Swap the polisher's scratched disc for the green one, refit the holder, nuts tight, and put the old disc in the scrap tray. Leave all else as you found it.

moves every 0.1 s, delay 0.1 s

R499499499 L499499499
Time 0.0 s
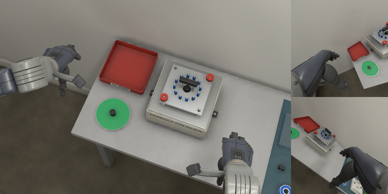C567 R552752310500600500525500597096t515488623i521606624m504606625r487607622l472604602e550752226 L446741370500600500474500403096t515512623i521394624m504394625r487393622l472396602e362706336

hold
Li501500500r500511501l500502501
Li502500500m501500500r500542494l502524507
Lm502500500r502564467l506554496
Li502500500r503553448l507562468
Lr502526452l504540454
Ll502514464
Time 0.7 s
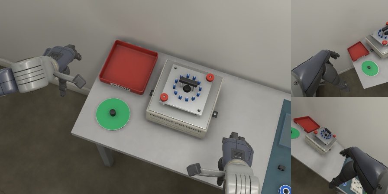C567 R552752309500600500525500597096t515488623i521606624m504606625r487607622l472604602e550752226 L446741370500600500474500403096t515512623i523395624m506394625r490460582l478458588e362706336

Lr500500492
Lr500499497l501500497
Ll501500498
Ri501500500r500489501l500498501 Ll501500498
Ri502500500m501500500r500458494l502476507
Rm502500500r502436467l506446496 Ll500500498
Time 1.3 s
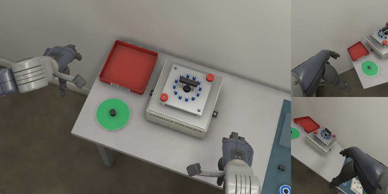C567 R552752309500600500525500597096t515488623i521606624m504606625r487605622l472604602e550752226 L446741370500600500474500403096t515512623i524395624m506394625r490460566l479462562e362706336

Rm502500500r503447447l507438468
Ri501500500r502475452l504460454
Ll500499499
Rl501500485
Rr500500498l501500497
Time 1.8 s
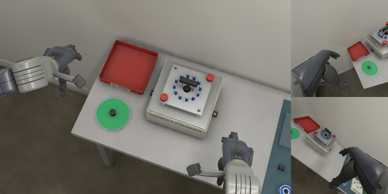C567 R552752309500600500525500597096t515488623i524605624m506606625r490540568l478539564e550752226 L446741370500600500474500403096t515512623i524395624m506394625r490460566l478461560e362706336

Rr500500499l501500498 L499500499500500499500
L501501498499500498500
Rl500500498 L504503495497499495500e498502500
Rl500500498 L509506492495499492500e497503500
L513508490493498489500e498506501
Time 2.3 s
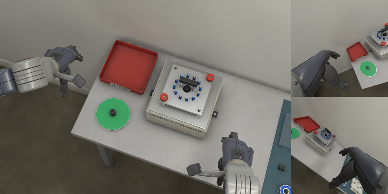C567 R552752309500600500525500597096t515488623i524605624m506606625r490540567l479539562e550752226 L448742369503600498475499403096t515512623i524395624m506394625r490460566l478461560e362706336

L517508486490497485500e497509501
L521508483487496482500e496511501
L524507480484494479500e495513501
L526504477480493476500e493512500
L527501475476491474500e493515500
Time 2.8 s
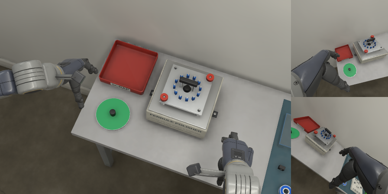C567 R552752309500600500525500597096t515488623i524605624m506606625r490540566l478539560e550752226 L460746360533592479479485403096t515512623i524395624m506394625r490460566l478461560e360711336

L527495474472489473500e494517500
L527489474468487471500e492518499
L525482476464485470500e490518498
L522475480459484470500e491521499
L517470487455483469500e491522497
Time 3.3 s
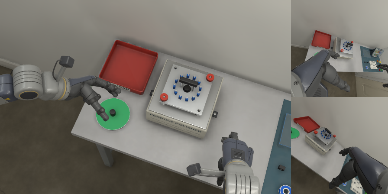C567 R552752310500600500525500597096t515488623i524605624m506606625r490540566l478539560e550752226 L477740346578541453481444419096t515512623i524395624m506394625r490460566l478461560e355719336

L511467495450482469500e491521496
L504464505446481469500e491524495
L497463514442482469500e490524494
L490463521440484470500e493515495
L485463523441487472500e493506496
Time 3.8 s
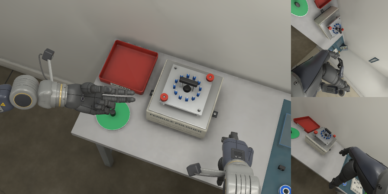C567 R552752310500600500525500597096t515488623i524605624m506606625r490540566l478539560e550752226 L483719347589455489454413486096t515512623i524395624m506394625r490460566l478461560e350730334

L483466523443489474500
L482473524445490475500
L481483525445491476500
L479494526445490477500
L477505524445490478500
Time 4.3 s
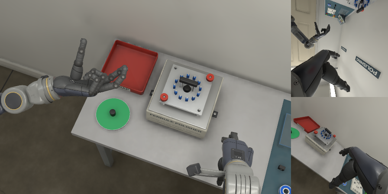C567 R552752309500600500525500597096t515488623i524605624m506606625r490540566l478539560e550752226 L472703366552455572415475546096t515512623i524395624m506394625r490460566l478461560e346726332

L477515520446489478500e495491498
L477523516448487479500e497490499
Re500501501 L476530511450486481500e496489498
Re500501501 L476535506452484483500e496489498
L476537499454483485500e498489498
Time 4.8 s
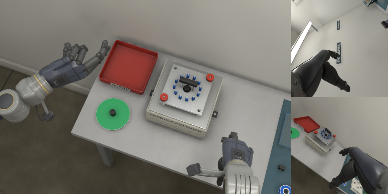C567 R552752309500600500525500597096t515488623i524605624m506606625r490540566l478539560e549752226 L459718376527528592412545512096t515512623i524395624m506394625r490460566l478461560e343721331

L475539493457482487500e497488497
L475539488461481489500e496488497
L475537484464480491500e498490498
L475534481467480493500e497490498
L475532478470480495500e498490498
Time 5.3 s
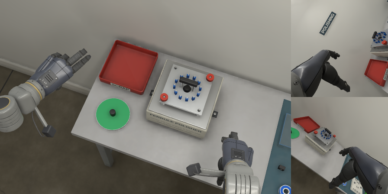C567 R552752310500600500525500597096t515488623i524605624m506606625r490540566l478539560e550752226 L446739371513579560429550451096t515512623i524395624m506394625r490460566l478461560e341717329

L475529478474480497500e500493499
L477525477477482499500e500494499
L479521478480484500500e498492498
L480516480483485501500e499494499
L482513481486487501500e501496499
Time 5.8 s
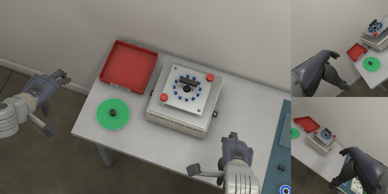C567 R552752309500600500525500597096t515488623i524605624m506606625r490540566l478539560e550752226 L433755358505598520456520412096t515512623i524395624m506394625r490460566l478461560e340713328

L486510483489490501500e500496499
L488507487492492502500e502497500
L491504491495494502500e500496500
L495503495497497501500
hold
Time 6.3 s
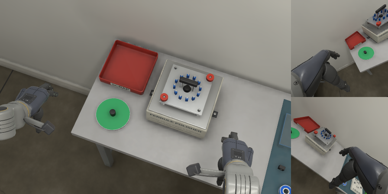C567 R552752309500600500525500597096t515488623i524605624m506606625r490540566l478539560e549752226 L426760349500600501473501404096t515512623i524395624m506394625r490460566l478461560e339711327

L499500499
L499499499500500500500
hold
R498499499t500502501i500496501m500498500 Lt500498501i500504501m500502500
R493500503t500510501i500486501m500489500 L499500499t500490501i500514501m500511500
R486501509t500511501i500486501m500488500 Lt500489501i500514501m500512500
R475503516t500514501i500489500m500488500 Lt500486501i500511500m500512500
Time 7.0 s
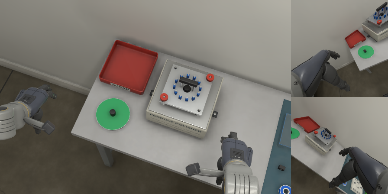C567 R551752310500600500525500597096t515491624i524600626m506603625r490540566l478539560e550752227 L426761349500600500474500403096t515509624i524400626m506397625r490460566l478461560e339711327

R465504523t500512500i500490500m500488500e504496522 Lt500488500i500510500m500512500
R459505527t500513500i500489500m500488500e504494528 Lt500487500i500511500m500512500
R457504528t500512500i500489500m500488500e503494534 L499499499t500488500i500511500m500512500
R456505529t500512500i500489500m500488500e501494538 Lt500488500i500511500m500512500
R456505529t500510500i500495500m500489500e499493541 Lt500490500i500505500m500511500
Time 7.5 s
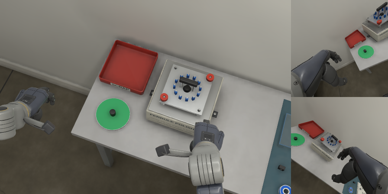C567 R531755324500600500525500597053t515512625i524579626m506582625r490540566l478539560e551749244 L426761349500600500474500403053t515488625i524421626m506418625r490460566l478461560e339710327

R456505529t500503500i500494500m500495500e496493543 Lt500497500i500506500m501505500
R456505529t500502500m500496500e493492544 Lt500498500m501504500
R456505529t500501500e489492544 L498499498
R456505528t501519496i499491498m500490497r500500498l501500498e485493544 Lt501482496i499509498m499510497r500500498l501500498
R458505527t500503499i500498499m500498499r500500499l501500499e483493542 Lt500497499i500502499m500502499r500501500l501500500
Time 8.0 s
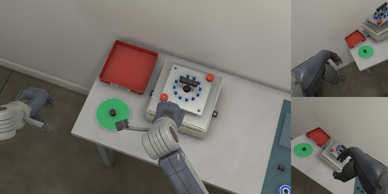C567 R509758339500600500525500597039t515519625i524572626m506573625r490540566l478539560e548746264 L425761349500600500474500403039t515481625i524428626m507427625r490460566l478461560e339710327

R461505526t500499500i500502500m500501500e481493539 Lt499500500i500498500m500498500r500500501
R469504520i501505501r500500501 Lt499507502m500495502l500500501
R478502513 Li500497501
R488501507
hold
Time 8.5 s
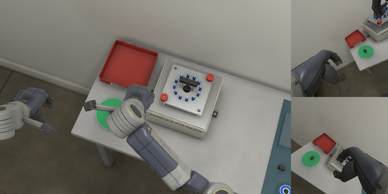C567 R490761352500600499526501597035t515522624i524572625m506572625r490540566l479539559e539743282 L425761349500600500474500403035t515478624i524428625m506428625r490460566l479461560e339711327

R500499499
hold
hold
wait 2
R500499498 L500499498
hold
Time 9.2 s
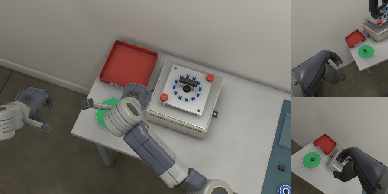C567 R489761353500600500525500597035t515521624i524572625m506572625r490540566l479539559e539743283 L425761348500600500474500403036t515479625i524428626m506428626r490460566l479461560e339711327

R500499498
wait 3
Le500513503
hold
Le501508502
hold
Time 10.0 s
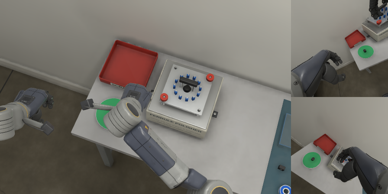C567 R489761352500600500525500597035t515521624i524572625m506572625r490540566l479539559e539743283 L425761348500600500474500403036t515479625i524428626m506428626r490460566l479461560e339714328

hold
hold
B504495499
B511486496
B519476493
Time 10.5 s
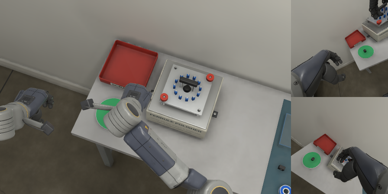C567 R490760352500600500526500597035t515521624i524572625m506572625r490540566l479539559e540743283 L426761348500600500474500403036t515479625i524428626m506428626r490460566l479461560e340714328

B526468491
B532461489
B537455487
B539452486
L499499498 B539451486
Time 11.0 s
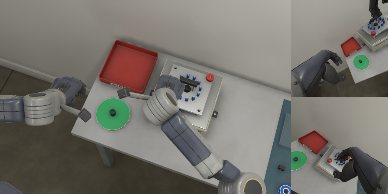C567 R516761360500600500529500596035t515521624i524572625m506572625r490540566l479539559e563743288 L452761358500600500470500404036t515479625i524428626m506428626r490460566l479461560e366714341

B538452486
B536454487
B533459488
B528466490
B521475492
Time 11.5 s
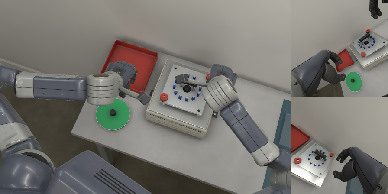C567 R553761368500600500534500594035t515521624i524572625m506572625r490540566l479539559e596743294 L489761369500600500466500406036t515479625i524428626m506428626r490460566l479461560e401714356

L496499499500500499500 B513484495
B506493498
hold
hold
hold
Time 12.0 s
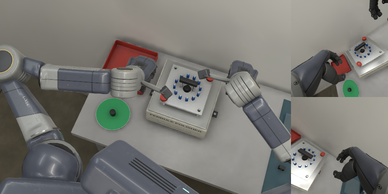C567 R564760370500600500535500594035t515521624i524572625m506572625r490540566l479539559e606742295 L500760372500600500464500407036t515478625i524428626m506428626r490460566l479461560e412714361

hold
hold
hold
L499499498
hold
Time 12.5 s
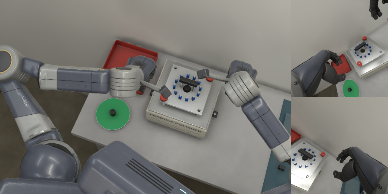C567 R564761370500600500535500594035t515521624i524572625m506572625r490540566l479539559e606743295 L500761373500600500464500407036t515478625i524428626m506428626r490460566l479461560e412715361

hold
R497505505500496500500 L505505499500504500500
R495512513500491500500 L511512500500508500500
R492518520500486500500 L516518500500512500500
R489521524500484500500 L519523500500515500500
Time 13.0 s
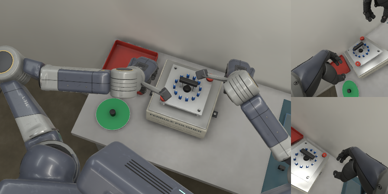C567 R563764374500600500527500596035t515521624i524572625m506572625r490540566l479539559e605745296 L503764373500600500457500410036t515478625i524428626m506428626r490460566l479461560e414718362

R488522526501482500500 L520525500500516500500
R488523526501482500500e495507504 L520525500500516499500e507514503
R489524525501482500500e492507507 L519525499501515499500
R490525522501483500500e490509508 L515526499501512500500
R493529514501489501500 L509528499500507500500
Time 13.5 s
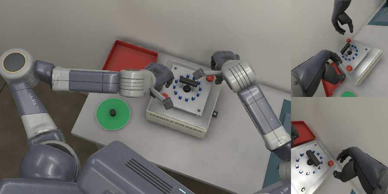C567 R557777388500600500494500600035t515521624i524572625m506572625r490540566l479539559e600749300 L514778373500600500432500426036t515478625i524428626m506428626r490460566l479461560e418726364

R497531506 L503528499
R498526501 L501523499
R499518499 L500516499
R500509499 L499508498
L499502499
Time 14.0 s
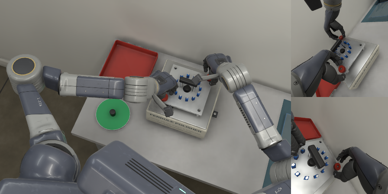C567 R555790392499600500487500599035t515521624i524572625m506572625r490540566l479539559e598755299 L516790373500600500430500429036t515478625i524428626m506428626r490460566l479461560e418733364

hold
hold
hold
R500500498500500499500t500505500i500495500m500496500 L500499499t500493500i500506500m500506500
R500500498499500499500
Rt500505500i500495500m500496500 Li500506500m500506500
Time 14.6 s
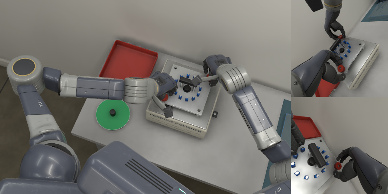C567 R555791391500600500487500599032t515523624i524570625m506570625r490540566l479539559e598756299 L515791373500600500430500429030t515476625i524430626m506430626r490460566l479461560e418734364

R500499499500497500500t500504500i500495500m500496500 L500499500500498499500t500494500i500506500m500506500
R500499498500484500500t500504500i500495500m500496500 L500500500500484500500t500495500i500506500m500506500e514505504
R500499498500470500500i500495500m500496500 L500500499500469500500t500500499i500506500m500506500
R501499499500464501500t500504500i500494500m500496500 L501500499500463500500i500501499e537509509
R501500500500463501500t499499500i500494500m501500500 L501500499500461500500t503485496i499507498m500506497r500500499l500500499
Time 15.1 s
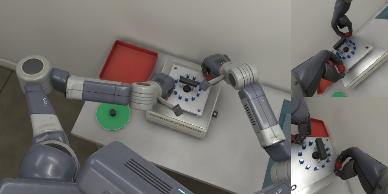C567 R555791391500600499458501591020t516528624i524563626m506564625r490540566l479539559e598755298 L515791373501600500455500411019t514472625i524437626m506438626r490460566l479461560e423736365

R500500499501462500500t499507498i499496498m500498499 L500499498500461501500t505471490i498512495m500511494r500500497l501500497
R500500499501461500500t501520494i498491496m500493497r500500498l500500498 L500499498500461501500t506462484i497516494m499515491e543511503
R501500499500462500500t503532487i497486494m499487494r500500497 L500500499500461501500t506464485m499516492r500500497e542503502
R500499499500462500500t503533486i497484494m499486494l501500497 L501500499500461501500t506466485i497516494r500500497l501500497e540488503
R500499500501462500500i497483494m499486494r500500497 L500499499500461501500i498517494e538475503
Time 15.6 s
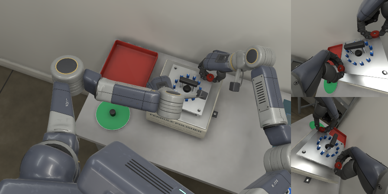C567 R556791391500600499409500542016t517531624i524562625m506563624r490540564l479539558e593750307 L515791373501600500526499403016t513469624i523438625m506439625r490460563l479461557e445741368

R499499500501464500500m500485494r500500497l501501497 L500499499500464500500t507466485r500500497e531472502
R499499500500477499500t501530487i497482493 L500499500500478500500r500500497l500500498
Rr500500497l500500498 L500499500500492500500e507492500
Rr500501497l500500498 Lm499516492r500499497l500500498
R499499499
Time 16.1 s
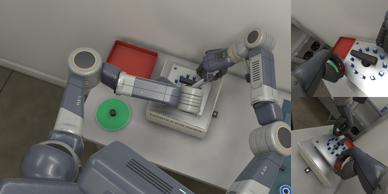C567 R556791391500600499400500501016t517531624i525561625m507563625r490540560l479540554e583742319 L515791373500600500563500422015t513469624i525438625m506438625r490460559l479461554e458731368

Rt500524491i497487495m499489495r500500498 Lt506474490i497513495m499512494l500499499
R499499499500500500500t500508498i499496499m500496499r500500501 L500499500499499500500t502491498i499504499m500504499r500500501l500500501
R499499499500499500500t500499500i500501500m500501500r500499502l500500501 Lt500501500i500499500m501499500r500501501e503494500
R499499499500500499500t500498500i500502500m500502500 L500499500500501500500t500502500i500498500m501498500
R499499499500502499500t500498500i500503500m500503500r500500501 Lt500503500i500497500m500497500e500489501
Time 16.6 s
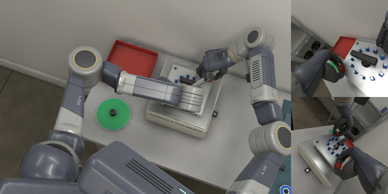C567 R555791391500600499400500501019t517529624i525563626m507564625r490540560l479540553e583742319 L516791373500600500564500423019t513471624i525437626m506437626r490460559l479461553e458730368

Rt500497500i500504500m500504500 Lt500503500i500496500m500496500
Rt499495500i500507500m500505500r500500502l500500502 L500499499500504500500t501506500i500493500m500493500r500500503l500500502e499486501
R500500499500505500500i499506500l500500503 L500500499500523500500t502505500i499495500r500500504l500500503e489479502
R499499498500511500500t499497500l500500503 L499500499500543500500t502503500m500497500r500501504
R499499498500515500500t499499500i499501500r500500502l500500503 L498500498500553500500t501500500r500500502
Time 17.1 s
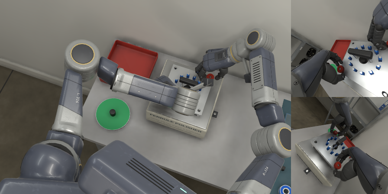C567 R556791391500600499400500508031t516523624i524570625m507569625r490540562l478540556e584743318 L516791374500600500543500410033t514477624i524430626m506430626r490460562l478461556e457723369

R499500498500515500500t499500500m499501500r500500502 L498499498500555499500r500500502l501500502
R499499499501515500500r500500502 L499498499500555499500r500500502e444488495
R499499499500515500500r500500502l501500501 L500499499500554499500e446485491
R500499499500514500500 L500499500500550499500r500500502l500500502
R500500498500512500500 L499499499500546500500r500499501e467483488
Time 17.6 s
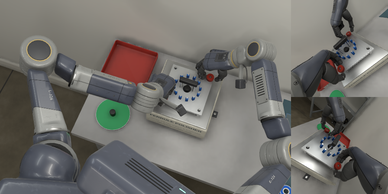C567 R555791391500600500407500538032t515523624i524570625m506570625r490539565l479540559e591749309 L516791373500600499438499421032t515477624i524430626m506430626r490461565l479461558e426714366

R500500498500510500500r500501501l500499501e507503493 L499499499500540499500
R500499499500508500500 L500499500500531499500
R501499499501507500500 L501498501500526499500
R500500499500507500500 L501499501500524499500
R500499499500507500500 L501499500500524499500m501498500
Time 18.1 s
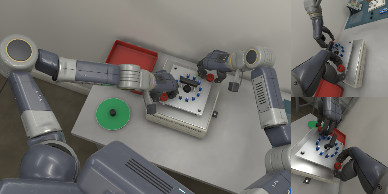C567 R555791391500600500414500551032t515523624i524570625m506570625r490540566l479539560e594750306 L515791373500600500406499465031t515477624i524430626m505432625r490460566l479461560e420706363

R500500499500507500500 L502499498500527499500e487545502
R500500498500508500500 L502500497500530500500m502495501e487565501
R500499499500508500500 L501500498500531500500m501494501e498563500
R500500499500509500500 L501500499500536500500m501493501e513558501
R501499499500512500500 L501500499500546501500m500497500
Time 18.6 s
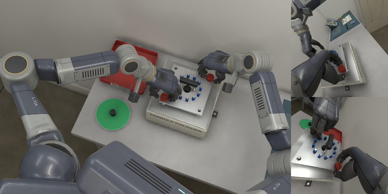C567 R555791391500600499422500563032t515523624i524570625m506570625r490540566l479539560e596752304 L516790374501600500402501518032t515477624i524430626m507429625r490460566l479461560e415727363

R500499498501514500500 L499501498500553501500m499501500
R500499498501515500500 L500500498500555500500
R498500500500512500500 L501499496500545500500
R496499505 L503498492500524500500
R495498508 L502498489e508495502
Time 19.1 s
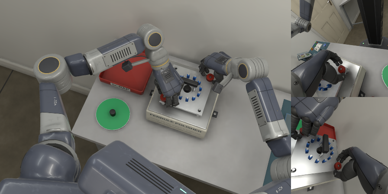C567 R555791392500600500439500579032t515523624i524570625m506570625r490540566l479539560e598753300 L516791373500600499450501586032t515477624i524430626m506429625r490460566l479461560e435739367

R499498510 L497499489e497497500
R501498510t499504500 L495499488t501495500
R500499511t498507499 L497500486t503492499
R495499511t498509499 L502500486t503490499
R491499509t500511499 L507500487t502487498
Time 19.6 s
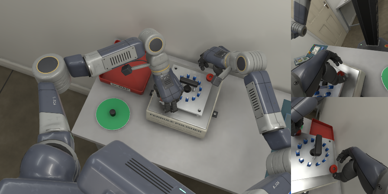C567 R555791397500600499439501580038t513517625i524570625m506570625r490540566l479539560e595751305 L515790367500600500452500588040t516485625i524430626m506429625r490460566l479461560e434738367

R487498504t502511499e495495508 L511499491t499486498
R486498499500500500500t505510499 L513499496t496488498
R486499495t507507499 L513499501t493493499
R489500490t508502500 L511500506t492498500
R493501487t507498500 L507500509t494502500
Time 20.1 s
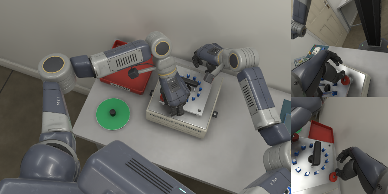C567 R549790399500600500439500579024t513531623i524570625m506570625r490540566l479539560e593750308 L521790365500600499452501587024t516469623i524430626m506429625r490460566l479461560e438738368

R499501486t504495501 L502500510t496504501
R504500487t502493501 L497500510t499506501
R508499490t500492502 L493500509t501507501
R511500494t497491502 L489500507t503510502e493496500
R512500499t495491502 L486500503t504511502
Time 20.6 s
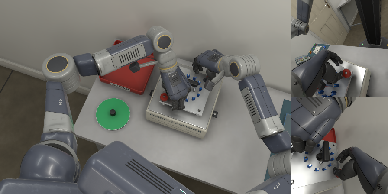C567 R550790393500600500439500580026t521529624i524570625m506570625r490540566l479539560e596752303 L521790370501600499452501588026t510470623i524430626m506429625r490460566l479461560e440738368

R512500504t493492501 L486500498t506509502
R511500508t491495500 L488500492t509505501
R506499511t491499499 L492500488t509500500
R500498512501500500500t493503499 L496500486t508496500
R495498510t496505499 L501500485t505493499
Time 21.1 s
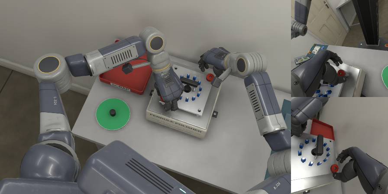C567 R555791396500600499440501580038t513517625i524570625m506570625r490540566l479539560e596751304 L516790369500600500452500587041t517485625i524430626m506429625r490460566l479461560e435738367

R492498507t499507499 L506499488t501492499
R488499504t502507499 L509499491t498491499
R487499500t504507500 L512499495t496491499
R487499495t507507500e499498502 L513499500t493492499
R489500490t509505501 L512500506t490495499
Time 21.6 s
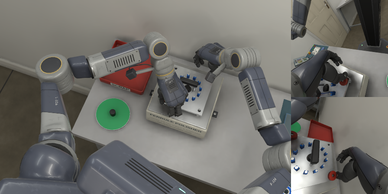C567 R551790400500600500439500580031t507524623i524570625m506570625r490540566l479539560e593750308 L519790364500600499451501587030t524474624i524430626m506429625r490460566l479461560e436739367

R494501487t511500501 L508500510t489500500
R499502486t509495502 L502500512t491504501
R504501487t507492502 L497500512t494507501e503496501
R509501489t503491502 L493500511501500500500t497510502
R512501492t500490501 L490500507t500509501
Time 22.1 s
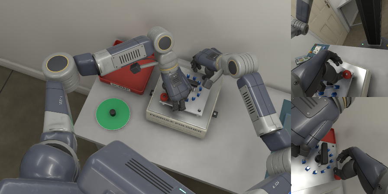C567 R549790394500600500439500580026t522529624i524570625m506570625r490540566l479539560e596752303 L521790370500600500451501587026t510471623i524430626m506429625r490460566l479461560e440737368

R513501497t496490501 L487500502t502509502
R513500502t494491501 L487500497t505507501
R511500507t492494500 L488500492t507504501
R507499510t491499500 L491500488t509500501
R502499511t491503499 L496500486t509496500
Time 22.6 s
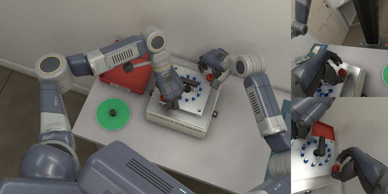C567 R555791395500600499440500580041t518514625i524570625m506570625r490540566l479539560e596751304 L516790369500600500451500587041t511486625i524430626m506429625r490460566l479461560e435738367

R496499511t494507499 L502500486t508493500
R492499508t496509499 L506499488t505490499e504499501
R488498504t500510499 L510499490t501488499e509498502
R487499499t503509500 L513499494t498487498e512499502
R487499495t506508500 L514499500t494489498e514499502
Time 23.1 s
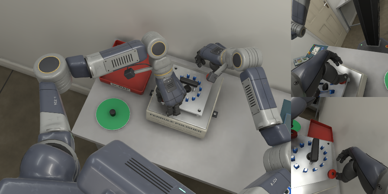C567 R551790400500600500440500580033t506522624i524570625m506570625r490540566l479539560e593750307 L518790364500600500451500587033t524477624i524430626m506429625r490460566l479461560e436738368

R489500490t509506500 L512499506t491493499
R493501487t511501501e504501495 L508499509t489499500
R499501486t510496501 L503500512t491504501
R504501487t508493502 L498500512t493508502
R508502489t504491502 L493501509t496510502
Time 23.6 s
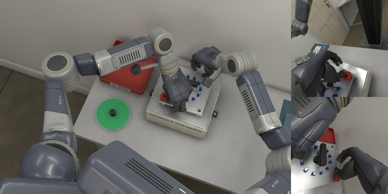C567 R548790395500600500439500579023t517532623i524570625m506570625r490540566l479539560e595751305 L522790369500600500451500587023t513468622i524430626m506429625r490460566l479461560e440737368

R512501492t501489502 L489500506t499510502
R514501497t497489502 L487500502t502510502
R511500500t494490501 L488500499t505509501
R507500501t492493500 Lt508505501
Rt491497500 Lt509502500
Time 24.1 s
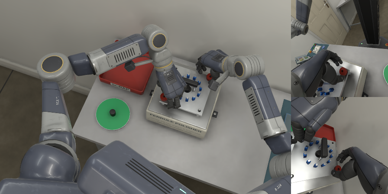C567 R553790393500600500440500580037t521518625i524570625m506570625r490540566l479539560e597752302 L517790371500600500451500587037t511482625i524430626m506429625r490460566l479461560e437738368

Rt492501499 Lt506498500
Rt495503499 Lt504497500
R501499501t497505499 L498499496t503496500
R503499505t498505499 L495499493t502495500
R503499508t499506500 L494499489t502493499
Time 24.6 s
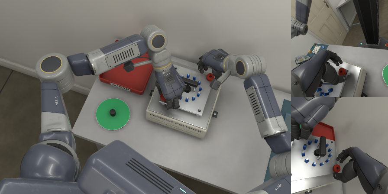C567 R554790394500600500440500580038t513518624i524570625m506570625r490540566l479539560e597752302 L517790370500600500451500587039t516483625i524430626m506429625r490460566l479461560e436738368

R500499511t500507500 L497500487t502491499
R495499510t501508500 L502500487t501490499e499499500
R491499507t503507499 L507499488t499489499
R488499504t504508499 L510499491
R487499499t506507499 L513499496t495491498
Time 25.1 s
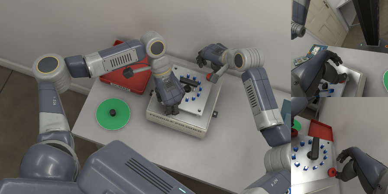C567 R553790399500600500440500580033t509522624i524570625m506570625r490540566l479539560e594750307 L517790365500600500451500587032t520477625i524430626m506429625r490460566l479461560e434738367

R487499494t507505500 L513499502t494495499
R488500490t508501500e502500498 L511499506t492499499
R493501487t508497501 L507500509t493503500
R499501486t506494501 L502500511t495506501
R504501487t503493502 L497499511t498508501
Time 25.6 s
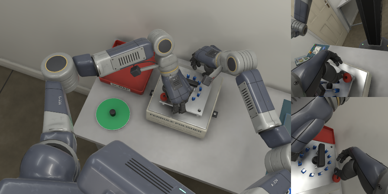C567 R548790396500600500439500579025t518530623i524570625m506570625r490540566l479539560e594750306 L522790367500600500451500587023t513468622i524430626m506429625r490460566l479461560e440738368

R508500490t500492502 L493500510t499510502
R511500494t497491502 L490500507t502509502
R512500498t496494501 L487500502t503509502e492498500
R512500503t494495500 L486500497t505507501
R510499507t492497500 L488500492t507503501
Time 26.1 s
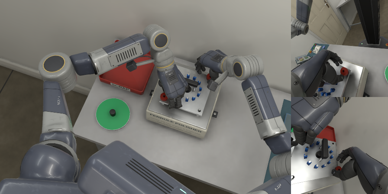C567 R553790393500600500440500580034t522521625i524570625m506570625r490540566l479539560e597752302 L518790371500600500452500587035t508480624i524430626m506429625r490460566l479461560e438737368

R506499510t491500499 L492500488t508499500
R501498512t492504499 L497499486t508496500
R495498511t494507499 L502499486t507493500
R491499508t498507499 L506499487t504490499
R488499504t501508499 L510499490t501488499
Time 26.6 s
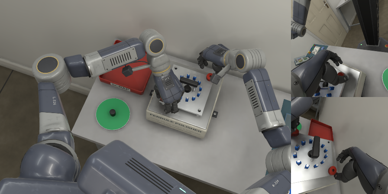C567 R554790399500600500440500580037t509518624i524570625m506570625r490540566l479539560e595750306 L516790367500600500451500587041t519486625i524430626m506429625r490460566l479461560e434738367

R487499499t504507499 L512499494t497488499
R488499495t505505500e499499501 L513499499t494489499
R489500490t508503500e502500498 L513500505t491493499
R494500487t509499501e504502495 L509500509t489499499
R499501486t509495502e506504492 L503500512t490504500
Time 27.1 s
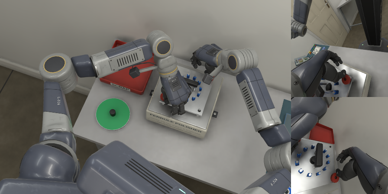C567 R548789397500600500439500579024t511531622i524570625m506570625r490540566l479539560e594750307 L522789366500600500451500587023t520467623i524430626m506429625r490460566l479461560e439738368

R504501487t506492502 L498500512t492508501
R509502489t503490502 L493500510t495511502e498498500
R512501493t500489502 L489500507t498512502e494497500
R513501498t497490502 L487500502t501512502e490499499
R512500503t495492501 L487500497t504510502e490500499
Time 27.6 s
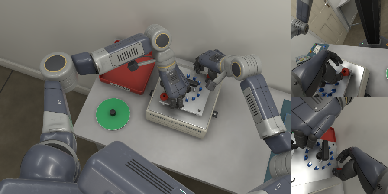C567 R551790393500600500439500580031t522524624i524570625m506570625r490540566l479539560e597751303 L519789371501600500451500587029t508474623i524430626m506429625r490460566l479461560e439737368

R511499507t493495500 L488500492t506506501
R507499510t491499500 L493500488t507501501
R502499512t491503500 L498500487t505497500
R497499511t493507499 L503500488t503494500
R492499509t496510499 L507500490t501492499
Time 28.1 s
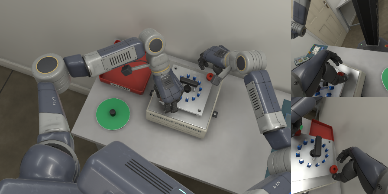C567 R555790397500600500440500580041t513514625i524570625m506570625r490540566l479539560e596750305 L515789367500600500451500587040t517485625i524430626m506429625r490460566l479461560e434738367

R488499504t500509499 L510500492t498491499
R487499499t503509499 L512499497t495491499
R487499495t507509499 L513499502t493494499
R489501491t508505500 L511500507t492499500
R493501488t509500501 L506500511t494503500
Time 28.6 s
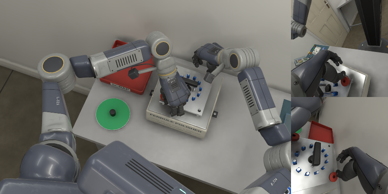C567 R549789399500600500439500579026t510529623i524570625m506570625r490540566l479539560e593749308 L521789365500600500451500587026t517471623i524430626m506429625r490460566l479461560e438738368

R500501486t506496501 L501500512t496505501
R505500487t504494501 L497500511t499507501
R508500490t501493501 L493500509t501507501e499496501
R510500494t498494501e506498495 L490499506t502506501
R512500498t496494501 L488499501t504504501
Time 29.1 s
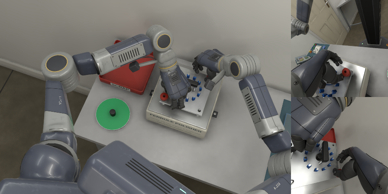C567 R550790393500600500440500580029t521526624i524570625m506570625r490540566l479539560e596752303 L520790371500600500451500587032t511477624i524430626m506429625r490460566l479461560e440737368

R512499503t494496501 L488500496t504502500
R509498508t493500500 L490500492t505499500
R504499510t495503499 L493500488t505496500
R500499511t498505499 L497499487t503494499
R495499510t500506499 L502499488t501493499
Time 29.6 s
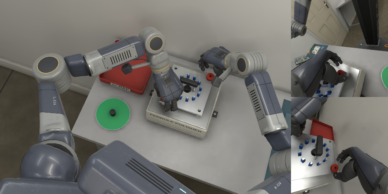C567 R555790397500600500440500580036t512519624i524570625m506570625r490540566l479539560e596750305 L515790367500600500451500587037t518482625i524430626m506429625r490460566l479461560e434738367

R491499507t502505500 L507499490t498493499
R488499503t503504500 L511500492t497494499
R487500499t505504500 L513500497t495496500
R488500495t505502500 L512499503t494499500
R490500490t506499500 L509499507t495502501e512496502
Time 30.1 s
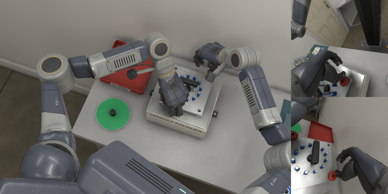C567 R550790399500600500439500579027t511528624i524570625m506570625r490540566l479539560e593749308 L520790364500600500451500587027t518471623i524430626m506429625r490460566l479461560e437739367

R495500488t505496501 L505500509t496505501e511496502
R500501487t503494501 L501500511t498506501e507498501
R504501488t501493501 L497500511t499508501e502499500
R508500490t498493501 L493500509t501507501
R511499494t497494501 L490500506t502506501
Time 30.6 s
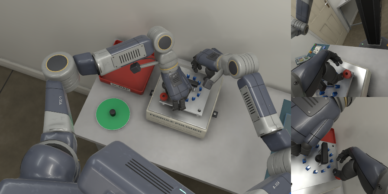C567 R549790394500600500440500580030t519525624i524570625m506570625r490540566l479539560e596751304 L521789370500600500451500587030t511475624i524430626m506429625r490460566l479461560e440737368

R512499498t496496501 L488500501t504504500
R511499499t495499500 L488500500t505501500
R509500495t495502499 L490500504t505499500
R506500493t497503499 L494499506t504497500
R503499495t500503500 Lt501497500
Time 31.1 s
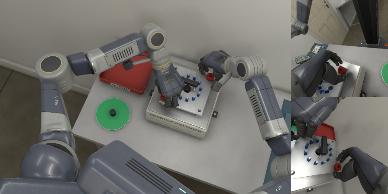C567 R555790392500600500440500580034t514521624i524570625m506570625r490540566l479539560e598752300 L516790373500600500451500587035t516480625i524430626m506429625r490460566l479461560e436738368

Lt499497500
Rt501502500
hold
hold
R499499499t500505500i500495500m500495500 L499500500500499500500t500495500i500506500m500505500
R499499499500499500500
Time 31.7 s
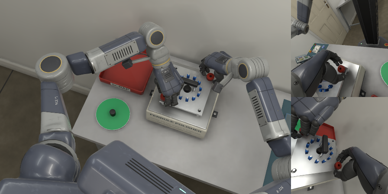C567 R555790391500600500440500580032t515523624i524570625m506570625r490540566l479539560e598752300 L516790373500600500451500587032t515477625i524430626m506429625r490460566l479461560e436738368

R499499499500500500500t500505500i500495500 L499499499500500500500t500495500i500506500m500505500
R499499499500502500500t500505500i500494500m500495500e501496501 L500499499500502500500t500495500i500506500m500505500
R499499499500500500500t500505500i500495500m500495500 L500499499500501500500t500495500i500506500m500505500
Rt500499500i500494500 L499499499500499500500t500500499i500502500m500506500
R499499499t500505499i499497499m500498499 Lt500495499i499504499m500502499
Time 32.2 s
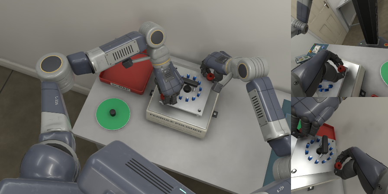C567 R555790391500600500439500580019t515528625i524562626m506564626r490540566l479539560e599751300 L516789373500600500451500587019t515472625i524438626m506436626r490460566l479461560e437737368

R499499499500499500500t501514496i499494498m500495498r500500498l500501498 L499500499500499500500t501485495i498507497m500505497r500500498l500500498
R500499499500493500500t502523492i498492496m500492496r500500497l501500497 L500499500500493500500t502482495i498509497m500507496r500500497l501500497
R500498499500487500500t503525491i498490496m500490495 L500498499501487500500e489498499
R499497499500484500500i498489496m500489495r500500497l501501497 L499497499501483500500t501483495i499510497m500508497r500500497l501499497
R499496500501483500500r500500497l501500497 L499497499500483500500r500500497
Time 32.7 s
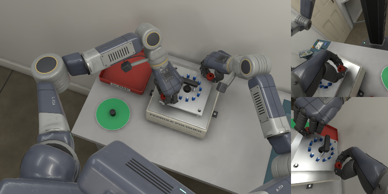C567 R555789391500600499427500569016t515531624i523561625m506563625r491540563l479539557e597751303 L515789373500600500437500578017t515470624i524438626m506437625r491460562l479461556e431737367

R499497500500482500500t502522492 L500497499500483500500l500500498
R499496499500484500500r500500497l500500498 L500497499500484500500t502482495m499509497r499500497l500500498
R499497499500490500500 L499498499500490500500
Rr499501497l500500498 Lr500499497l500499498
Lt502484495i498509497m500508497r500499498l500499498
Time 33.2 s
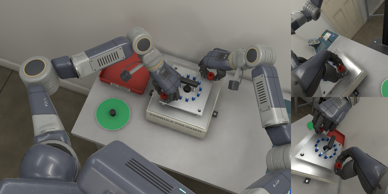C567 R555788391500600499414500550016t516530624i524561625m507563625r491540559l479540554e595749307 L515788373500600500422500562017t515470624i524439626m506437626r490460559l479460554e426738365

Rl500501498
R499498499t501521493i498490497m499490496r500501499 L500498499
R500491499500502500500t501518495i499491498m499492497r500501499 L499492499500498500500t502487496i498507498m500506497r500499499l500499499e499494501
R503484498500504500500t501516495i499493498r500501499l500501499 L498485496500495500500t502489497i499506498m500505498e494490500
R514481493500506500500t501514496m500493498r500501499 L494481484500491500500t502490497e483492496
R527483487500508500500t500513496i499494498r500501499e517494484 L490482471500487500500i499505498m500504498r499499499e474492492
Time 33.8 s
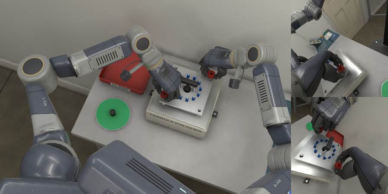C567 R556785391500600499415500553017t515530624i524561626m506563625r490542557l478541551e596747306 L515785373500600500420500560017t515470624i524439626m506437625r490459557l478458551e424736365

R539489483500509500500r500501499l500501500e519498477 L486489461500486500500t501491498e469493489
R545497481500509500500t500512497m500493497e517503474 L484498455500486500500r500499499e469494486
R545507481500510500500t501511497e515508473 L484508456500485500500t501489498e471497484
R542515482500511500500i499495498e512511473 L485517460500484500500t501488497i499506499r500499500e475500485
R533528486500512500500m499494498e506516476 L489528469500484500500m500505499e482505488
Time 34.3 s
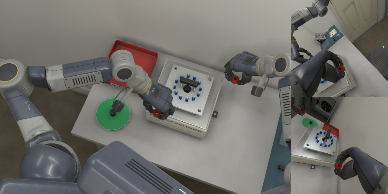C567 R576781383500600500425500567017t515530624i524561625m506563625r490543556l478542551e605748294 L508782353500600501407499537018t515471625i524439625m506437625r490458556l478458551e408732359

R523538490500512500500 L493538479499484500500e489511491
R512546494500511500500t501511497 L496545489499485500500m500505498
R504549497500509499500i499495499 L498547496500486500500
R500549499500509499500 L499548499500487500500
R499547499500509500500e490519494 L499547500501487500500
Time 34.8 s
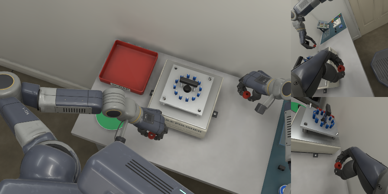C567 R587805379500600500442500582017t515530624i524561625m506563625r490543556l478542551e603762282 L505805343499600499400499506018t516470625i524438626m506437625r490457556l478458551e402744352

R499540499500507500500 L499540499501489500500
R500532499500506499500 L500531499501492500500
R500524499 L499523500501496500500
R499516499 L499516500
R499507499 L499509500
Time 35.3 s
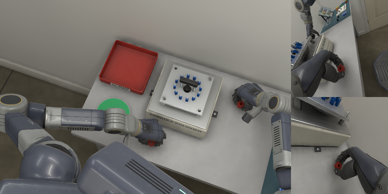C567 R587824378500600499451501587017t515530624i524561625m506563625r490543556l478542551e599768280 L504824343500600500400500491018t516470625i524438626m506437625r490457556l478458551e402757345

hold
R500500499 L499500499500500500500
hold
Rt501508498i499497499m500496498 Lt501492498i499505498m500504499
Rt500503500i500499500m500499500 Lt500497500i500502500m500501500
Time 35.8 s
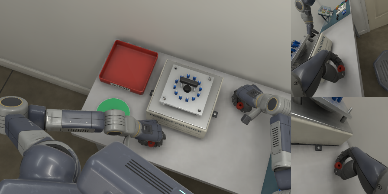C567 R587825378500600500451500587017t515530624i524561625m506563625r490543556l478542551e599769280 L505825343500600500400500491017t515470625i524438626m506437625r490457556l478458551e402758345

Rt500499500i500501500m500501500 Lt500501500i500499500m500499500
Rt500498500i500502500m500502500 Lt500502500i500498500m500498500
Rt500497500i500504500m500504500 L500501500t500503500i500496500m500497500
Rt500496500i500505500m500505500 Lt500504500i500495500m500496500
Rt500494500i500508500m500506500r500500503l501498503 Lt500506500i500491500m500494500r500502503l501502502
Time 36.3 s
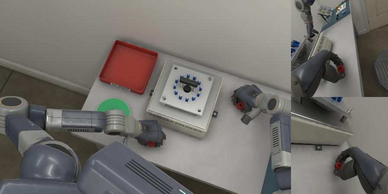C567 R587825378500600499451501587022t515527625i524563626m506565625r490543556l478542551e599769280 L504825343500600500400500491022t515473625i524436626m506435625r490457556l478458551e402758345

R499499499t500496500r500499503l500499503 Lt500504500i499494500r500502506l501503503
Rr500498507l500499504 Lr500501504l501502506
Rm501501500r500499503l500499502 Lr500501503l500501505
Rl501497504 Lr500500502
Rr500500502l501498503
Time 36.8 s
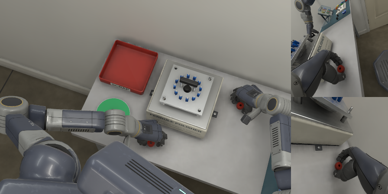C567 R587825378500600499451501587034t515522625i524571626m506571625r490541561l478540555e599769280 L505825343500600500400500491034t515478625i524429626m506429625r490459561l479461557e402758345

Rl501499503 Lr500500502l500500502
Lr500500502
Rr500500502l500500501 Lr500500502
Rr500500502l500501501 Lr500500502
hold
R499498499r500500502 L499498499
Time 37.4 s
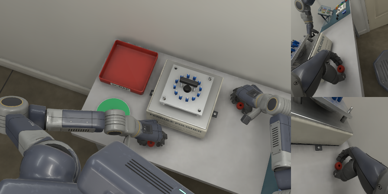C567 R587825378500600499451501587034t515522625i524571626m507571625r490541565l479539559e599769280 L505825343500600500400500491034t515478625i523429626m506429625r490459565l478461559e402758345

R499490499r500499501 L499492499r500500501
R500481499500501500500 L500486499500499500500
R500468500500504500500 L500479499500496500500
R500457499500508500500e512485497 L500474499500493500500
R500450499500511500500e514481497 L500471499500490500500
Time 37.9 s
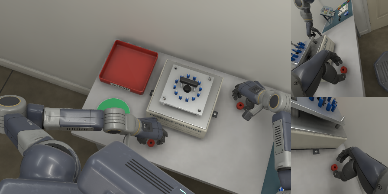C567 R587815379500600500455500589034t515522625i524571626m507571625r490540566l479539559e601767280 L505818343500600500401500487034t515478625i523429626m506429625r490459566l478461559e401757345

R499448499500512500500e513480500 L500471499500488500500
R499447500500512500500e512479503 L500472499500487500500
R499448500500512500500e511478505 L499473499500486500500
R495448500500514500500e509477508 L499477499500488500500
R488449500500515500500e507476512 L500483499500491500500
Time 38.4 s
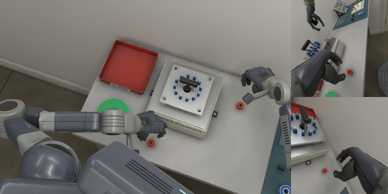C567 R587784379500600500479500598034t515522625i524571626m507571625r490540566l479539559e609753280 L505802343500600500407500462034t515478625i523429626m506429625r490459566l478461559e402760343

R476456501500516500500e503477517 L500490499
R465464502500517500500e498480523
R456475503500516500500e493484528
R450486503500515500500e488486533
R448494503500514501500e482489536
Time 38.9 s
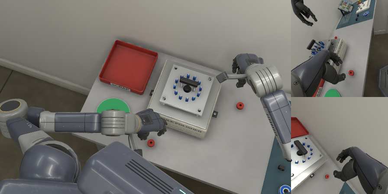C567 R567767380501600500509500600034t515522625i524571626m507571625r490540566l479539559e607743293 L505800343500600500409500459034t515478625i523429626m506429625r490459566l478461559e403761344

R447498504500513501500e477493537
R447499503500513500500e472492539
R449502503500513500500e469492538
R456511502500511500500
R467520501500508500500
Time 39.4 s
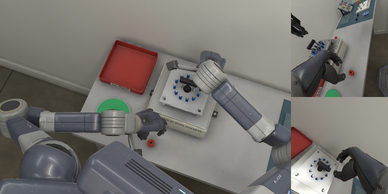C567 R542768382500600500530500595034t515522625i524571626m507571625r490540566l479539559e596739309 L504800343500600500409500459034t515478625i523429626m506429625r490459566l478461559e403761344

R482524500
R495524499
R501521499
R501517499e501507496
R500509499e501502498
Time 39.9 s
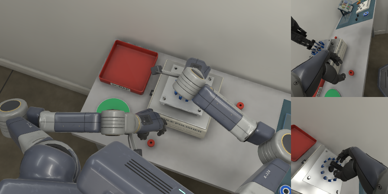C567 R535780383500600500535500594034t515522625i524571626m507571625r490540566l479539559e589745314 L505800343500600500409500459034t515478625i523429626m506429625r490459566l478461559e403761344

hold
hold
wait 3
Rt500505500i500495500m500496500
Rt500506500i500494500m500495500
Rt500506500m500495500
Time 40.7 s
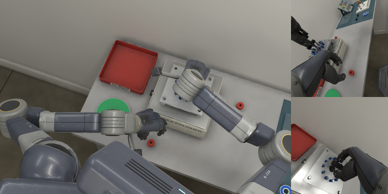C567 R535781383500600500535500594030t515524625i524569626m507570625r490540566l479539559e589746313 L505800343500600500409500459034t515478625i523429626m506429625r490459566l478461559e403761343

Rt500506500i500494500m500495500
Rt500505500i500494500m500495500
Rt500505500i500494500m500495500
Rt500505500i499494500m500495500
R501500499500501500500t500500499i499494500m500495500
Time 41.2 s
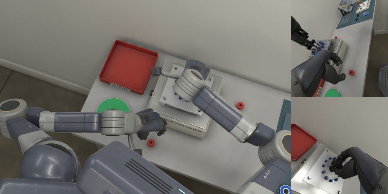C567 R535781383500600500535500594016t515531625i524561626m507562625r490540566l479539559e589746313 L504800343500600500409500459034t515478625i523429626m506429625r490459566l478461559e403761344

Ri500499500m500495500
Rt500504499i500497499m500499500
Rt503529490i498487495m499490495r500500499l500500499
Rt507549473i495476488m498480487r500500497l500500497
Rt510558457i493468482m497472481
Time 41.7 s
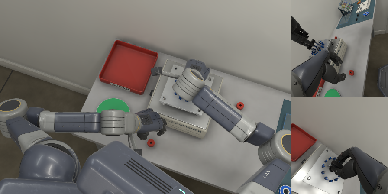C567 R535781383500600500536500593011t515532625i524558626m507559626r490540566l479539559e589746313 L504800343500600500409500459034t515478625i523429626m506429625r490459566l478461559e403761343

R500499499i493468481r500500497l501501497
Rr500500497l501501498
Ri493468481m497472481r500500497l501501498
Rr500500497l500500498
R500498499
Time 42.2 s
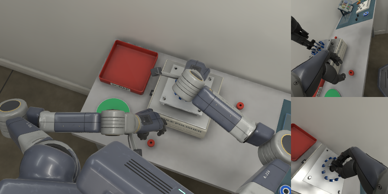C567 R535782383500600500536500593008t515534624i524558626m507558625r490540561l479540555e589746313 L504800343500600500409500459034t515478625i523429626m506429625r490459566l478461559e403761344

R500493499r500501497l500500498
R500486499
R500477499
R501468498r499501498l500501498 L500498498
R504464497e503482504 L500490498501498500500
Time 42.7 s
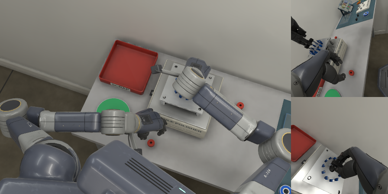C567 R535777383500600500536500593008t515534624i524558626m507558625r491541558l479540552e589744314 L505800344500600499409500459034t515478625i523429626m506429625r490459566l478461559e403761344

R510466495e507482500 L500479499501496500500
R523477490r500502499e516491489 L502466501500494500500
R536488485e526499477 L505456505500492501500
R544495482e530505469 L513455514500489501500
R547497481e529507465 L522460523500488500500
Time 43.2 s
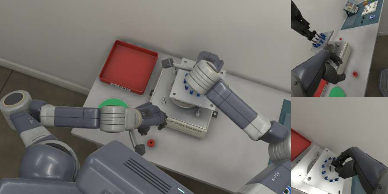C567 R547764378500600500536500593008t515534624i524558626m507558625r490543556l478541551e599739306 L506783346500600500414500449034t515478625i523429626m506429625r490459566l478461559e413755354

R547498480e527509462 L528473532500489500500
R546498480e523508462 L531485539501489500500
R543498482500500500500e519507463 L533494542501490500500
R540498483e515506466 L533498542501491500500
R534498485e511505471 L532500541501491500500
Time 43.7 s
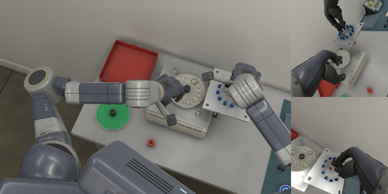C567 R572764368500600500536500593008t515534624i524558626m507558625r490543556l478541551e611743286 L523773366499600500426499433034t515478625i523429626m506429625r490459566l478461559e432747364

R527497488e508505477 L530500538501492499500
R519497491e505502484 L523500530501494499500
R513497494e504501489 L514501521501495499500
R506497496e502500495 L506500511
Re500499501 L500500503
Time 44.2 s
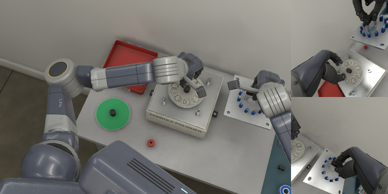C567 R585764364500600500536500593008t515534624i524558626m507558625r490543556l478541551e613745277 L535773381499600500434499425034t515478625i523429626m506429625r490459566l478461559e442744367

hold
hold
L498500499500500500500
hold
R498497500 L499499499
hold
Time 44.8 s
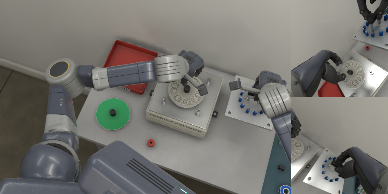C567 R585764363500600500536500593008t515534624i524558626m507558625r490543556l478541551e613745277 L536773382500600500435500424034t515478625i523429626m506429625r490459566l478461559e442744367

hold
hold
L498507499
L498516499
R498497499 L498526498e497514495
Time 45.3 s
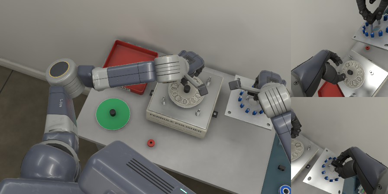C567 R585764364500600500536500593008t515534624i524558626m507558625r490543556l478541551e613745277 L536775382500600500435500424034t515478625i523429626m506429625r490459566l478461559e442746366

L498532498e495515494
L498531499e495515494
L498524499e496513495
L499518499e498510496
L499514499e499507497
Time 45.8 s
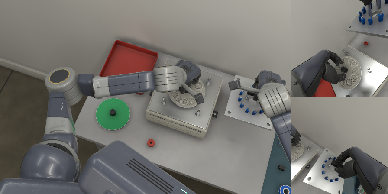C567 R585764364500600500536500593008t515534624i524558626m507558625r490543556l478541551e613745277 L535790382500600500435500424034t515478625i523429626m506429625r490459566l478461559e440752364

L499508498
hold
L499499499
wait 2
Rt511555459i493467481m497471480
hold
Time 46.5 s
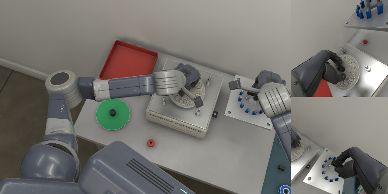C567 R585764364500600500536500593008t515534624i524558626m507558625r490543556l478541551e613745277 L535794382500600500435500424034t515478625i523429626m506429625r490459566l478461559e440754363

L498498499
hold
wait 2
Lt500493500i500508500m500505500
hold
Li500508499m500505500
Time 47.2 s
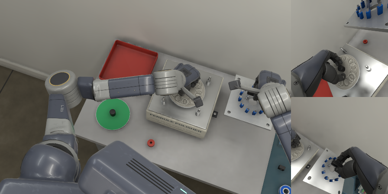C567 R585764364500600500536500593008t515534624i524558626m507558625r490543556l478541551e613745277 L535793382500600500435500424028t515475625i524432626m506431626r490459566l478461559e439754363

Lt500494500i500508499m500505500
Lt500495500i500507500m500505500
Lt500494500i500501500m500505500
Lt500500499m500506499
Lt500496499i499505499m500501500
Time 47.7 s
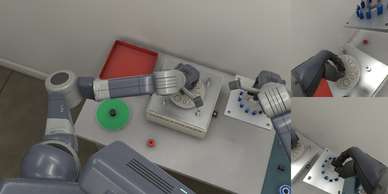C567 R585764364500600500536500593008t515534624i524558626m507558625r490543556l478541551e613745277 L535793382500600500435500424016t515470625i524439627m506437626r490459566l478461559e439754363

Lt501486495i499511497m500505497r500500499l501500499
Lt502477493i498515496m499509496r500500497l501500497
L498495499t502477492
L498487499t502477492m499509496r500500497
L498475501t503477491i497514494m500510495r500500497l501499498
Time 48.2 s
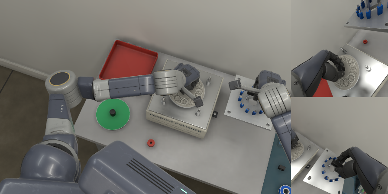C567 R585764364500600500536500593008t515534624i524558626m507558625r490543556l478541551e613745277 L535793382500600500435500424013t515468625i525440626m506438625r490459564l479461557e439754363

L496463501t504474490i496516494m500512494l501499498
L487462507t505472489m500513494r500500497l501499498e492481506
L473473518t505471488i496516493r500500497l500500498e477487502
L462485526l500500498e467497496
L458495529r500499497l500500498e465502492
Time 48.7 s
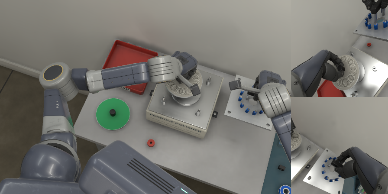C567 R585764364500600500536500593008t515534624i524558626m507558625r490543556l478541551e613745277 L530778386500600500435500424012t514467624i524441626m506439625r490459560l479460554e435747365

L458498530e466502490
L457499529e469502489
L458499528500501500500r499499499l500499499e473502489
L458499529e475502489
L458500529e479502489
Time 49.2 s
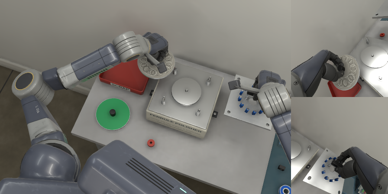C567 R585764364500600500536500593008t515534624i524558626m507558625r490543556l478541551e613745277 L505777404500600500434500425012t514467624i525441626m506439625r490458557l479459552e415748358

L459503529r500499499l500499499e482502489
L463513526e486506489
L469526521e490513488
L479538513e496519488
L490545505e501521489
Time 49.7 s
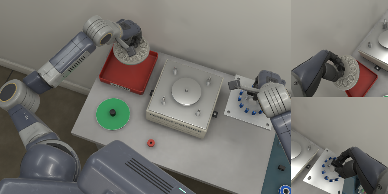C567 R584764364500600500536500593008t515534624i524558626m507558625r490543556l478541551e613745277 L487783418500600500434500425012t514467624i525441626m506439625r490457556l478458551e408751353

L498547500e504522490
L500545499e506521491
L500538498e506517492
L500527498500500499500e505511495
L499515498
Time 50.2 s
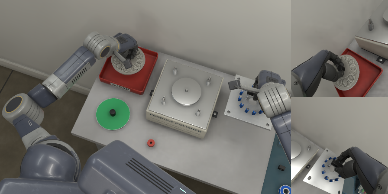C567 R585764364500600500536500593008t515534624i524558626m507558625r490543556l478541551e613745277 L484808420500600500434500425012t514467624i525441626m506439625r490457556l478458551e409762347

L499505499
Lt506471488i496517493
hold
hold
hold
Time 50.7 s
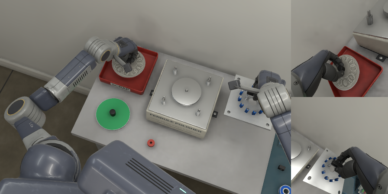C567 R585764364500600500536500593008t515534624i524558626m507558625r490543556l478541551e613745277 L484813420501600500434500425012t515467624i524441626m506439625r490457556l478458551e410764346

L500504498
L500511498
L500517498
L499518499
L499515499
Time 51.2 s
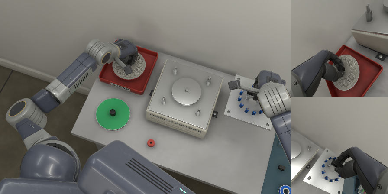C567 R585764364500600500536500593008t515534624i524558626m507558625r490543556l478541551e613745277 L484817420501600500434500425012t515467624i524440626m506439625r490457556l478458551e411766345

Ri493467480m497471479 L500510499
Rt510555460 L500505498
hold
hold
hold
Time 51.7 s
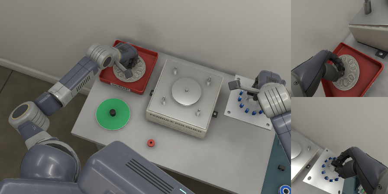C567 R585764364500600500536500593008t515534624i524558626m507558625r490543556l478541551e613745277 L484822419501600500434500425012t515467624i524441626m506439625r490457556l478458551e412768344

L499502499500499500500t504478492i497513495m499510496
Lt501492498i499505499m500503499
Lt500501500i500499500m500499500
L499502499499501500500t500502500i500498500m501498500
Lt500503500i500497500m500497500
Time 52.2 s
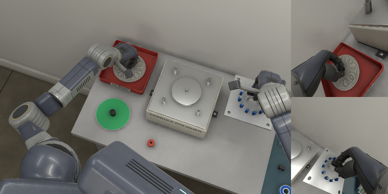C567 R585764364500600500536500593008t515534624i524558626m507558625r490543556l478541551e613745277 L485823420501600500434500425016t515470625i524439626m506437625r490457556l478458551e412769344

L499500499500499500500t500504500i500496500m500496500
Lt500508499i500490499m500490500r500500503l500502504
L499497498500500500500t501506499m500493500r500501504l500501503
L499490498i500494499m500497500r500502507l501502506
L498483497t500501500i500499500r500501504l501501503e495491504
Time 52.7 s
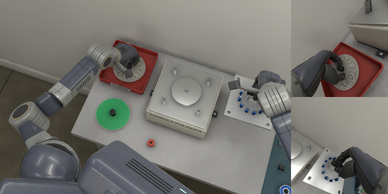C567 R585764364500600500536500593008t515534624i524558626m507558625r490543556l478541551e613745277 L484821419501600499435500424033t515477624i524429625m506429625r490459560l478460554e412768344

L495478487r500499504l500500502
L492476475r500500502l500500502
L488479463r500500502
L486485456
L485491453r500501501l500500502e480508469
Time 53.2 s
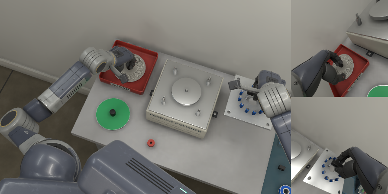C567 R585764364500600500536500593008t515534624i524558626m507558625r490543556l478541551e613745277 L480811407501600500435501424032t515477624i524430625m506430625r490459564l478460558e405768338

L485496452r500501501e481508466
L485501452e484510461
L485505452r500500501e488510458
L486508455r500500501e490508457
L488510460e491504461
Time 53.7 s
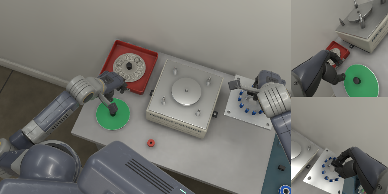C567 R585764364500600500536500593008t515534624i524558626m507558625r490543556l478541551e613745277 L472811382501600500435501424032t515477624i524430625m506430625r490460566l478460559e395773317

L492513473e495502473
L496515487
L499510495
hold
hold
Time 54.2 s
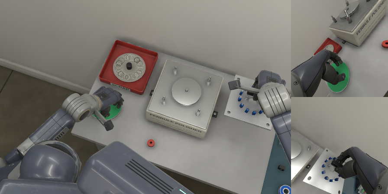C567 R585764364500600500536500593008t515534624i524558626m507558625r490543556l478541551e613745278 L470817372501600499435500424032t515477624i524430625m506430625r490460566l478460559e393775303

hold
L495499504
L491499509
L488499514501500501500
L486499516
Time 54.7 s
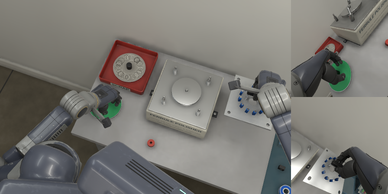C567 R585764364500600500536500593008t515534624i524558626m507558625r490543556l478541551e613745278 L467817375501600499435500424032t515477624i524430625m506430625r490460566l478460559e392774304

L487499514
L490499510
L495499505
L498499501
hold
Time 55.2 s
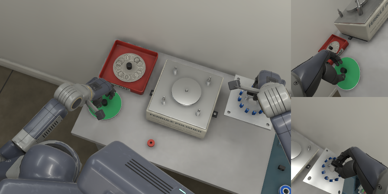C567 R585764364500600500536500593008t515534624i524558626m507558625r490543556l478541551e613745278 L463817381500600500435500424032t515477624i524430625m506430625r490460566l478460559e390772307

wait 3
L500500498
hold
L500500499
hold
hold
L498504501
L496510503
L497514503
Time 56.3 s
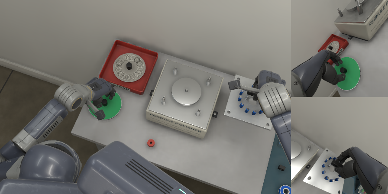C567 R585764364500600500536500593008t515534624i524558626m507558625r490543556l478541551e613745278 L462819382500600500434500424032t515477624i524430625m506430625r490460566l478460559e391772307

L498514501
L499509499
L500502498
hold
hold
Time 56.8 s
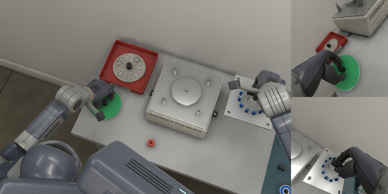C567 R585764364500600500536500593008t515534624i524558626m507558625r490543556l478541551e613745278 L462823383500600500435500424032t515477624i524430625m506430625r490460566l478460559e391773306

Lt500497500i500504500m500504500
Lt500496500i500505500
Lt500496500m500505500
Rt509554461 Lt500496500i500505500m500505500
Lt500497500i500505500m500505500
Lt500497500i500505500m500505500
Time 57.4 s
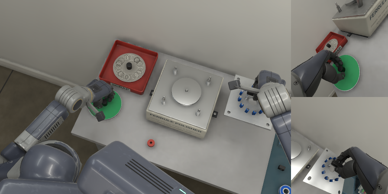C567 R585764364500600500536500593008t515534624i524558626m507558625r490543556l478541551e613745278 L462823383500600500435500424021t515472624i524436625m506436625r490460566l478460559e392773306

Lt500496500i500505500m500505500
Lt500501500i500505500m500505500
Lt501500500i499502500m500501500
Lt501489497i498505498m500504497r500500499l501500499
Lt502477493i498508497m500508496r500500497l501500497
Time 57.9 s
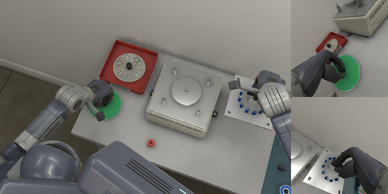C567 R585764364500600500536500593008t515534624i524558626m507558625r490543556l478541551e613745278 L462823383500600500435500424017t515473624i524441626m506441626r490460566l478460559e392773306

Lt503470489i498512495m499512494
L499498499t502480493i499509496m499509496r500500497
L500491499t501482494r500500497l501500498
L501482500i498508497m500509496l501500498
L509471499r500500497l500500498
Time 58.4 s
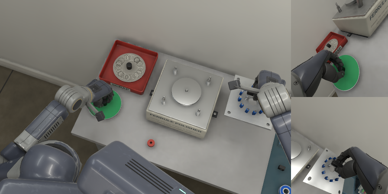C567 R585764364500600500536500593008t515534624i524558626m507558625r490543556l478541551e613745278 L462822383500600500435500424013t515469624i524441625m505440625r490460562l479460556e391773306

L517462499t501481494i498509497r500500497l500500498
L523457499t502478492i498511496m500511495l500500498
L527457499t502476491i498512496m500512494r500499497l500499498e506490538
L529458499t502475490i497512495m500513494l500499498e508486542
L529458499e512484544
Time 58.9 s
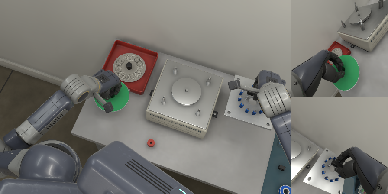C567 R585764364500600500536500593008t515534624i524558626m507558625r490543556l478541551e613745278 L472802383500600500435500424013t515469624i524441625m506440625r490460558l479460553e392770319

L530458499r499499499l500499499e516483545
L533461499e520481546
L539470498499500499500e527482545
L544480499r500498499e534484542
L548489499500500500500e539488537
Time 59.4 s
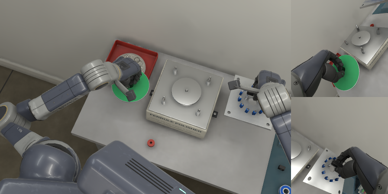C567 R584764364500600500536500593008t515534624i524558626m507558625r490543556l478541551e613745277 L490782383500600499435500424013t515468624i523441625m506440625r490459557l478459551e402760343

L550496499e542491531
L550499498e544492526
L550499498e545492522
L550500498e545492518
L547502498e543493513
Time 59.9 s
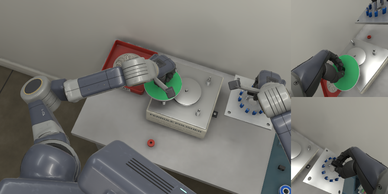C567 R585764364500600500536500593008t515534624i524558626m507558625r490543556l478541551e613745277 L517780383500600499435499424013t515468624i523441625m506440625r490457556l478458551e426755360

L536510499e532499506
L524519499e520506500
L511522499e508510497
L502518498e501510496
L498509499e498506497
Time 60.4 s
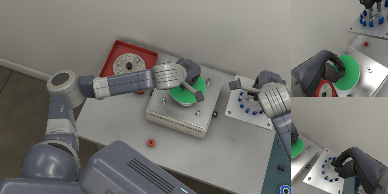C567 R585764364500600500536500593008t515534624i524558626m507558625r490543556l478541551e613745277 L535787383500600499435499424013t515468624i523441625m506440625r490457556l478458551e441755362

Rt510554461i492466479m497470478 L498502499e499502499
Le499500500
hold
Lt501475490m499514493
hold
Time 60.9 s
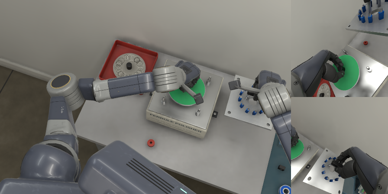C567 R585764364500600500536500593008t515534624i524558626m507558625r490543556l478541551e613745277 L535790383500600499435500424013t515468624i523441625m506440625r490457556l478458551e440756362

L498498499
L498498500
L498498500
hold
hold
L499502497502500500500
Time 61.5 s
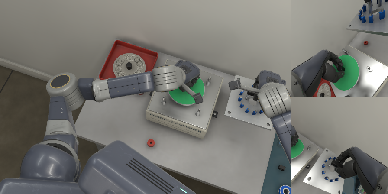C567 R585764364500600500536500593008t515534624i524558626m507558625r490543556l478541551e613745277 L535790383500600499435500424013t515468624i523441625m505440625r490457556l478458551e440756362

L500506495504500499500
L500508495
L499507497
L499504499
L499501499
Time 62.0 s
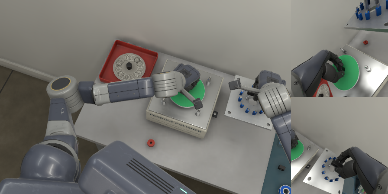C567 R585764364500600500536500593008t515534624i524558626m507558625r490543556l478541551e613745277 L536793382501600503435503424013t515468624i523441625m505440625r490457556l478458551e440759360

Lt500476490
hold
L498500499t500481494i499509497m500511495
L498500499500499500500t500494498i500503499m500504498
Lt500501500i500499500m500499500
L499500499500501500500t500502500i499498500m500498500
Lt500503500i499497500m500497500
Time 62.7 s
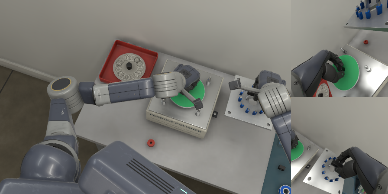C567 R585764364500600500536500593008t515534624i524558626m507558625r490543556l478541551e613745277 L536794382501600503435503424016t515470624i524440625m505439625r490457556l478458551e440759360

L498500499500500500500t500504500i500496500m500496500
L498499499500499500500t500507500i500491500m500492500r500502503l500501502
L499499499t500505500m501493500r500503504l501502506
L499497499500501500500t500503501i500495500r500501505
L499491499500502500500r500501503l500501502
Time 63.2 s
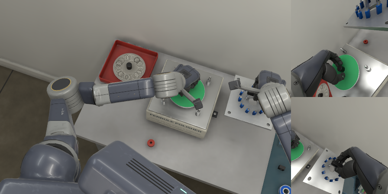C567 R585764364500600500536500593008t515534624i524558626m507558625r490543556l478541551e613745277 L536794382501600503435502424031t515476624i523430625m506430625r490459559l479460555e440759360

L498481499500504500500r500500502l500500502
L496469496500507500500r500500502l500500502e497483508
R498497499 L492463491500510500500r500500502l501501502e493480508
R493497501 L483471479500511500500r500500502l500500502e485491502
R486497503 L473484467499512500500r500500502e475501496
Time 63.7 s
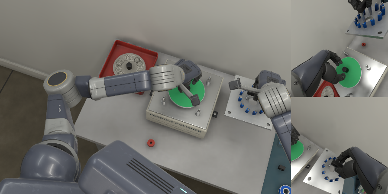C567 R585764364500600500536500593008t515534624i524558626m507558625r490543556l478541551e613745278 L533780379501600503426502433032t514477625i523430625m506429625r490459563l479461558e436752363

R478497506 L467493461499512500500r500500502l500500501e469506491
R472497509500501500500 L465498459500511500500r500500502e469510487
R464497513 L466501458500510500500e469510485
R458497515501501500500 L467503459499511501500e470509484
R454497516 L468510460499512501500e468512479
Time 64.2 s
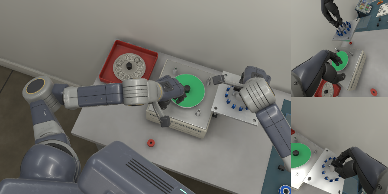C567 R570764369499600500537500593008t515534624i524557626m507558625r490543556l478541551e608742292 L516778358501600502414502450032t514477625i523430625m506429625r490459566l478461560e419757356

R452498517 L471519464499513501500e466516473
R451497517 L478531472499514500500e468518467
R452498516 L486542481499514500500e471517466
R458499515501501500500 L493548490499513500500e479513471
R466501512 L498550496499511500500e487508479
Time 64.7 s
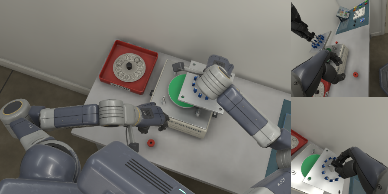C567 R544765379500600500537500593008t515534624i524557626m507558625r490543556l478541551e594739312 L505794343501600501404501473032t514477625i523430625m506429625r490459566l478461560e403765339

R476508508 L500548499500510500500
R486515504 L501544499500509500500
R494516501 L500534498500507500500
R498512499 L500522499500505500500
R500505498 L500510499
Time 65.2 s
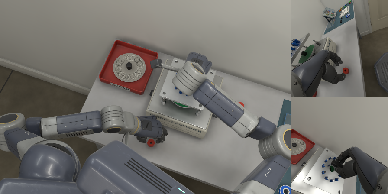C567 R535772383500600501538499593008t515534624i524557626m507558625r490543556l478541551e588742315 L504817343501600500401501489032t514477625i523430625m506429625r490459566l478461560e400767335

L500503498
L500500498
hold
hold
hold
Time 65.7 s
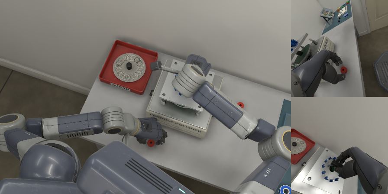C567 R535773383500600501538499593008t515534624i524557626m507558625r490543556l478541551e588742315 L504819343501600500400501491032t514477625i523430625m506429625r490459566l478461560e401767335

L501499499
R501497498
hold
hold
hold
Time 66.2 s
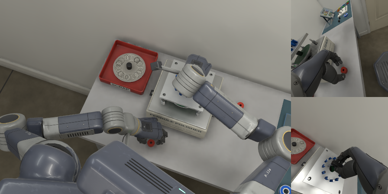C567 R535773383500600501538499593008t515534624i524557626m507558625r490543556l478541551e589742315 L505819343501600500400501491032t514477625i523430625m506429625r490459566l478461560e401767335

R500501499
R500505499e501501499
R501506499e502501498
R501505498e501502498
R500502498e500502499
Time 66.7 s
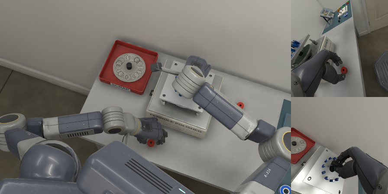C567 R535775383499600501538499593008t515534624i524557626m507558625r490543556l478541551e589743314 L505819343501600500400501491032t514477625i523430625m506429625r490459566l478461560e401767335

Rt511554462i492465478
hold
hold
R500502499
R500507499
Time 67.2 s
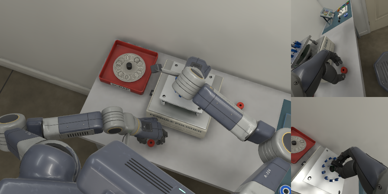C567 R535777383499600501538499593008t515534624i524557626m507558625r490543556l478541551e589744314 L505819343501600500400501490032t514477625i523430625m506429625r490459566l478461560e401767335

R500509498
R500507498
R500503499
hold
hold
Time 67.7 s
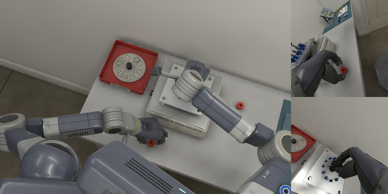C567 R535781383500600501538499593008t515534624i524557626m507558625r490543556l478541551e589746313 L505819343501600500400501491032t514477625i523430625m506429625r490459566l478461560e401767335

hold
R500499498t504532486i496481491m499484491
R500499498500499500500t499500500i500499500m500499500
R500499498500500500500t500498500i500501500m499501500
R500500498500501500500t500498499i500503500m498503500
R500500498t500498499i500504499m499503499
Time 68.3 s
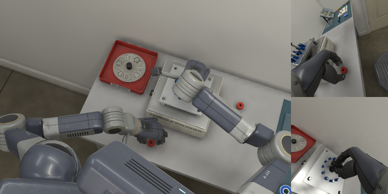C567 R535781383499600501538499593013t515531625i524559626m507560625r490543556l478541551e589746313 L505819343501600500400501491032t514477625i523430625m506429625r490459566l478461560e401767335

R500500499500499500500t500494499i500507499m499508499r500499502l500499501
Rt500489500i500512500m499513500r500497503l500498505
R500498499500500500500t500492500i500509500m499509500r500498506 L501500499
R500491498t500496501m500504501r500499504
R501481498r500500503e501488504
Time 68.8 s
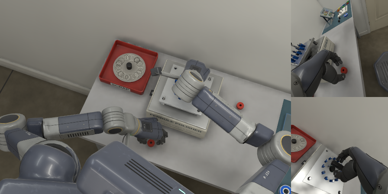C567 R535781383499600501537499593034t515522624i524571625m506572625r490540560l478539555e589747313 L505819343501600500400501491032t514477625i523430625m506429625r490459566l478461560e401767335

R505470499r500500502l501500502e504482504
R513464498500498500500t500501500r500500502e509482499
R529473496500493500500r500500502e521489485
R544487495500489500500r500500502l500500502
R552496495500487500500r500500502
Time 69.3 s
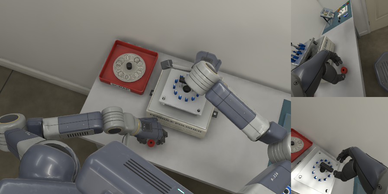C567 R544767382500600501531499595034t515522625i524571625m506571625r490541563l479539557e594739311 L505819343501600500400501491032t514477625i523430625m506429625r490459566l478461560e401767335

R552500495500487500500r500500502l500500502
R551501495500487500500e523507463
R551503495500486500500e519506465 L499499499
R549509495500485500500e514510467
R545519495500484499500e509514471
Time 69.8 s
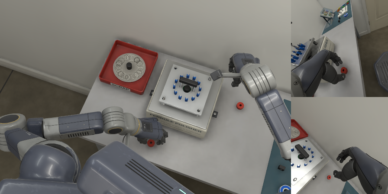C567 R572768380499600501506499600034t515522625i524571625m506571625r490541566l478539560e608743291 L505819343501600500400501491032t514477625i523430625m506429625r490459566l478461560e401767335

R537531496500483499500e503518477
R526541497500483500500e498522483
R515547498500484500500e494523489
R506550499500486499500e491523494
R501551499500487499500e489522497
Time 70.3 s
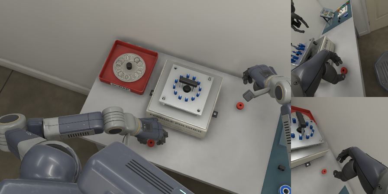C567 R588791379499600500473500596034t515522625i524571625m506571625r490541566l478539560e608756279 L505819343501600500400501491032t514477625i523430625m506429625r490459566l478461560e401767335

R499550499501487499500e489521499
R499548499501488499500e488519502
R500544499500489500500e488515504
R499534499500491500500e491510505
R499523499500494500500
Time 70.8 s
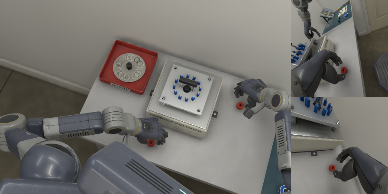C567 R588815379499600500455500589034t515522625i524571625m506571625r490541566l478539560e603764279 L505819343501600500400501491032t514477625i523430625m506429625r490459566l478461560e401767335

R499510499500497499500
hold
R499499499
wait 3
R500499500
R499499500
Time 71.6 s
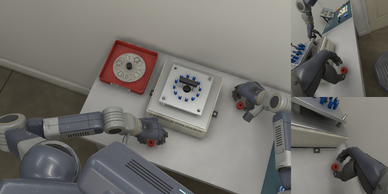C567 R588819379500600500451500587034t515522625i524571625m506571625r490541566l478539560e602766280 L505819343501600500400501491032t514477625i523430625m506429625r490459566l478461560e401767335

hold
hold
hold
R500505499 L499506500500501501500
R500511499 L498511500
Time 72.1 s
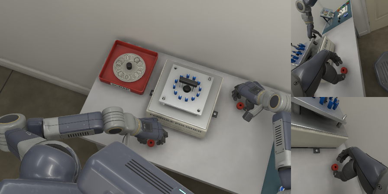C567 R587819379500600500451500587034t515522625i524571625m506571625r490541566l478539560e601766280 L505819343501600500400501491032t514477625i523430625m506429625r490459566l478461560e401767335

R500514499501500501500 L499513500
R499512499 L499512500
R500507499500500500500 L499508499
hold
hold
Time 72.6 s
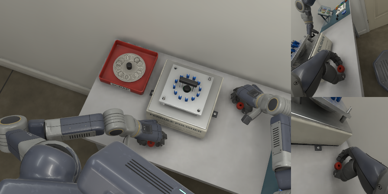C567 R588825379499600500451500587034t515522625i524571625m506571625r490541566l478539560e599768280 L504825343500600500400500491032t514477625i523430625m506429625r490459566l478461560e401768334

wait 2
R499499500500499500500t500505500i500496500m500496500 L500499500500499500500t501495500i500503500m500504500
R499498500m500495500 Lt501494500i500504500m500505500
R499498499500500500500t500505500i500496500m500495500 L500499499500501500500t500494500m500505500
R500498499501502500500t500505500i500496500m500495500 Lt500495500i500504500m500505500
R500499499500501500500t500505500i500496500m500495500 Lt500495500i500504500m500505500
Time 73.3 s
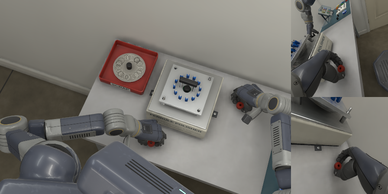C567 R587825379499600500451500587025t515527625i524568625m506567625r490541566l478539560e600768281 L504825343500600500400500491023t515472625i523433625m506434625r490459566l478461560e401768334

R499500499500499500500t500505500i500496500m500495500 L500500500500499500500t500500499i500504500m500501500
Rt500500499i500495500m500500499 Lt500500499i500504500m500499499
R500500499500501500500t500499499i500495500m500500499 L499500499500501500500t500492498i500501500m500504499
Rt500503499i499500500m500498499 L499500499t502482495i499505498m500508497r500500498l501499498
R500498499500500500500t501514497i499497499m500493498r500500499l500500499 L499499499500500500500r500500497
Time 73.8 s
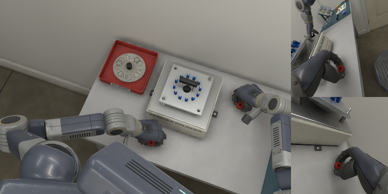C567 R588825379499600500451499587020t515528624i524562626m506564625r490541566l478539560e599768280 L505825343500600500400500492020t515471624i524437626m506435625r490459566l478461560e401768335

R499491499t502522494i499494498m499490497r500500497l501500497 L500493499t502482494i499507497m499509496l501499497
R499481499500499500500t501518495m499491497 L500486499500499500500t501482494i499508497m499510496r500500497
R500470499500495500500t501518494i499492497m499489496r500500497e509486503 L499477499500498500500i499508498r500500497l500500498
R500461499500491500500t501518494i498491497r500500497l501500498e511480507 L499468499500496500500m500510496l500500498
R500456499500487500500t501519494l501500498e510478511 L500461499500493500500r500500497l500500498
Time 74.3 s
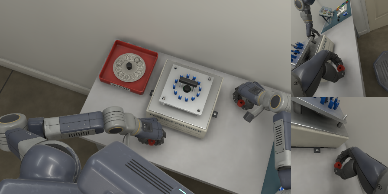C567 R588815379499600500447500585017t516531624i524562625m506563626r490540562l479539557e603763281 L504817343500600499401500489017t516468624i524437625m506436625r490459561l479460556e401767336

R499454499500484500500m500488495r500500497l500500498e509476515 L500458499500490500500
R499455500500483500500t501520493r500500497l500500498 L500457499500489500500t501481494i499508497m500511496r500499497l500499498
R497457501500482500500l500500498 L500456500500488500500t501478493i498510497m500512495l500499498
R493461502500482500500t501522493i499490497m499488495r500501497l500501498 L501457504500487501500t501476491i498511496m499513494r500499498l500499498
R487466504500483500500t501522492m499487494l500501498 L503460509500487501500t502475490m499514494r499499498l500499498
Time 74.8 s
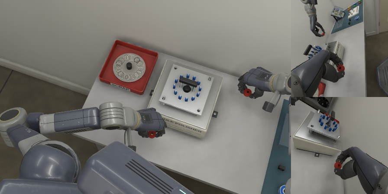C567 R587794379500600500426500567016t516531624i524562625m506563626r491540559l479539554e606753288 L505796344500600499404500472017t516468624i524437625m507436625r490459558l478459553e404766339

R481473506500483500500t501523492 L507467517501486500500
R476480508500483500500r499501499l500501499 L510474525500486500500t502475491r499499499e521485525
R470486511500483500500 L512484533500486500500e519485521
R465492513500483500500t501524491i498490496m500486494r499502499l500501499 L514492538500487500500e517490516
R461496514500483500500 L514497539500488500500e516493512
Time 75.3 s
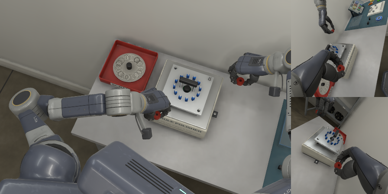C567 R574780384499600500407499537016t515531624i524562625m506563625r490542556l478541551e599743304 L510780357500600499416499446016t515468624i523437625m506436625r490458556l478458551e417759354

R459499514500483500500t502525491i498489496 L513500536501489500500e515495510
R463504512500484499500 L510506528501490500500e511499506
R471509509500485499500 L507511519501492500500
R483512505500488500500 L503514509501494500500
R493514501501492500500 L501513502501495499500
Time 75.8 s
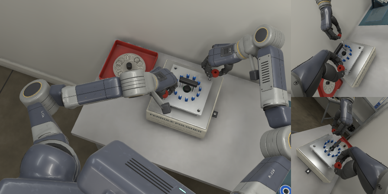C567 R557782391500600500400500509016t515531624i524561625m507563625r490543556l478541551e588739316 L515782373499600499426499432016t515468624i523437625m506436625r489458556l478458551e422758357

R498509498501496500500 L500507499
R500503498 L500502498500499500500
L500500499
R500499499500500500500
hold
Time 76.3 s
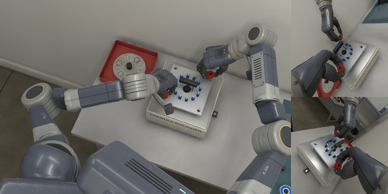C567 R555786391500600500400500502016t515531624i524561625m507563625r490543556l478541551e584740319 L516786374500600499430499429016t515468624i523437625m506436625r489458556l478458551e423760355

hold
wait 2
R500500498
R500500497
hold
hold
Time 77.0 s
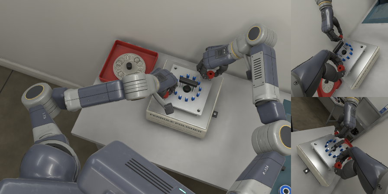C567 R555786391500600500400500502016t515531624i524561625m507563625r490543556l478541551e584740319 L516786374500600499430499429016t515468624i523437625m506436625r489458556l478458551e422760355

Ri498490497m499485493
hold
R500500499 L500500498
R501502499499499500500 L499502497t501476491
R500504499 L499504497
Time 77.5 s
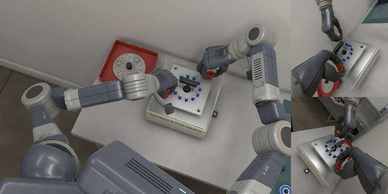C567 R555786391500600500400500501016t515531624i524561625m507563625r490543556l478541551e584740319 L516786373500600499430499429016t515468624i523437625m506436625r489458556l478458551e422761355

R500504498500500500500 L499504498
R500503498 L499503499
hold
hold
hold
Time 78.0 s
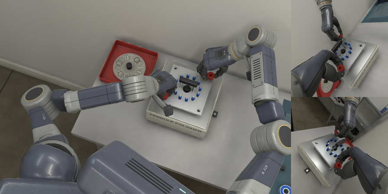C567 R556788391500600499400500501016t515531624i524561625m507563625r490543556l478541551e583740319 L515788373500600500430499429016t515468624i523437625m506436625r489458556l478458551e422761354

R499503499 L501503499
R499506499500499500500 L501506499
R500505498
R499501498500502500500 L500501500501504499500
R499500499500511500500e512504491 L500500500501521500500
R499500499500520500500 L500500500500539500500t500477492i499508498r500499499
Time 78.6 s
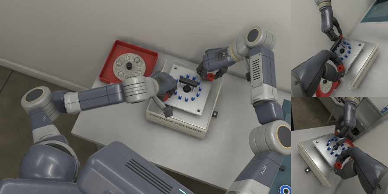C567 R555790391500600499400500501016t516531624i524561625m507563625r490543556l478541551e583741319 L516790373500600500428500431016t515469624i523438624m506437625r489458556l478458551e421763353

R499500499500523500500 L500500500500546500500t501475491i499509497
R500500499500523500500 L500500500500547499500
R500500499500523500500 L500500500500548499500
R500500499501524500500 L500500500500549499500
R500500499501524500500e513506483 L501500499500550500500
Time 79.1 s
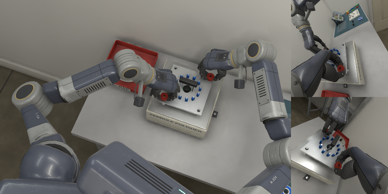C567 R555790391500600499409500541016t516530625i524561625m507563625r490543556l478541551e593747309 L515790373500600500400500504016t515469625i524438625m506437625r490457556l478458551e418756356

R500500499500524500500 L501500499500550500500
R500500499500524500500 L501500499500550500500
R500500499500523500500 L501500499499548500500e542482516
R500499499500515501500 L501499498499531500500
L501499498500512500500
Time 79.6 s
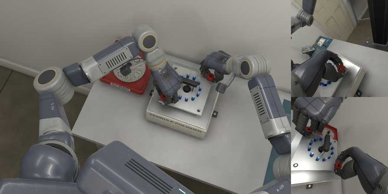C567 R555790391500600500435500576016t516530625i524561625m507563625r490543556l478541551e599750301 L515790373500600500442500582016t516469625i524438625m506437625r490457556l478458551e435749364

hold
hold
Rt501514496i499495499m499492497 Lt499486496i499505499m500508497
R500500499500499500500t500501500i500499500m500499500 L501500498500499500500t500499500i500501500m500501500
R500500499500500499500t500499500i500501500m500501500 L501500498500500500500t500501500i500499500m500499500
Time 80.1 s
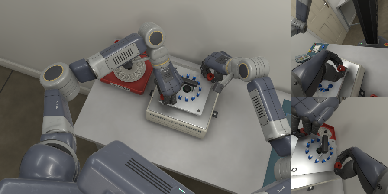C567 R555790391500600500439500579017t516530625i524561625m507563625r490543556l478541551e600750300 L515790373500600500451500587017t516469625i524438625m506437625r490457556l478458551e438747365

R500500499500502499500t500498500i500503500m500503500 L500500499500502500500t500502500i500497500m500497500
R500500499500501500500t500497500i500504500m500503500 L500500499t500502500i500496500m500496500
R499500500t500494500i500507500m500507500r500499502l500499501 L501499498500500500500t499506499i500493500m500493500r500501502l500501501
R496499503m500505500r500498504l500499504 L502499494500499500500t499506499m500496500r500502504l501502503
R492498506t500497500i499504500r501497505l501498504 L504499490t499505499i500497500m500497500r500502507l501502506
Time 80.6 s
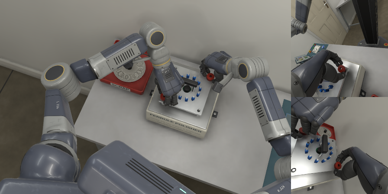C567 R555790392500600500440500580028t515525625i525567625m507569625r490542557l478541551e600750300 L516790373500600500452500588028t516475625i524432625m506431625r490458556l478459551e439747365

R490498503r500499506l500500504 L507499493l500500504
R489499499l500500502 L511499497t499498499l500501502
R487500500t501506499r500500504l500500502e496497506 L512499496t498494499i500499500r500500502l500500502
R487500504t501508498 L511500492t498492499r500500502
R490499508t501510498r500500502l501500502 L506500488t499490499r500500502
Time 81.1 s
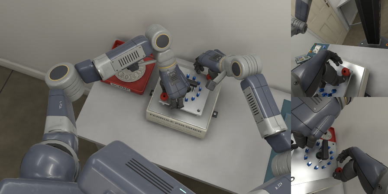C567 R550790393500600499440501580038t516516625i524570625m507571625r490540564l478540557e597749304 L521790370500600500451500587039t513483624i524430625m506430625r490459564l478460557e442748365

R495499511t499511498r500500502 L502499486t501489500r500500502l501500502
R500498512t497510498l500500502 L497499487t504489500
R506499511t495508499 L492500488t506492500
R511499508t493504499 L489501492t507496500
R513500504t493500500l501499501 L487501496t507500500e488500499
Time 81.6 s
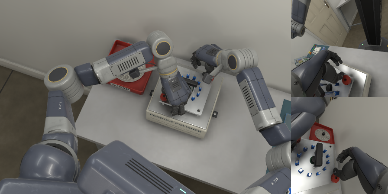C567 R549790399500600500440500580024t519530623i524570625m507571625r490540566l478540559e594748307 L521789365501600500452500588025t512470623i524429625m506430625r490459565l479460559e441749365

R513500499t494496501 L487500502t505504501
R513500494t495493502 L489500506t502506501
R509500490t498491502 L493500509t500508501
R505501487t500489502 L497500511t498508501
R499501486t503489502 L503500512t496509501
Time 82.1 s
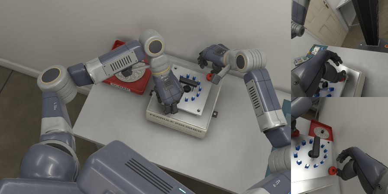C567 R555789397500600500440500580026t509529623i524570625m507571625r490540566l479539560e597749304 L515790368500600500451500587027t521472624i524429625m506430625r490459566l479460559e436749364

R495501487t504490502 L507500510t494509501
R490500490t507494501e503499498 L511499507t491507501
R488500494t508498501 L513499502t489503500
R487499499t508502500 L513499496t491498500
R488499504t505505500 L511499492t494495499
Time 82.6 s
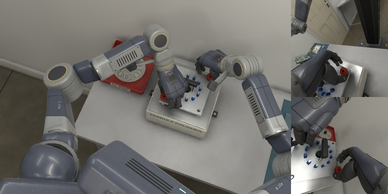C567 R551790393500600500440500580039t514515625i524570625m507571625r490540566l479539560e598749302 L519790371500600500451500587040t515485625i524429625m506430625r490459566l479460559e440748365

R491499508t503508499 L507499489t498494499
R495499511t500509499 L502499487t501493499
R500499511t498509499 L497500487t503494500e495501499
R505499511t495509499 L493500489t505495500
R510499508t492507499 L489500493t507495500
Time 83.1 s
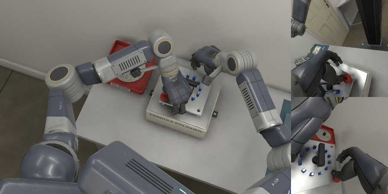C567 R548790398500600499440500580030t523525624i524570625m507571625r490540566l479539560e594748307 L521790365500600500452500588031t508475624i524429625m506430625r490459566l479460559e441749365

R514500504t490502499 L486501497t509499500
R515500499t490498500 L487501502t509503501
R514501494t492493501 L488501507t507506502
R509501490t495490502 L492501511t504509502
R506502487t498488502 L496501513t501510502
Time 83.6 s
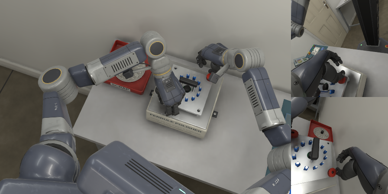C567 R554789398500600500440500580022t511533622i524570625m507571625r490540566l479539560e595748306 L516790366500600500452500588024t519469623i524429625m506430625r490459566l479460559e436750364

R500502486t501487502 L502500512t498511502
R495501486t505489502 L506500510t495510502
R490500489t507493501 L510499507t492508501
R488500493t509498501 L513499502t490503500
R487500499t509502500e497497505 L512499497t491499499e511495503
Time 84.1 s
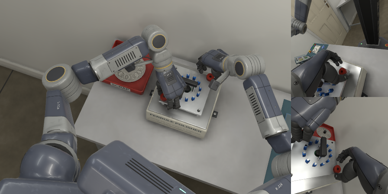C567 R553790393500600500440500580039t510516624i524570625m507571625r490540566l479539560e598750302 L518790371500600500451500587040t520484626i524429625m506430625r490459566l479460559e439749365

R487500504t507505500 L510499493t493494499
R491499507t504507500 L507499489t496491499
R495499510t501509500 L503500487t499490499
R500499511t499511499 L497500488t502491499
R505499511t496510499 L492499489t505491499
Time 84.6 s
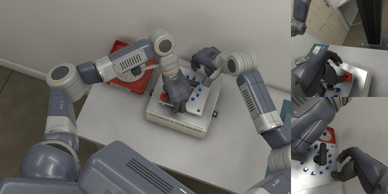C567 R548790396500600499440500580037t522518625i524570625m507571625r490540566l479539560e595749306 L522790367500600500452500587036t508481624i524429625m506430625r490459566l479460559e442748365

R511499508t493508499 L489500492t508493500
R514500504t491503499 L487501497t509497500
R514500499t490498500 L487501502t509502501
R514501494t491494501 L488501507t507505501
R511501490t493491501 L492501510t505508502
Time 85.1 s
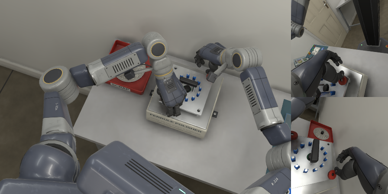C567 R553790399500600500440500580021t514534622i524570625m507571625r490540566l479539560e595748307 L516790365500600500452500588023t517468623i524429625m506430625r490459566l479460559e436750364

R507502486t496488502 L496500512t502510502
R500502485t500487502 L501500513t498511502
R495501486t504487502e505501494 L506500511t495511502
R491500490t507491502 L510500507t492509501
R488500494t509496501 L513499503t489505500e513492504
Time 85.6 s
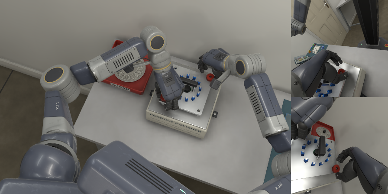C567 R554790394500600500440500580036t507519624i524570625m507571625r490540566l479539560e598749303 L517790370500600500451500587036t523480625i524429625m506430625r490459566l479460559e438749365

R487500498t509501501 L513499498t489499500e511496502
R487500503t508506500 L510499493t491495499e509499501
R492499507t505508500 L506500489t496492499
R495499510t503510499 L502499487t499492499
R499499511t499512499 L497500488t503492500
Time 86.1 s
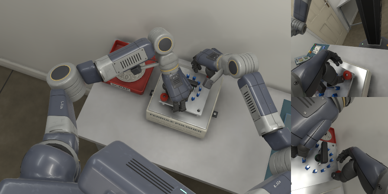C567 R548790396500600499440500580039t521516625i524570625m507571625r490540566l479539560e596749306 L522790367500600500452500587036t508480624i524429625m506430625r490459566l479460559e442748365

R505499511t496511499 L492500490t505494500
R510499509t493509499 L489500493t507495500
R514500505t491504499 L487500497t508498500
R515501499t491499500 L487501502t508502501
R514501494t492495500 L488501507t507505502
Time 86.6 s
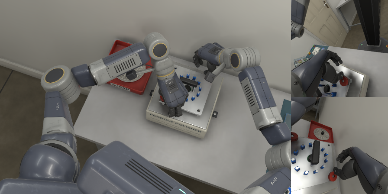C567 R552790399500600500440500580022t517533623i524570625m507571625r490540566l479539560e594748307 L517790364500600500452500588024t514469623i524429625m506430625r490459566l479460559e437750364

R510501489t494492501 L491501511t505508502
R506501486t497489502 L496501513t502511502
R501501485t500486503 L502500513t499512502
R497501486t504486503 L505500511t495512501
R496501490t507489502e503499497 L505499506t492508501
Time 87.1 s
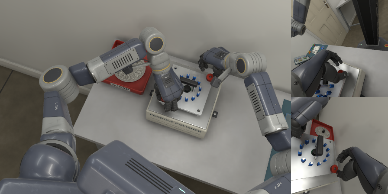C567 R554790394500600500440500580033t506522624i524570625m507571625r490540566l479539560e598750303 L516791370500600500451500587034t523479625i524429625m506430625r490459566l479460559e438749364

Rt510495501 Lt491504500
Rt509499501 Lt491499500
Rt505502500 Lt493496499
R499499499t500505500 L501500500t495494499
R495499497t498506499 L505500500t498494499
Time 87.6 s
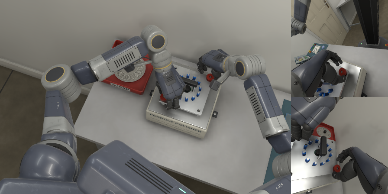C567 R554790393500600500440500580038t517517625i524570625m507571625r490540566l479539560e598749302 L517790371500600500451500587038t513483625i524429625m506430625r490459566l479460559e439749365

R490499497t498507499 L509499499t499494499
R488499500t500508499 L510499496t501493499e510496503
R487499504t501509499 L509499492t501492499e507497502
R490499508t501511499 L505499489t503492499e504500500
R494499512t500513498 L501500488t504494499e500502499
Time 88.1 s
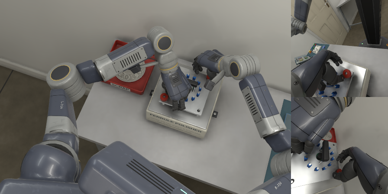C567 R549790393500600499440500580038t516517625i524570625m507571625r490540566l479539560e597750304 L522790369500600500452500587034t510479624i524429625m506430625r490459566l479460559e442748365

R500499513t497513498 L496500488t506494499
R506499512 L492500489t506496500
R511499508t494503499 L489500493t507499501
R512499503t496499500 L487500497t506502501
R512500498t497496501 L487501502t505504502
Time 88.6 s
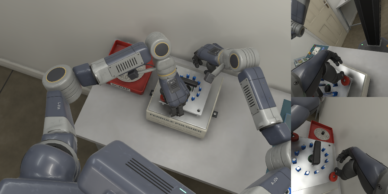C567 R551790399500600500440500580022t515533623i524570625m507571625r490540566l479539560e594748308 L519790364500600500452500588025t514469623i524429625m506430625r490459566l479460559e439749365

R510500494t498494501 L488501506t503506501
R507500490t500492501 L492500510t501507502
R505500487t501489502 L496500512t499509502
R500501486t503487503 L502500512t496511502
R494501486t506487503 L506500510t494510501
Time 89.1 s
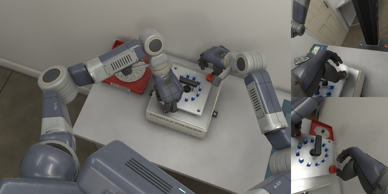C567 R555790396500600500440500580026t509529623i524570625m507571625r490540566l479539560e597749304 L515790368500600500451500587028t522473624i524429625m506430625r490459566l479460559e436750364

R489500489t508491502 L510499506t491507500
R486500494t509497501e499498503 L513499502t490502499
R487499500t506501500 L513499497t491498499
R488499504t504504499 L510499492t494494499e508497502
R492499507t501505499 L506499489t498493499
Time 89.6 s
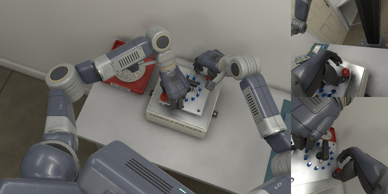C567 R550790393500600500439500580039t518516625i524570625m507571625r490540566l479539560e598749303 L521790370500600500451500587040t512485625i524429625m506430625r490459566l479460559e442748365

R495499510t499507499 L502499488t501493499
R500499511t497506499 L497500488t503492499
R505499510t495506499 L492500489t505493500
R510499508t492506499 L489500493t507496500
R514499505t489505500 L487501497t509499501
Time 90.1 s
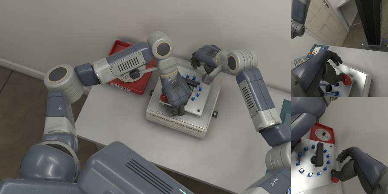C567 R549790398499600499440500580032t525523624i524570625m507571625r490540566l479539560e594748307 L520790364500600500452500588029t509473623i524429625m506430625r490459566l479460559e440749365

R516500500t487501500 L487501503t507502501
R516502495t488496501 L489501507t506505502
R511502489t490491501 L493500510t502507502
R506501486t495489502 L497500512t500510502
R500501486t499489502 L502500512t497511502
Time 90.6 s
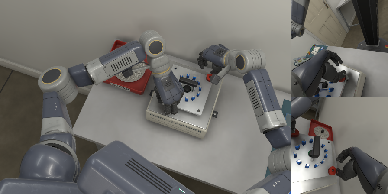C567 R555790397500600500440500580027t508528623i524570625m507571625r490540566l479539560e596749305 L515790367500600500452500587026t521471624i524429625m506430625r490459566l479460559e436750364

R496500487t503492501e505500494 L505500511t495510501e509493504
R498500488t505496501 L502500513t491511501
R503501491500498500500t506499500 L498501515501496499500t487512501
R505501495499490500500t505502500 L498501510500480500500t486509500
R502500497500481500500t503504500 L499501502500462500500t496499500e467513489
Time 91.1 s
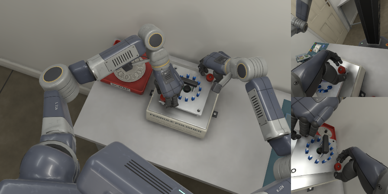C567 R556791391500600499435501576035t513520625i524570625m507571625r490540566l479539560e599750301 L516791373500600500440500580038t514483625i524429625m506430625r490459566l479460559e435750364

R499498498500476500500t502504500 L498499498500453500500t500495499
R498498498500476500500 L498498498500451500500t502494500
R499499499500476500500 L499499499500451500500e469509484
R500500499500476500500 L500500499500451500500
R500499499500476500500 L501499498500452500500t501499500e487513487
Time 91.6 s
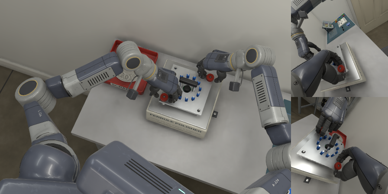C567 R555791391500600499410500544032t515523625i524570625m507571625r490540566l479539560e595748307 L515791373499600500401499512033t514477625i524429625m506430625r490459566l479460559e420755357

R500499499500477500500 L500499499500452500500e500523487
R500499500500477500500 L499500503501451500500
R500501500500478500500 L499502504500452500500
R500501500500485500500 L500501502500469500500
L500500499500488501500
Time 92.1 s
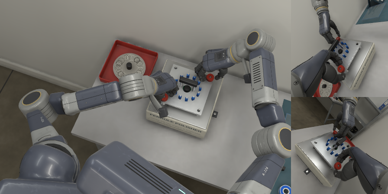C567 R555791391500600499400500503032t515523625i524570625m507571625r490540566l479539560e585742318 L516791373501600500426501433032t515477624i524429625m506430625r490459566l479460559e420764352

hold
L499499498
L499500499500500500500
hold
L500500500
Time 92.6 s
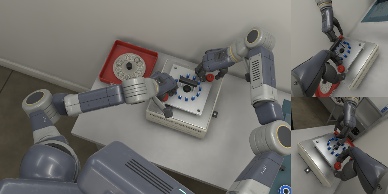C567 R555791391500600499400500501032t515523625i524570625m507571625r490540566l479539560e583741319 L516791373501600500429500429032t515477624i524429625m506430625r490459566l479460559e422765352

hold
hold
R499499499500499500500t500504500i500497500m500496500 Lt500497500i500502500m500503500
Rt500506500i500495500m500495500 L499500499500499500500t500495500i500503500m500505500
R499499498501500500500i500495500m500495500 L499500499500500500500t500495500
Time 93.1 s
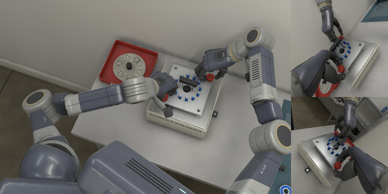C567 R555791391500600499400500500026t515526625i524568625m507568625r490540566l479539560e582741320 L516791373500600500430500429028t515474624i524431625m506432625r490459566l479460559e422765352

R500500498501502500500t500505500i500495500m500495500 L500500499500501501500t500495500i500503501m500505500
R500500498500501500500t501500500i500495500m500495500 Lt499500500i500503501m500505500
R500500498500499500500i500495500m500495500 L500500499500499500500t500501500i500504500m500505500
Rt501507498i500497499m499497499 Li500506500m500502500
R500500498500503500500t502520494i499493497m499493496r500500497l500501498 L500500499500503500500i500506500m500499500
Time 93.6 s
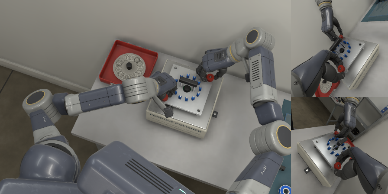C567 R555791391500600500400500500020t515527625i524563626m507563626r490540566l479539560e583741319 L516791373500600500430500429022t515473625i524435626m506437626r490459566l479460559e422765352

R501500498500518500500t503530489i498488495m499489494l500500497e518509486 L500500498500518500500i499505500
R500499498500532500500t503532487i497486495m500487494r500500497 L500500498500532500500t500492499i499503499m500504499
R499499498501539500500i497485495r500500497l501500498 L499499498500539500500t502481494i498508496m500510496r500500498l500500498
R499498499501538500500t507529488r500500497l501501498e523513472 L499499499500538499500t503471489i498514494m499515493r500500497
R499498499500524500500t509526490i498487495m499488494r500500497l501501498 L500498499500524499500t502470488i497515494m499516493l501500497
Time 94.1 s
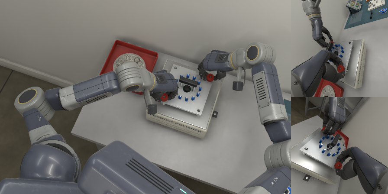C567 R555791391500600500414500552015t509532623i524561625m507562625r490540562l479539556e596749306 L516791373499600500403499475016t517470624i524439625m506438625r490459564l478460558e417760353

Rt511522492i498490496m498489495r500500497l500500498 L500498499t500475490i498513495m499514494r500500497
Rt512525491i498489496m498488495l500500498 Lt498480492i498511496m500511495r500500497l501499498
Rt512529489i497488496m498487494r500501497l500500498 Lt498476491i498513496m501512495l500500498
R499498499500502500500t512530488i497487495l500501498 L500498499500503500500t498472489i497515495m501514494r500500497l500500498
R499498499500511500500i497486495 L500498498500517500500i497514495l500500498
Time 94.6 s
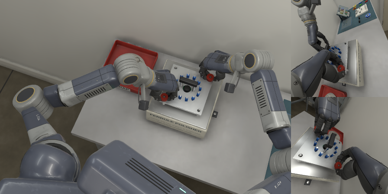C567 R555791391500600500419500558015t510531624i524561625m506562625r491540559l479540553e597749304 L516791373500600500402500482016t518470624i524439625m506439625r490459561l479460555e417759353

R499499499501521500500t513530488m500487494r499501498l500501499 L499499498500533500500m499514493r500499497l500499498
R499499499501525500500l500501499 L499499498500540500500t497475490i498512495m499513493l500499498
R499498499500524500500 L499498499500538500500t497473489i498513495m499514493r500499498l500499498
R499498499500515500500e504497497 L500498499500524499500t496472488r500499498e514491510
Rt514530487r500502499 Lt494472489i498514495l500499499
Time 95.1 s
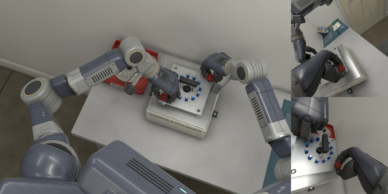C567 R555791391500600500444500583014t509532624i525561625m506562625r490542556l478542551e600751300 L516791373499600500408500539015t520470624i523439625m506440625r490459557l478459552e423756358

Lt493472488r500499499
R499498499500501500500
Rt516530487i496486494 Lt492472488r499499500
hold
hold
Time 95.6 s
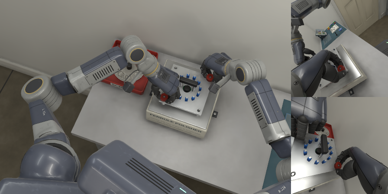C567 R555791391500600500446500584014t510532624i524561625m506562625r490543556l478542551e600750299 L516791373500600500409500541015t520469624i524439625m506440625r490457556l478458551e423755359

Lt490472488i498513495
Rt517531487 L499498499
hold
hold
L499498499500522501500
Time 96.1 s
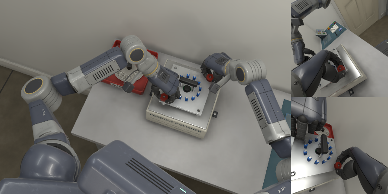C567 R556791391500600500446500584015t510531624i523562625m506562625r490543556l478542551e600750299 L516791373500600500409500541015t519469624i524439625m506439625r489457556l478458551e423755359

Rt518531486 L499498499500540500500t490472488
L500497500500530499500
L500497499500512500500
Lt488472488
hold
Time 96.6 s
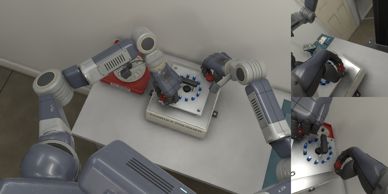C567 R556791391500600500446500584015t512531624i523562625m506561625r490543556l478542551e600750299 L515791373499600499431500573015t520469624i524439625m506440625r489457556l478458551e432752362

L499498500500504500500
L499498500501522500500t487472488i498512496
L500498500501538500500e535482511
L501498500500529499500t487474488m500516493
hold
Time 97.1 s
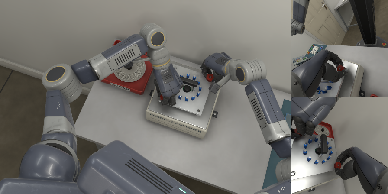C567 R556791391500600500446500584015t512531624i523562625m506561625r490543556l478542551e600750299 L515791373500600500462500592013t522467624i524440625m505439625r489457556l478458551e441748365

hold
Rt518531486i498484494
Rt514524491i498487496m500490496 Lt493481493i498508497m500511495
Rt505508498i499496499m500497499 Lt495493498i499503499m500504498
R497499498500500500500t499499500i499501500m500501500 Lt500501500i500499500m500499500
R498499498500501500500t500498500i499502500m500502500 Lt499502500i500498500m500497500
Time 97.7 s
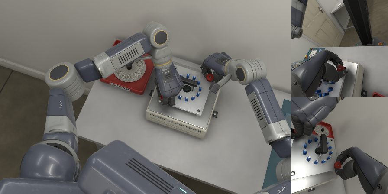C567 R556791391500600500446500584016t512531624i524562625m506561625r490543556l478542551e600750299 L515791373500600499463501593013t524467624i524440625m505439625r489457556l478458551e442748365

R498499498500502500500t501497500i500504500m500503500 L500498499500502500500t498503500i500497500m500496500
Rt502497500i500504500m500504500 Lt498504500i500496500m500496500
R500499498500500500500t503488500i500512500m500512500r500498504l500499502 L500498499501500501500t494513500i500487500m501488500r500501502l501502502
R500491499t504478499i500519500m500520500l501498505 L499491499t491524500i500480500m501481500r500502506l500501503
R500480499t503483500i500516500m500517500r500498507l500499504 L499480499t493520500i499483500r500501504l500501504
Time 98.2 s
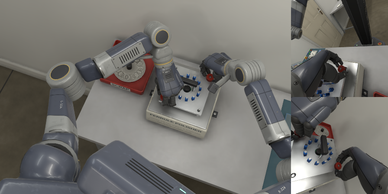C567 R555790391500600500447500585034t513522624i523571625m506570625r490542557l478541552e601749299 L516790373500600500464500593032t521477624i525430625m505429625r490458557l478459552e442746366

R501465497t502491500r500500504l500499502 L497466499t496510500r500501503l500501503e500484505
R503455492r500500502l500500502 L492456497r500500502l501502504e496479506
R510456481t500501500r500500502 L479456493i500499500e482477504
R517463470r500500502 L467462489r500500502l501501503e466472501
R523471463l500500502 L459471487r500500502e458473497
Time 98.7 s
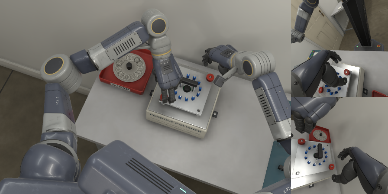C567 R559771386500600501447500585060t515509624i523584625m506584625r490541563l478540557e606741295 L509770372500600501464499593060t515491624i524416625m506416625r490459563l478461558e434735368

R523479462r500500502 L457480487e456478492
R519487469 L465487489499500500500r500500502l500499501e465484491
R513492479l501500501 L476492493e478490493
R507497489r500499501 L488496497
L496499499r500501501
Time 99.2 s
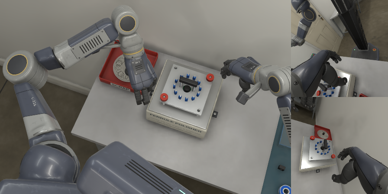C567 R568762371500600501447499585060t515509624i523584625m506584625r490541565l478540558e612740284 L492762366500600500464500593060t515491624i524416625m506416625r490459565l478461559e418727364

Rl500499501
hold
hold
hold
R499498499
L500500499
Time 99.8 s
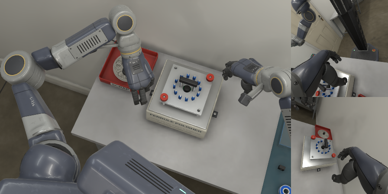C567 R569762370500600500447500585060t515509624i523584625m506584625r490540566l478539560e612740283 L491762366500600500464500593060t515491624i524416625m506416625r490460566l478461559e418727364

hold
hold
hold
hold
hold
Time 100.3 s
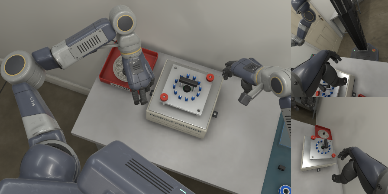C567 R569762370500600500447500585060t515509624i523584625m506584625r490540566l478539560e612740283 L492762366500600500464500593060t515491624i524416625m506416625r490460566l478461559e418727364

hold
hold
hold
hold
hold
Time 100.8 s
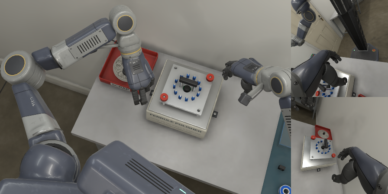C567 R569762370500600500447500585060t515509624i523584625m506584625r490540566l478539560e612740283 L492762366500600500464500593060t515491624i524416625m506416625r490460566l478461559e418727364

done
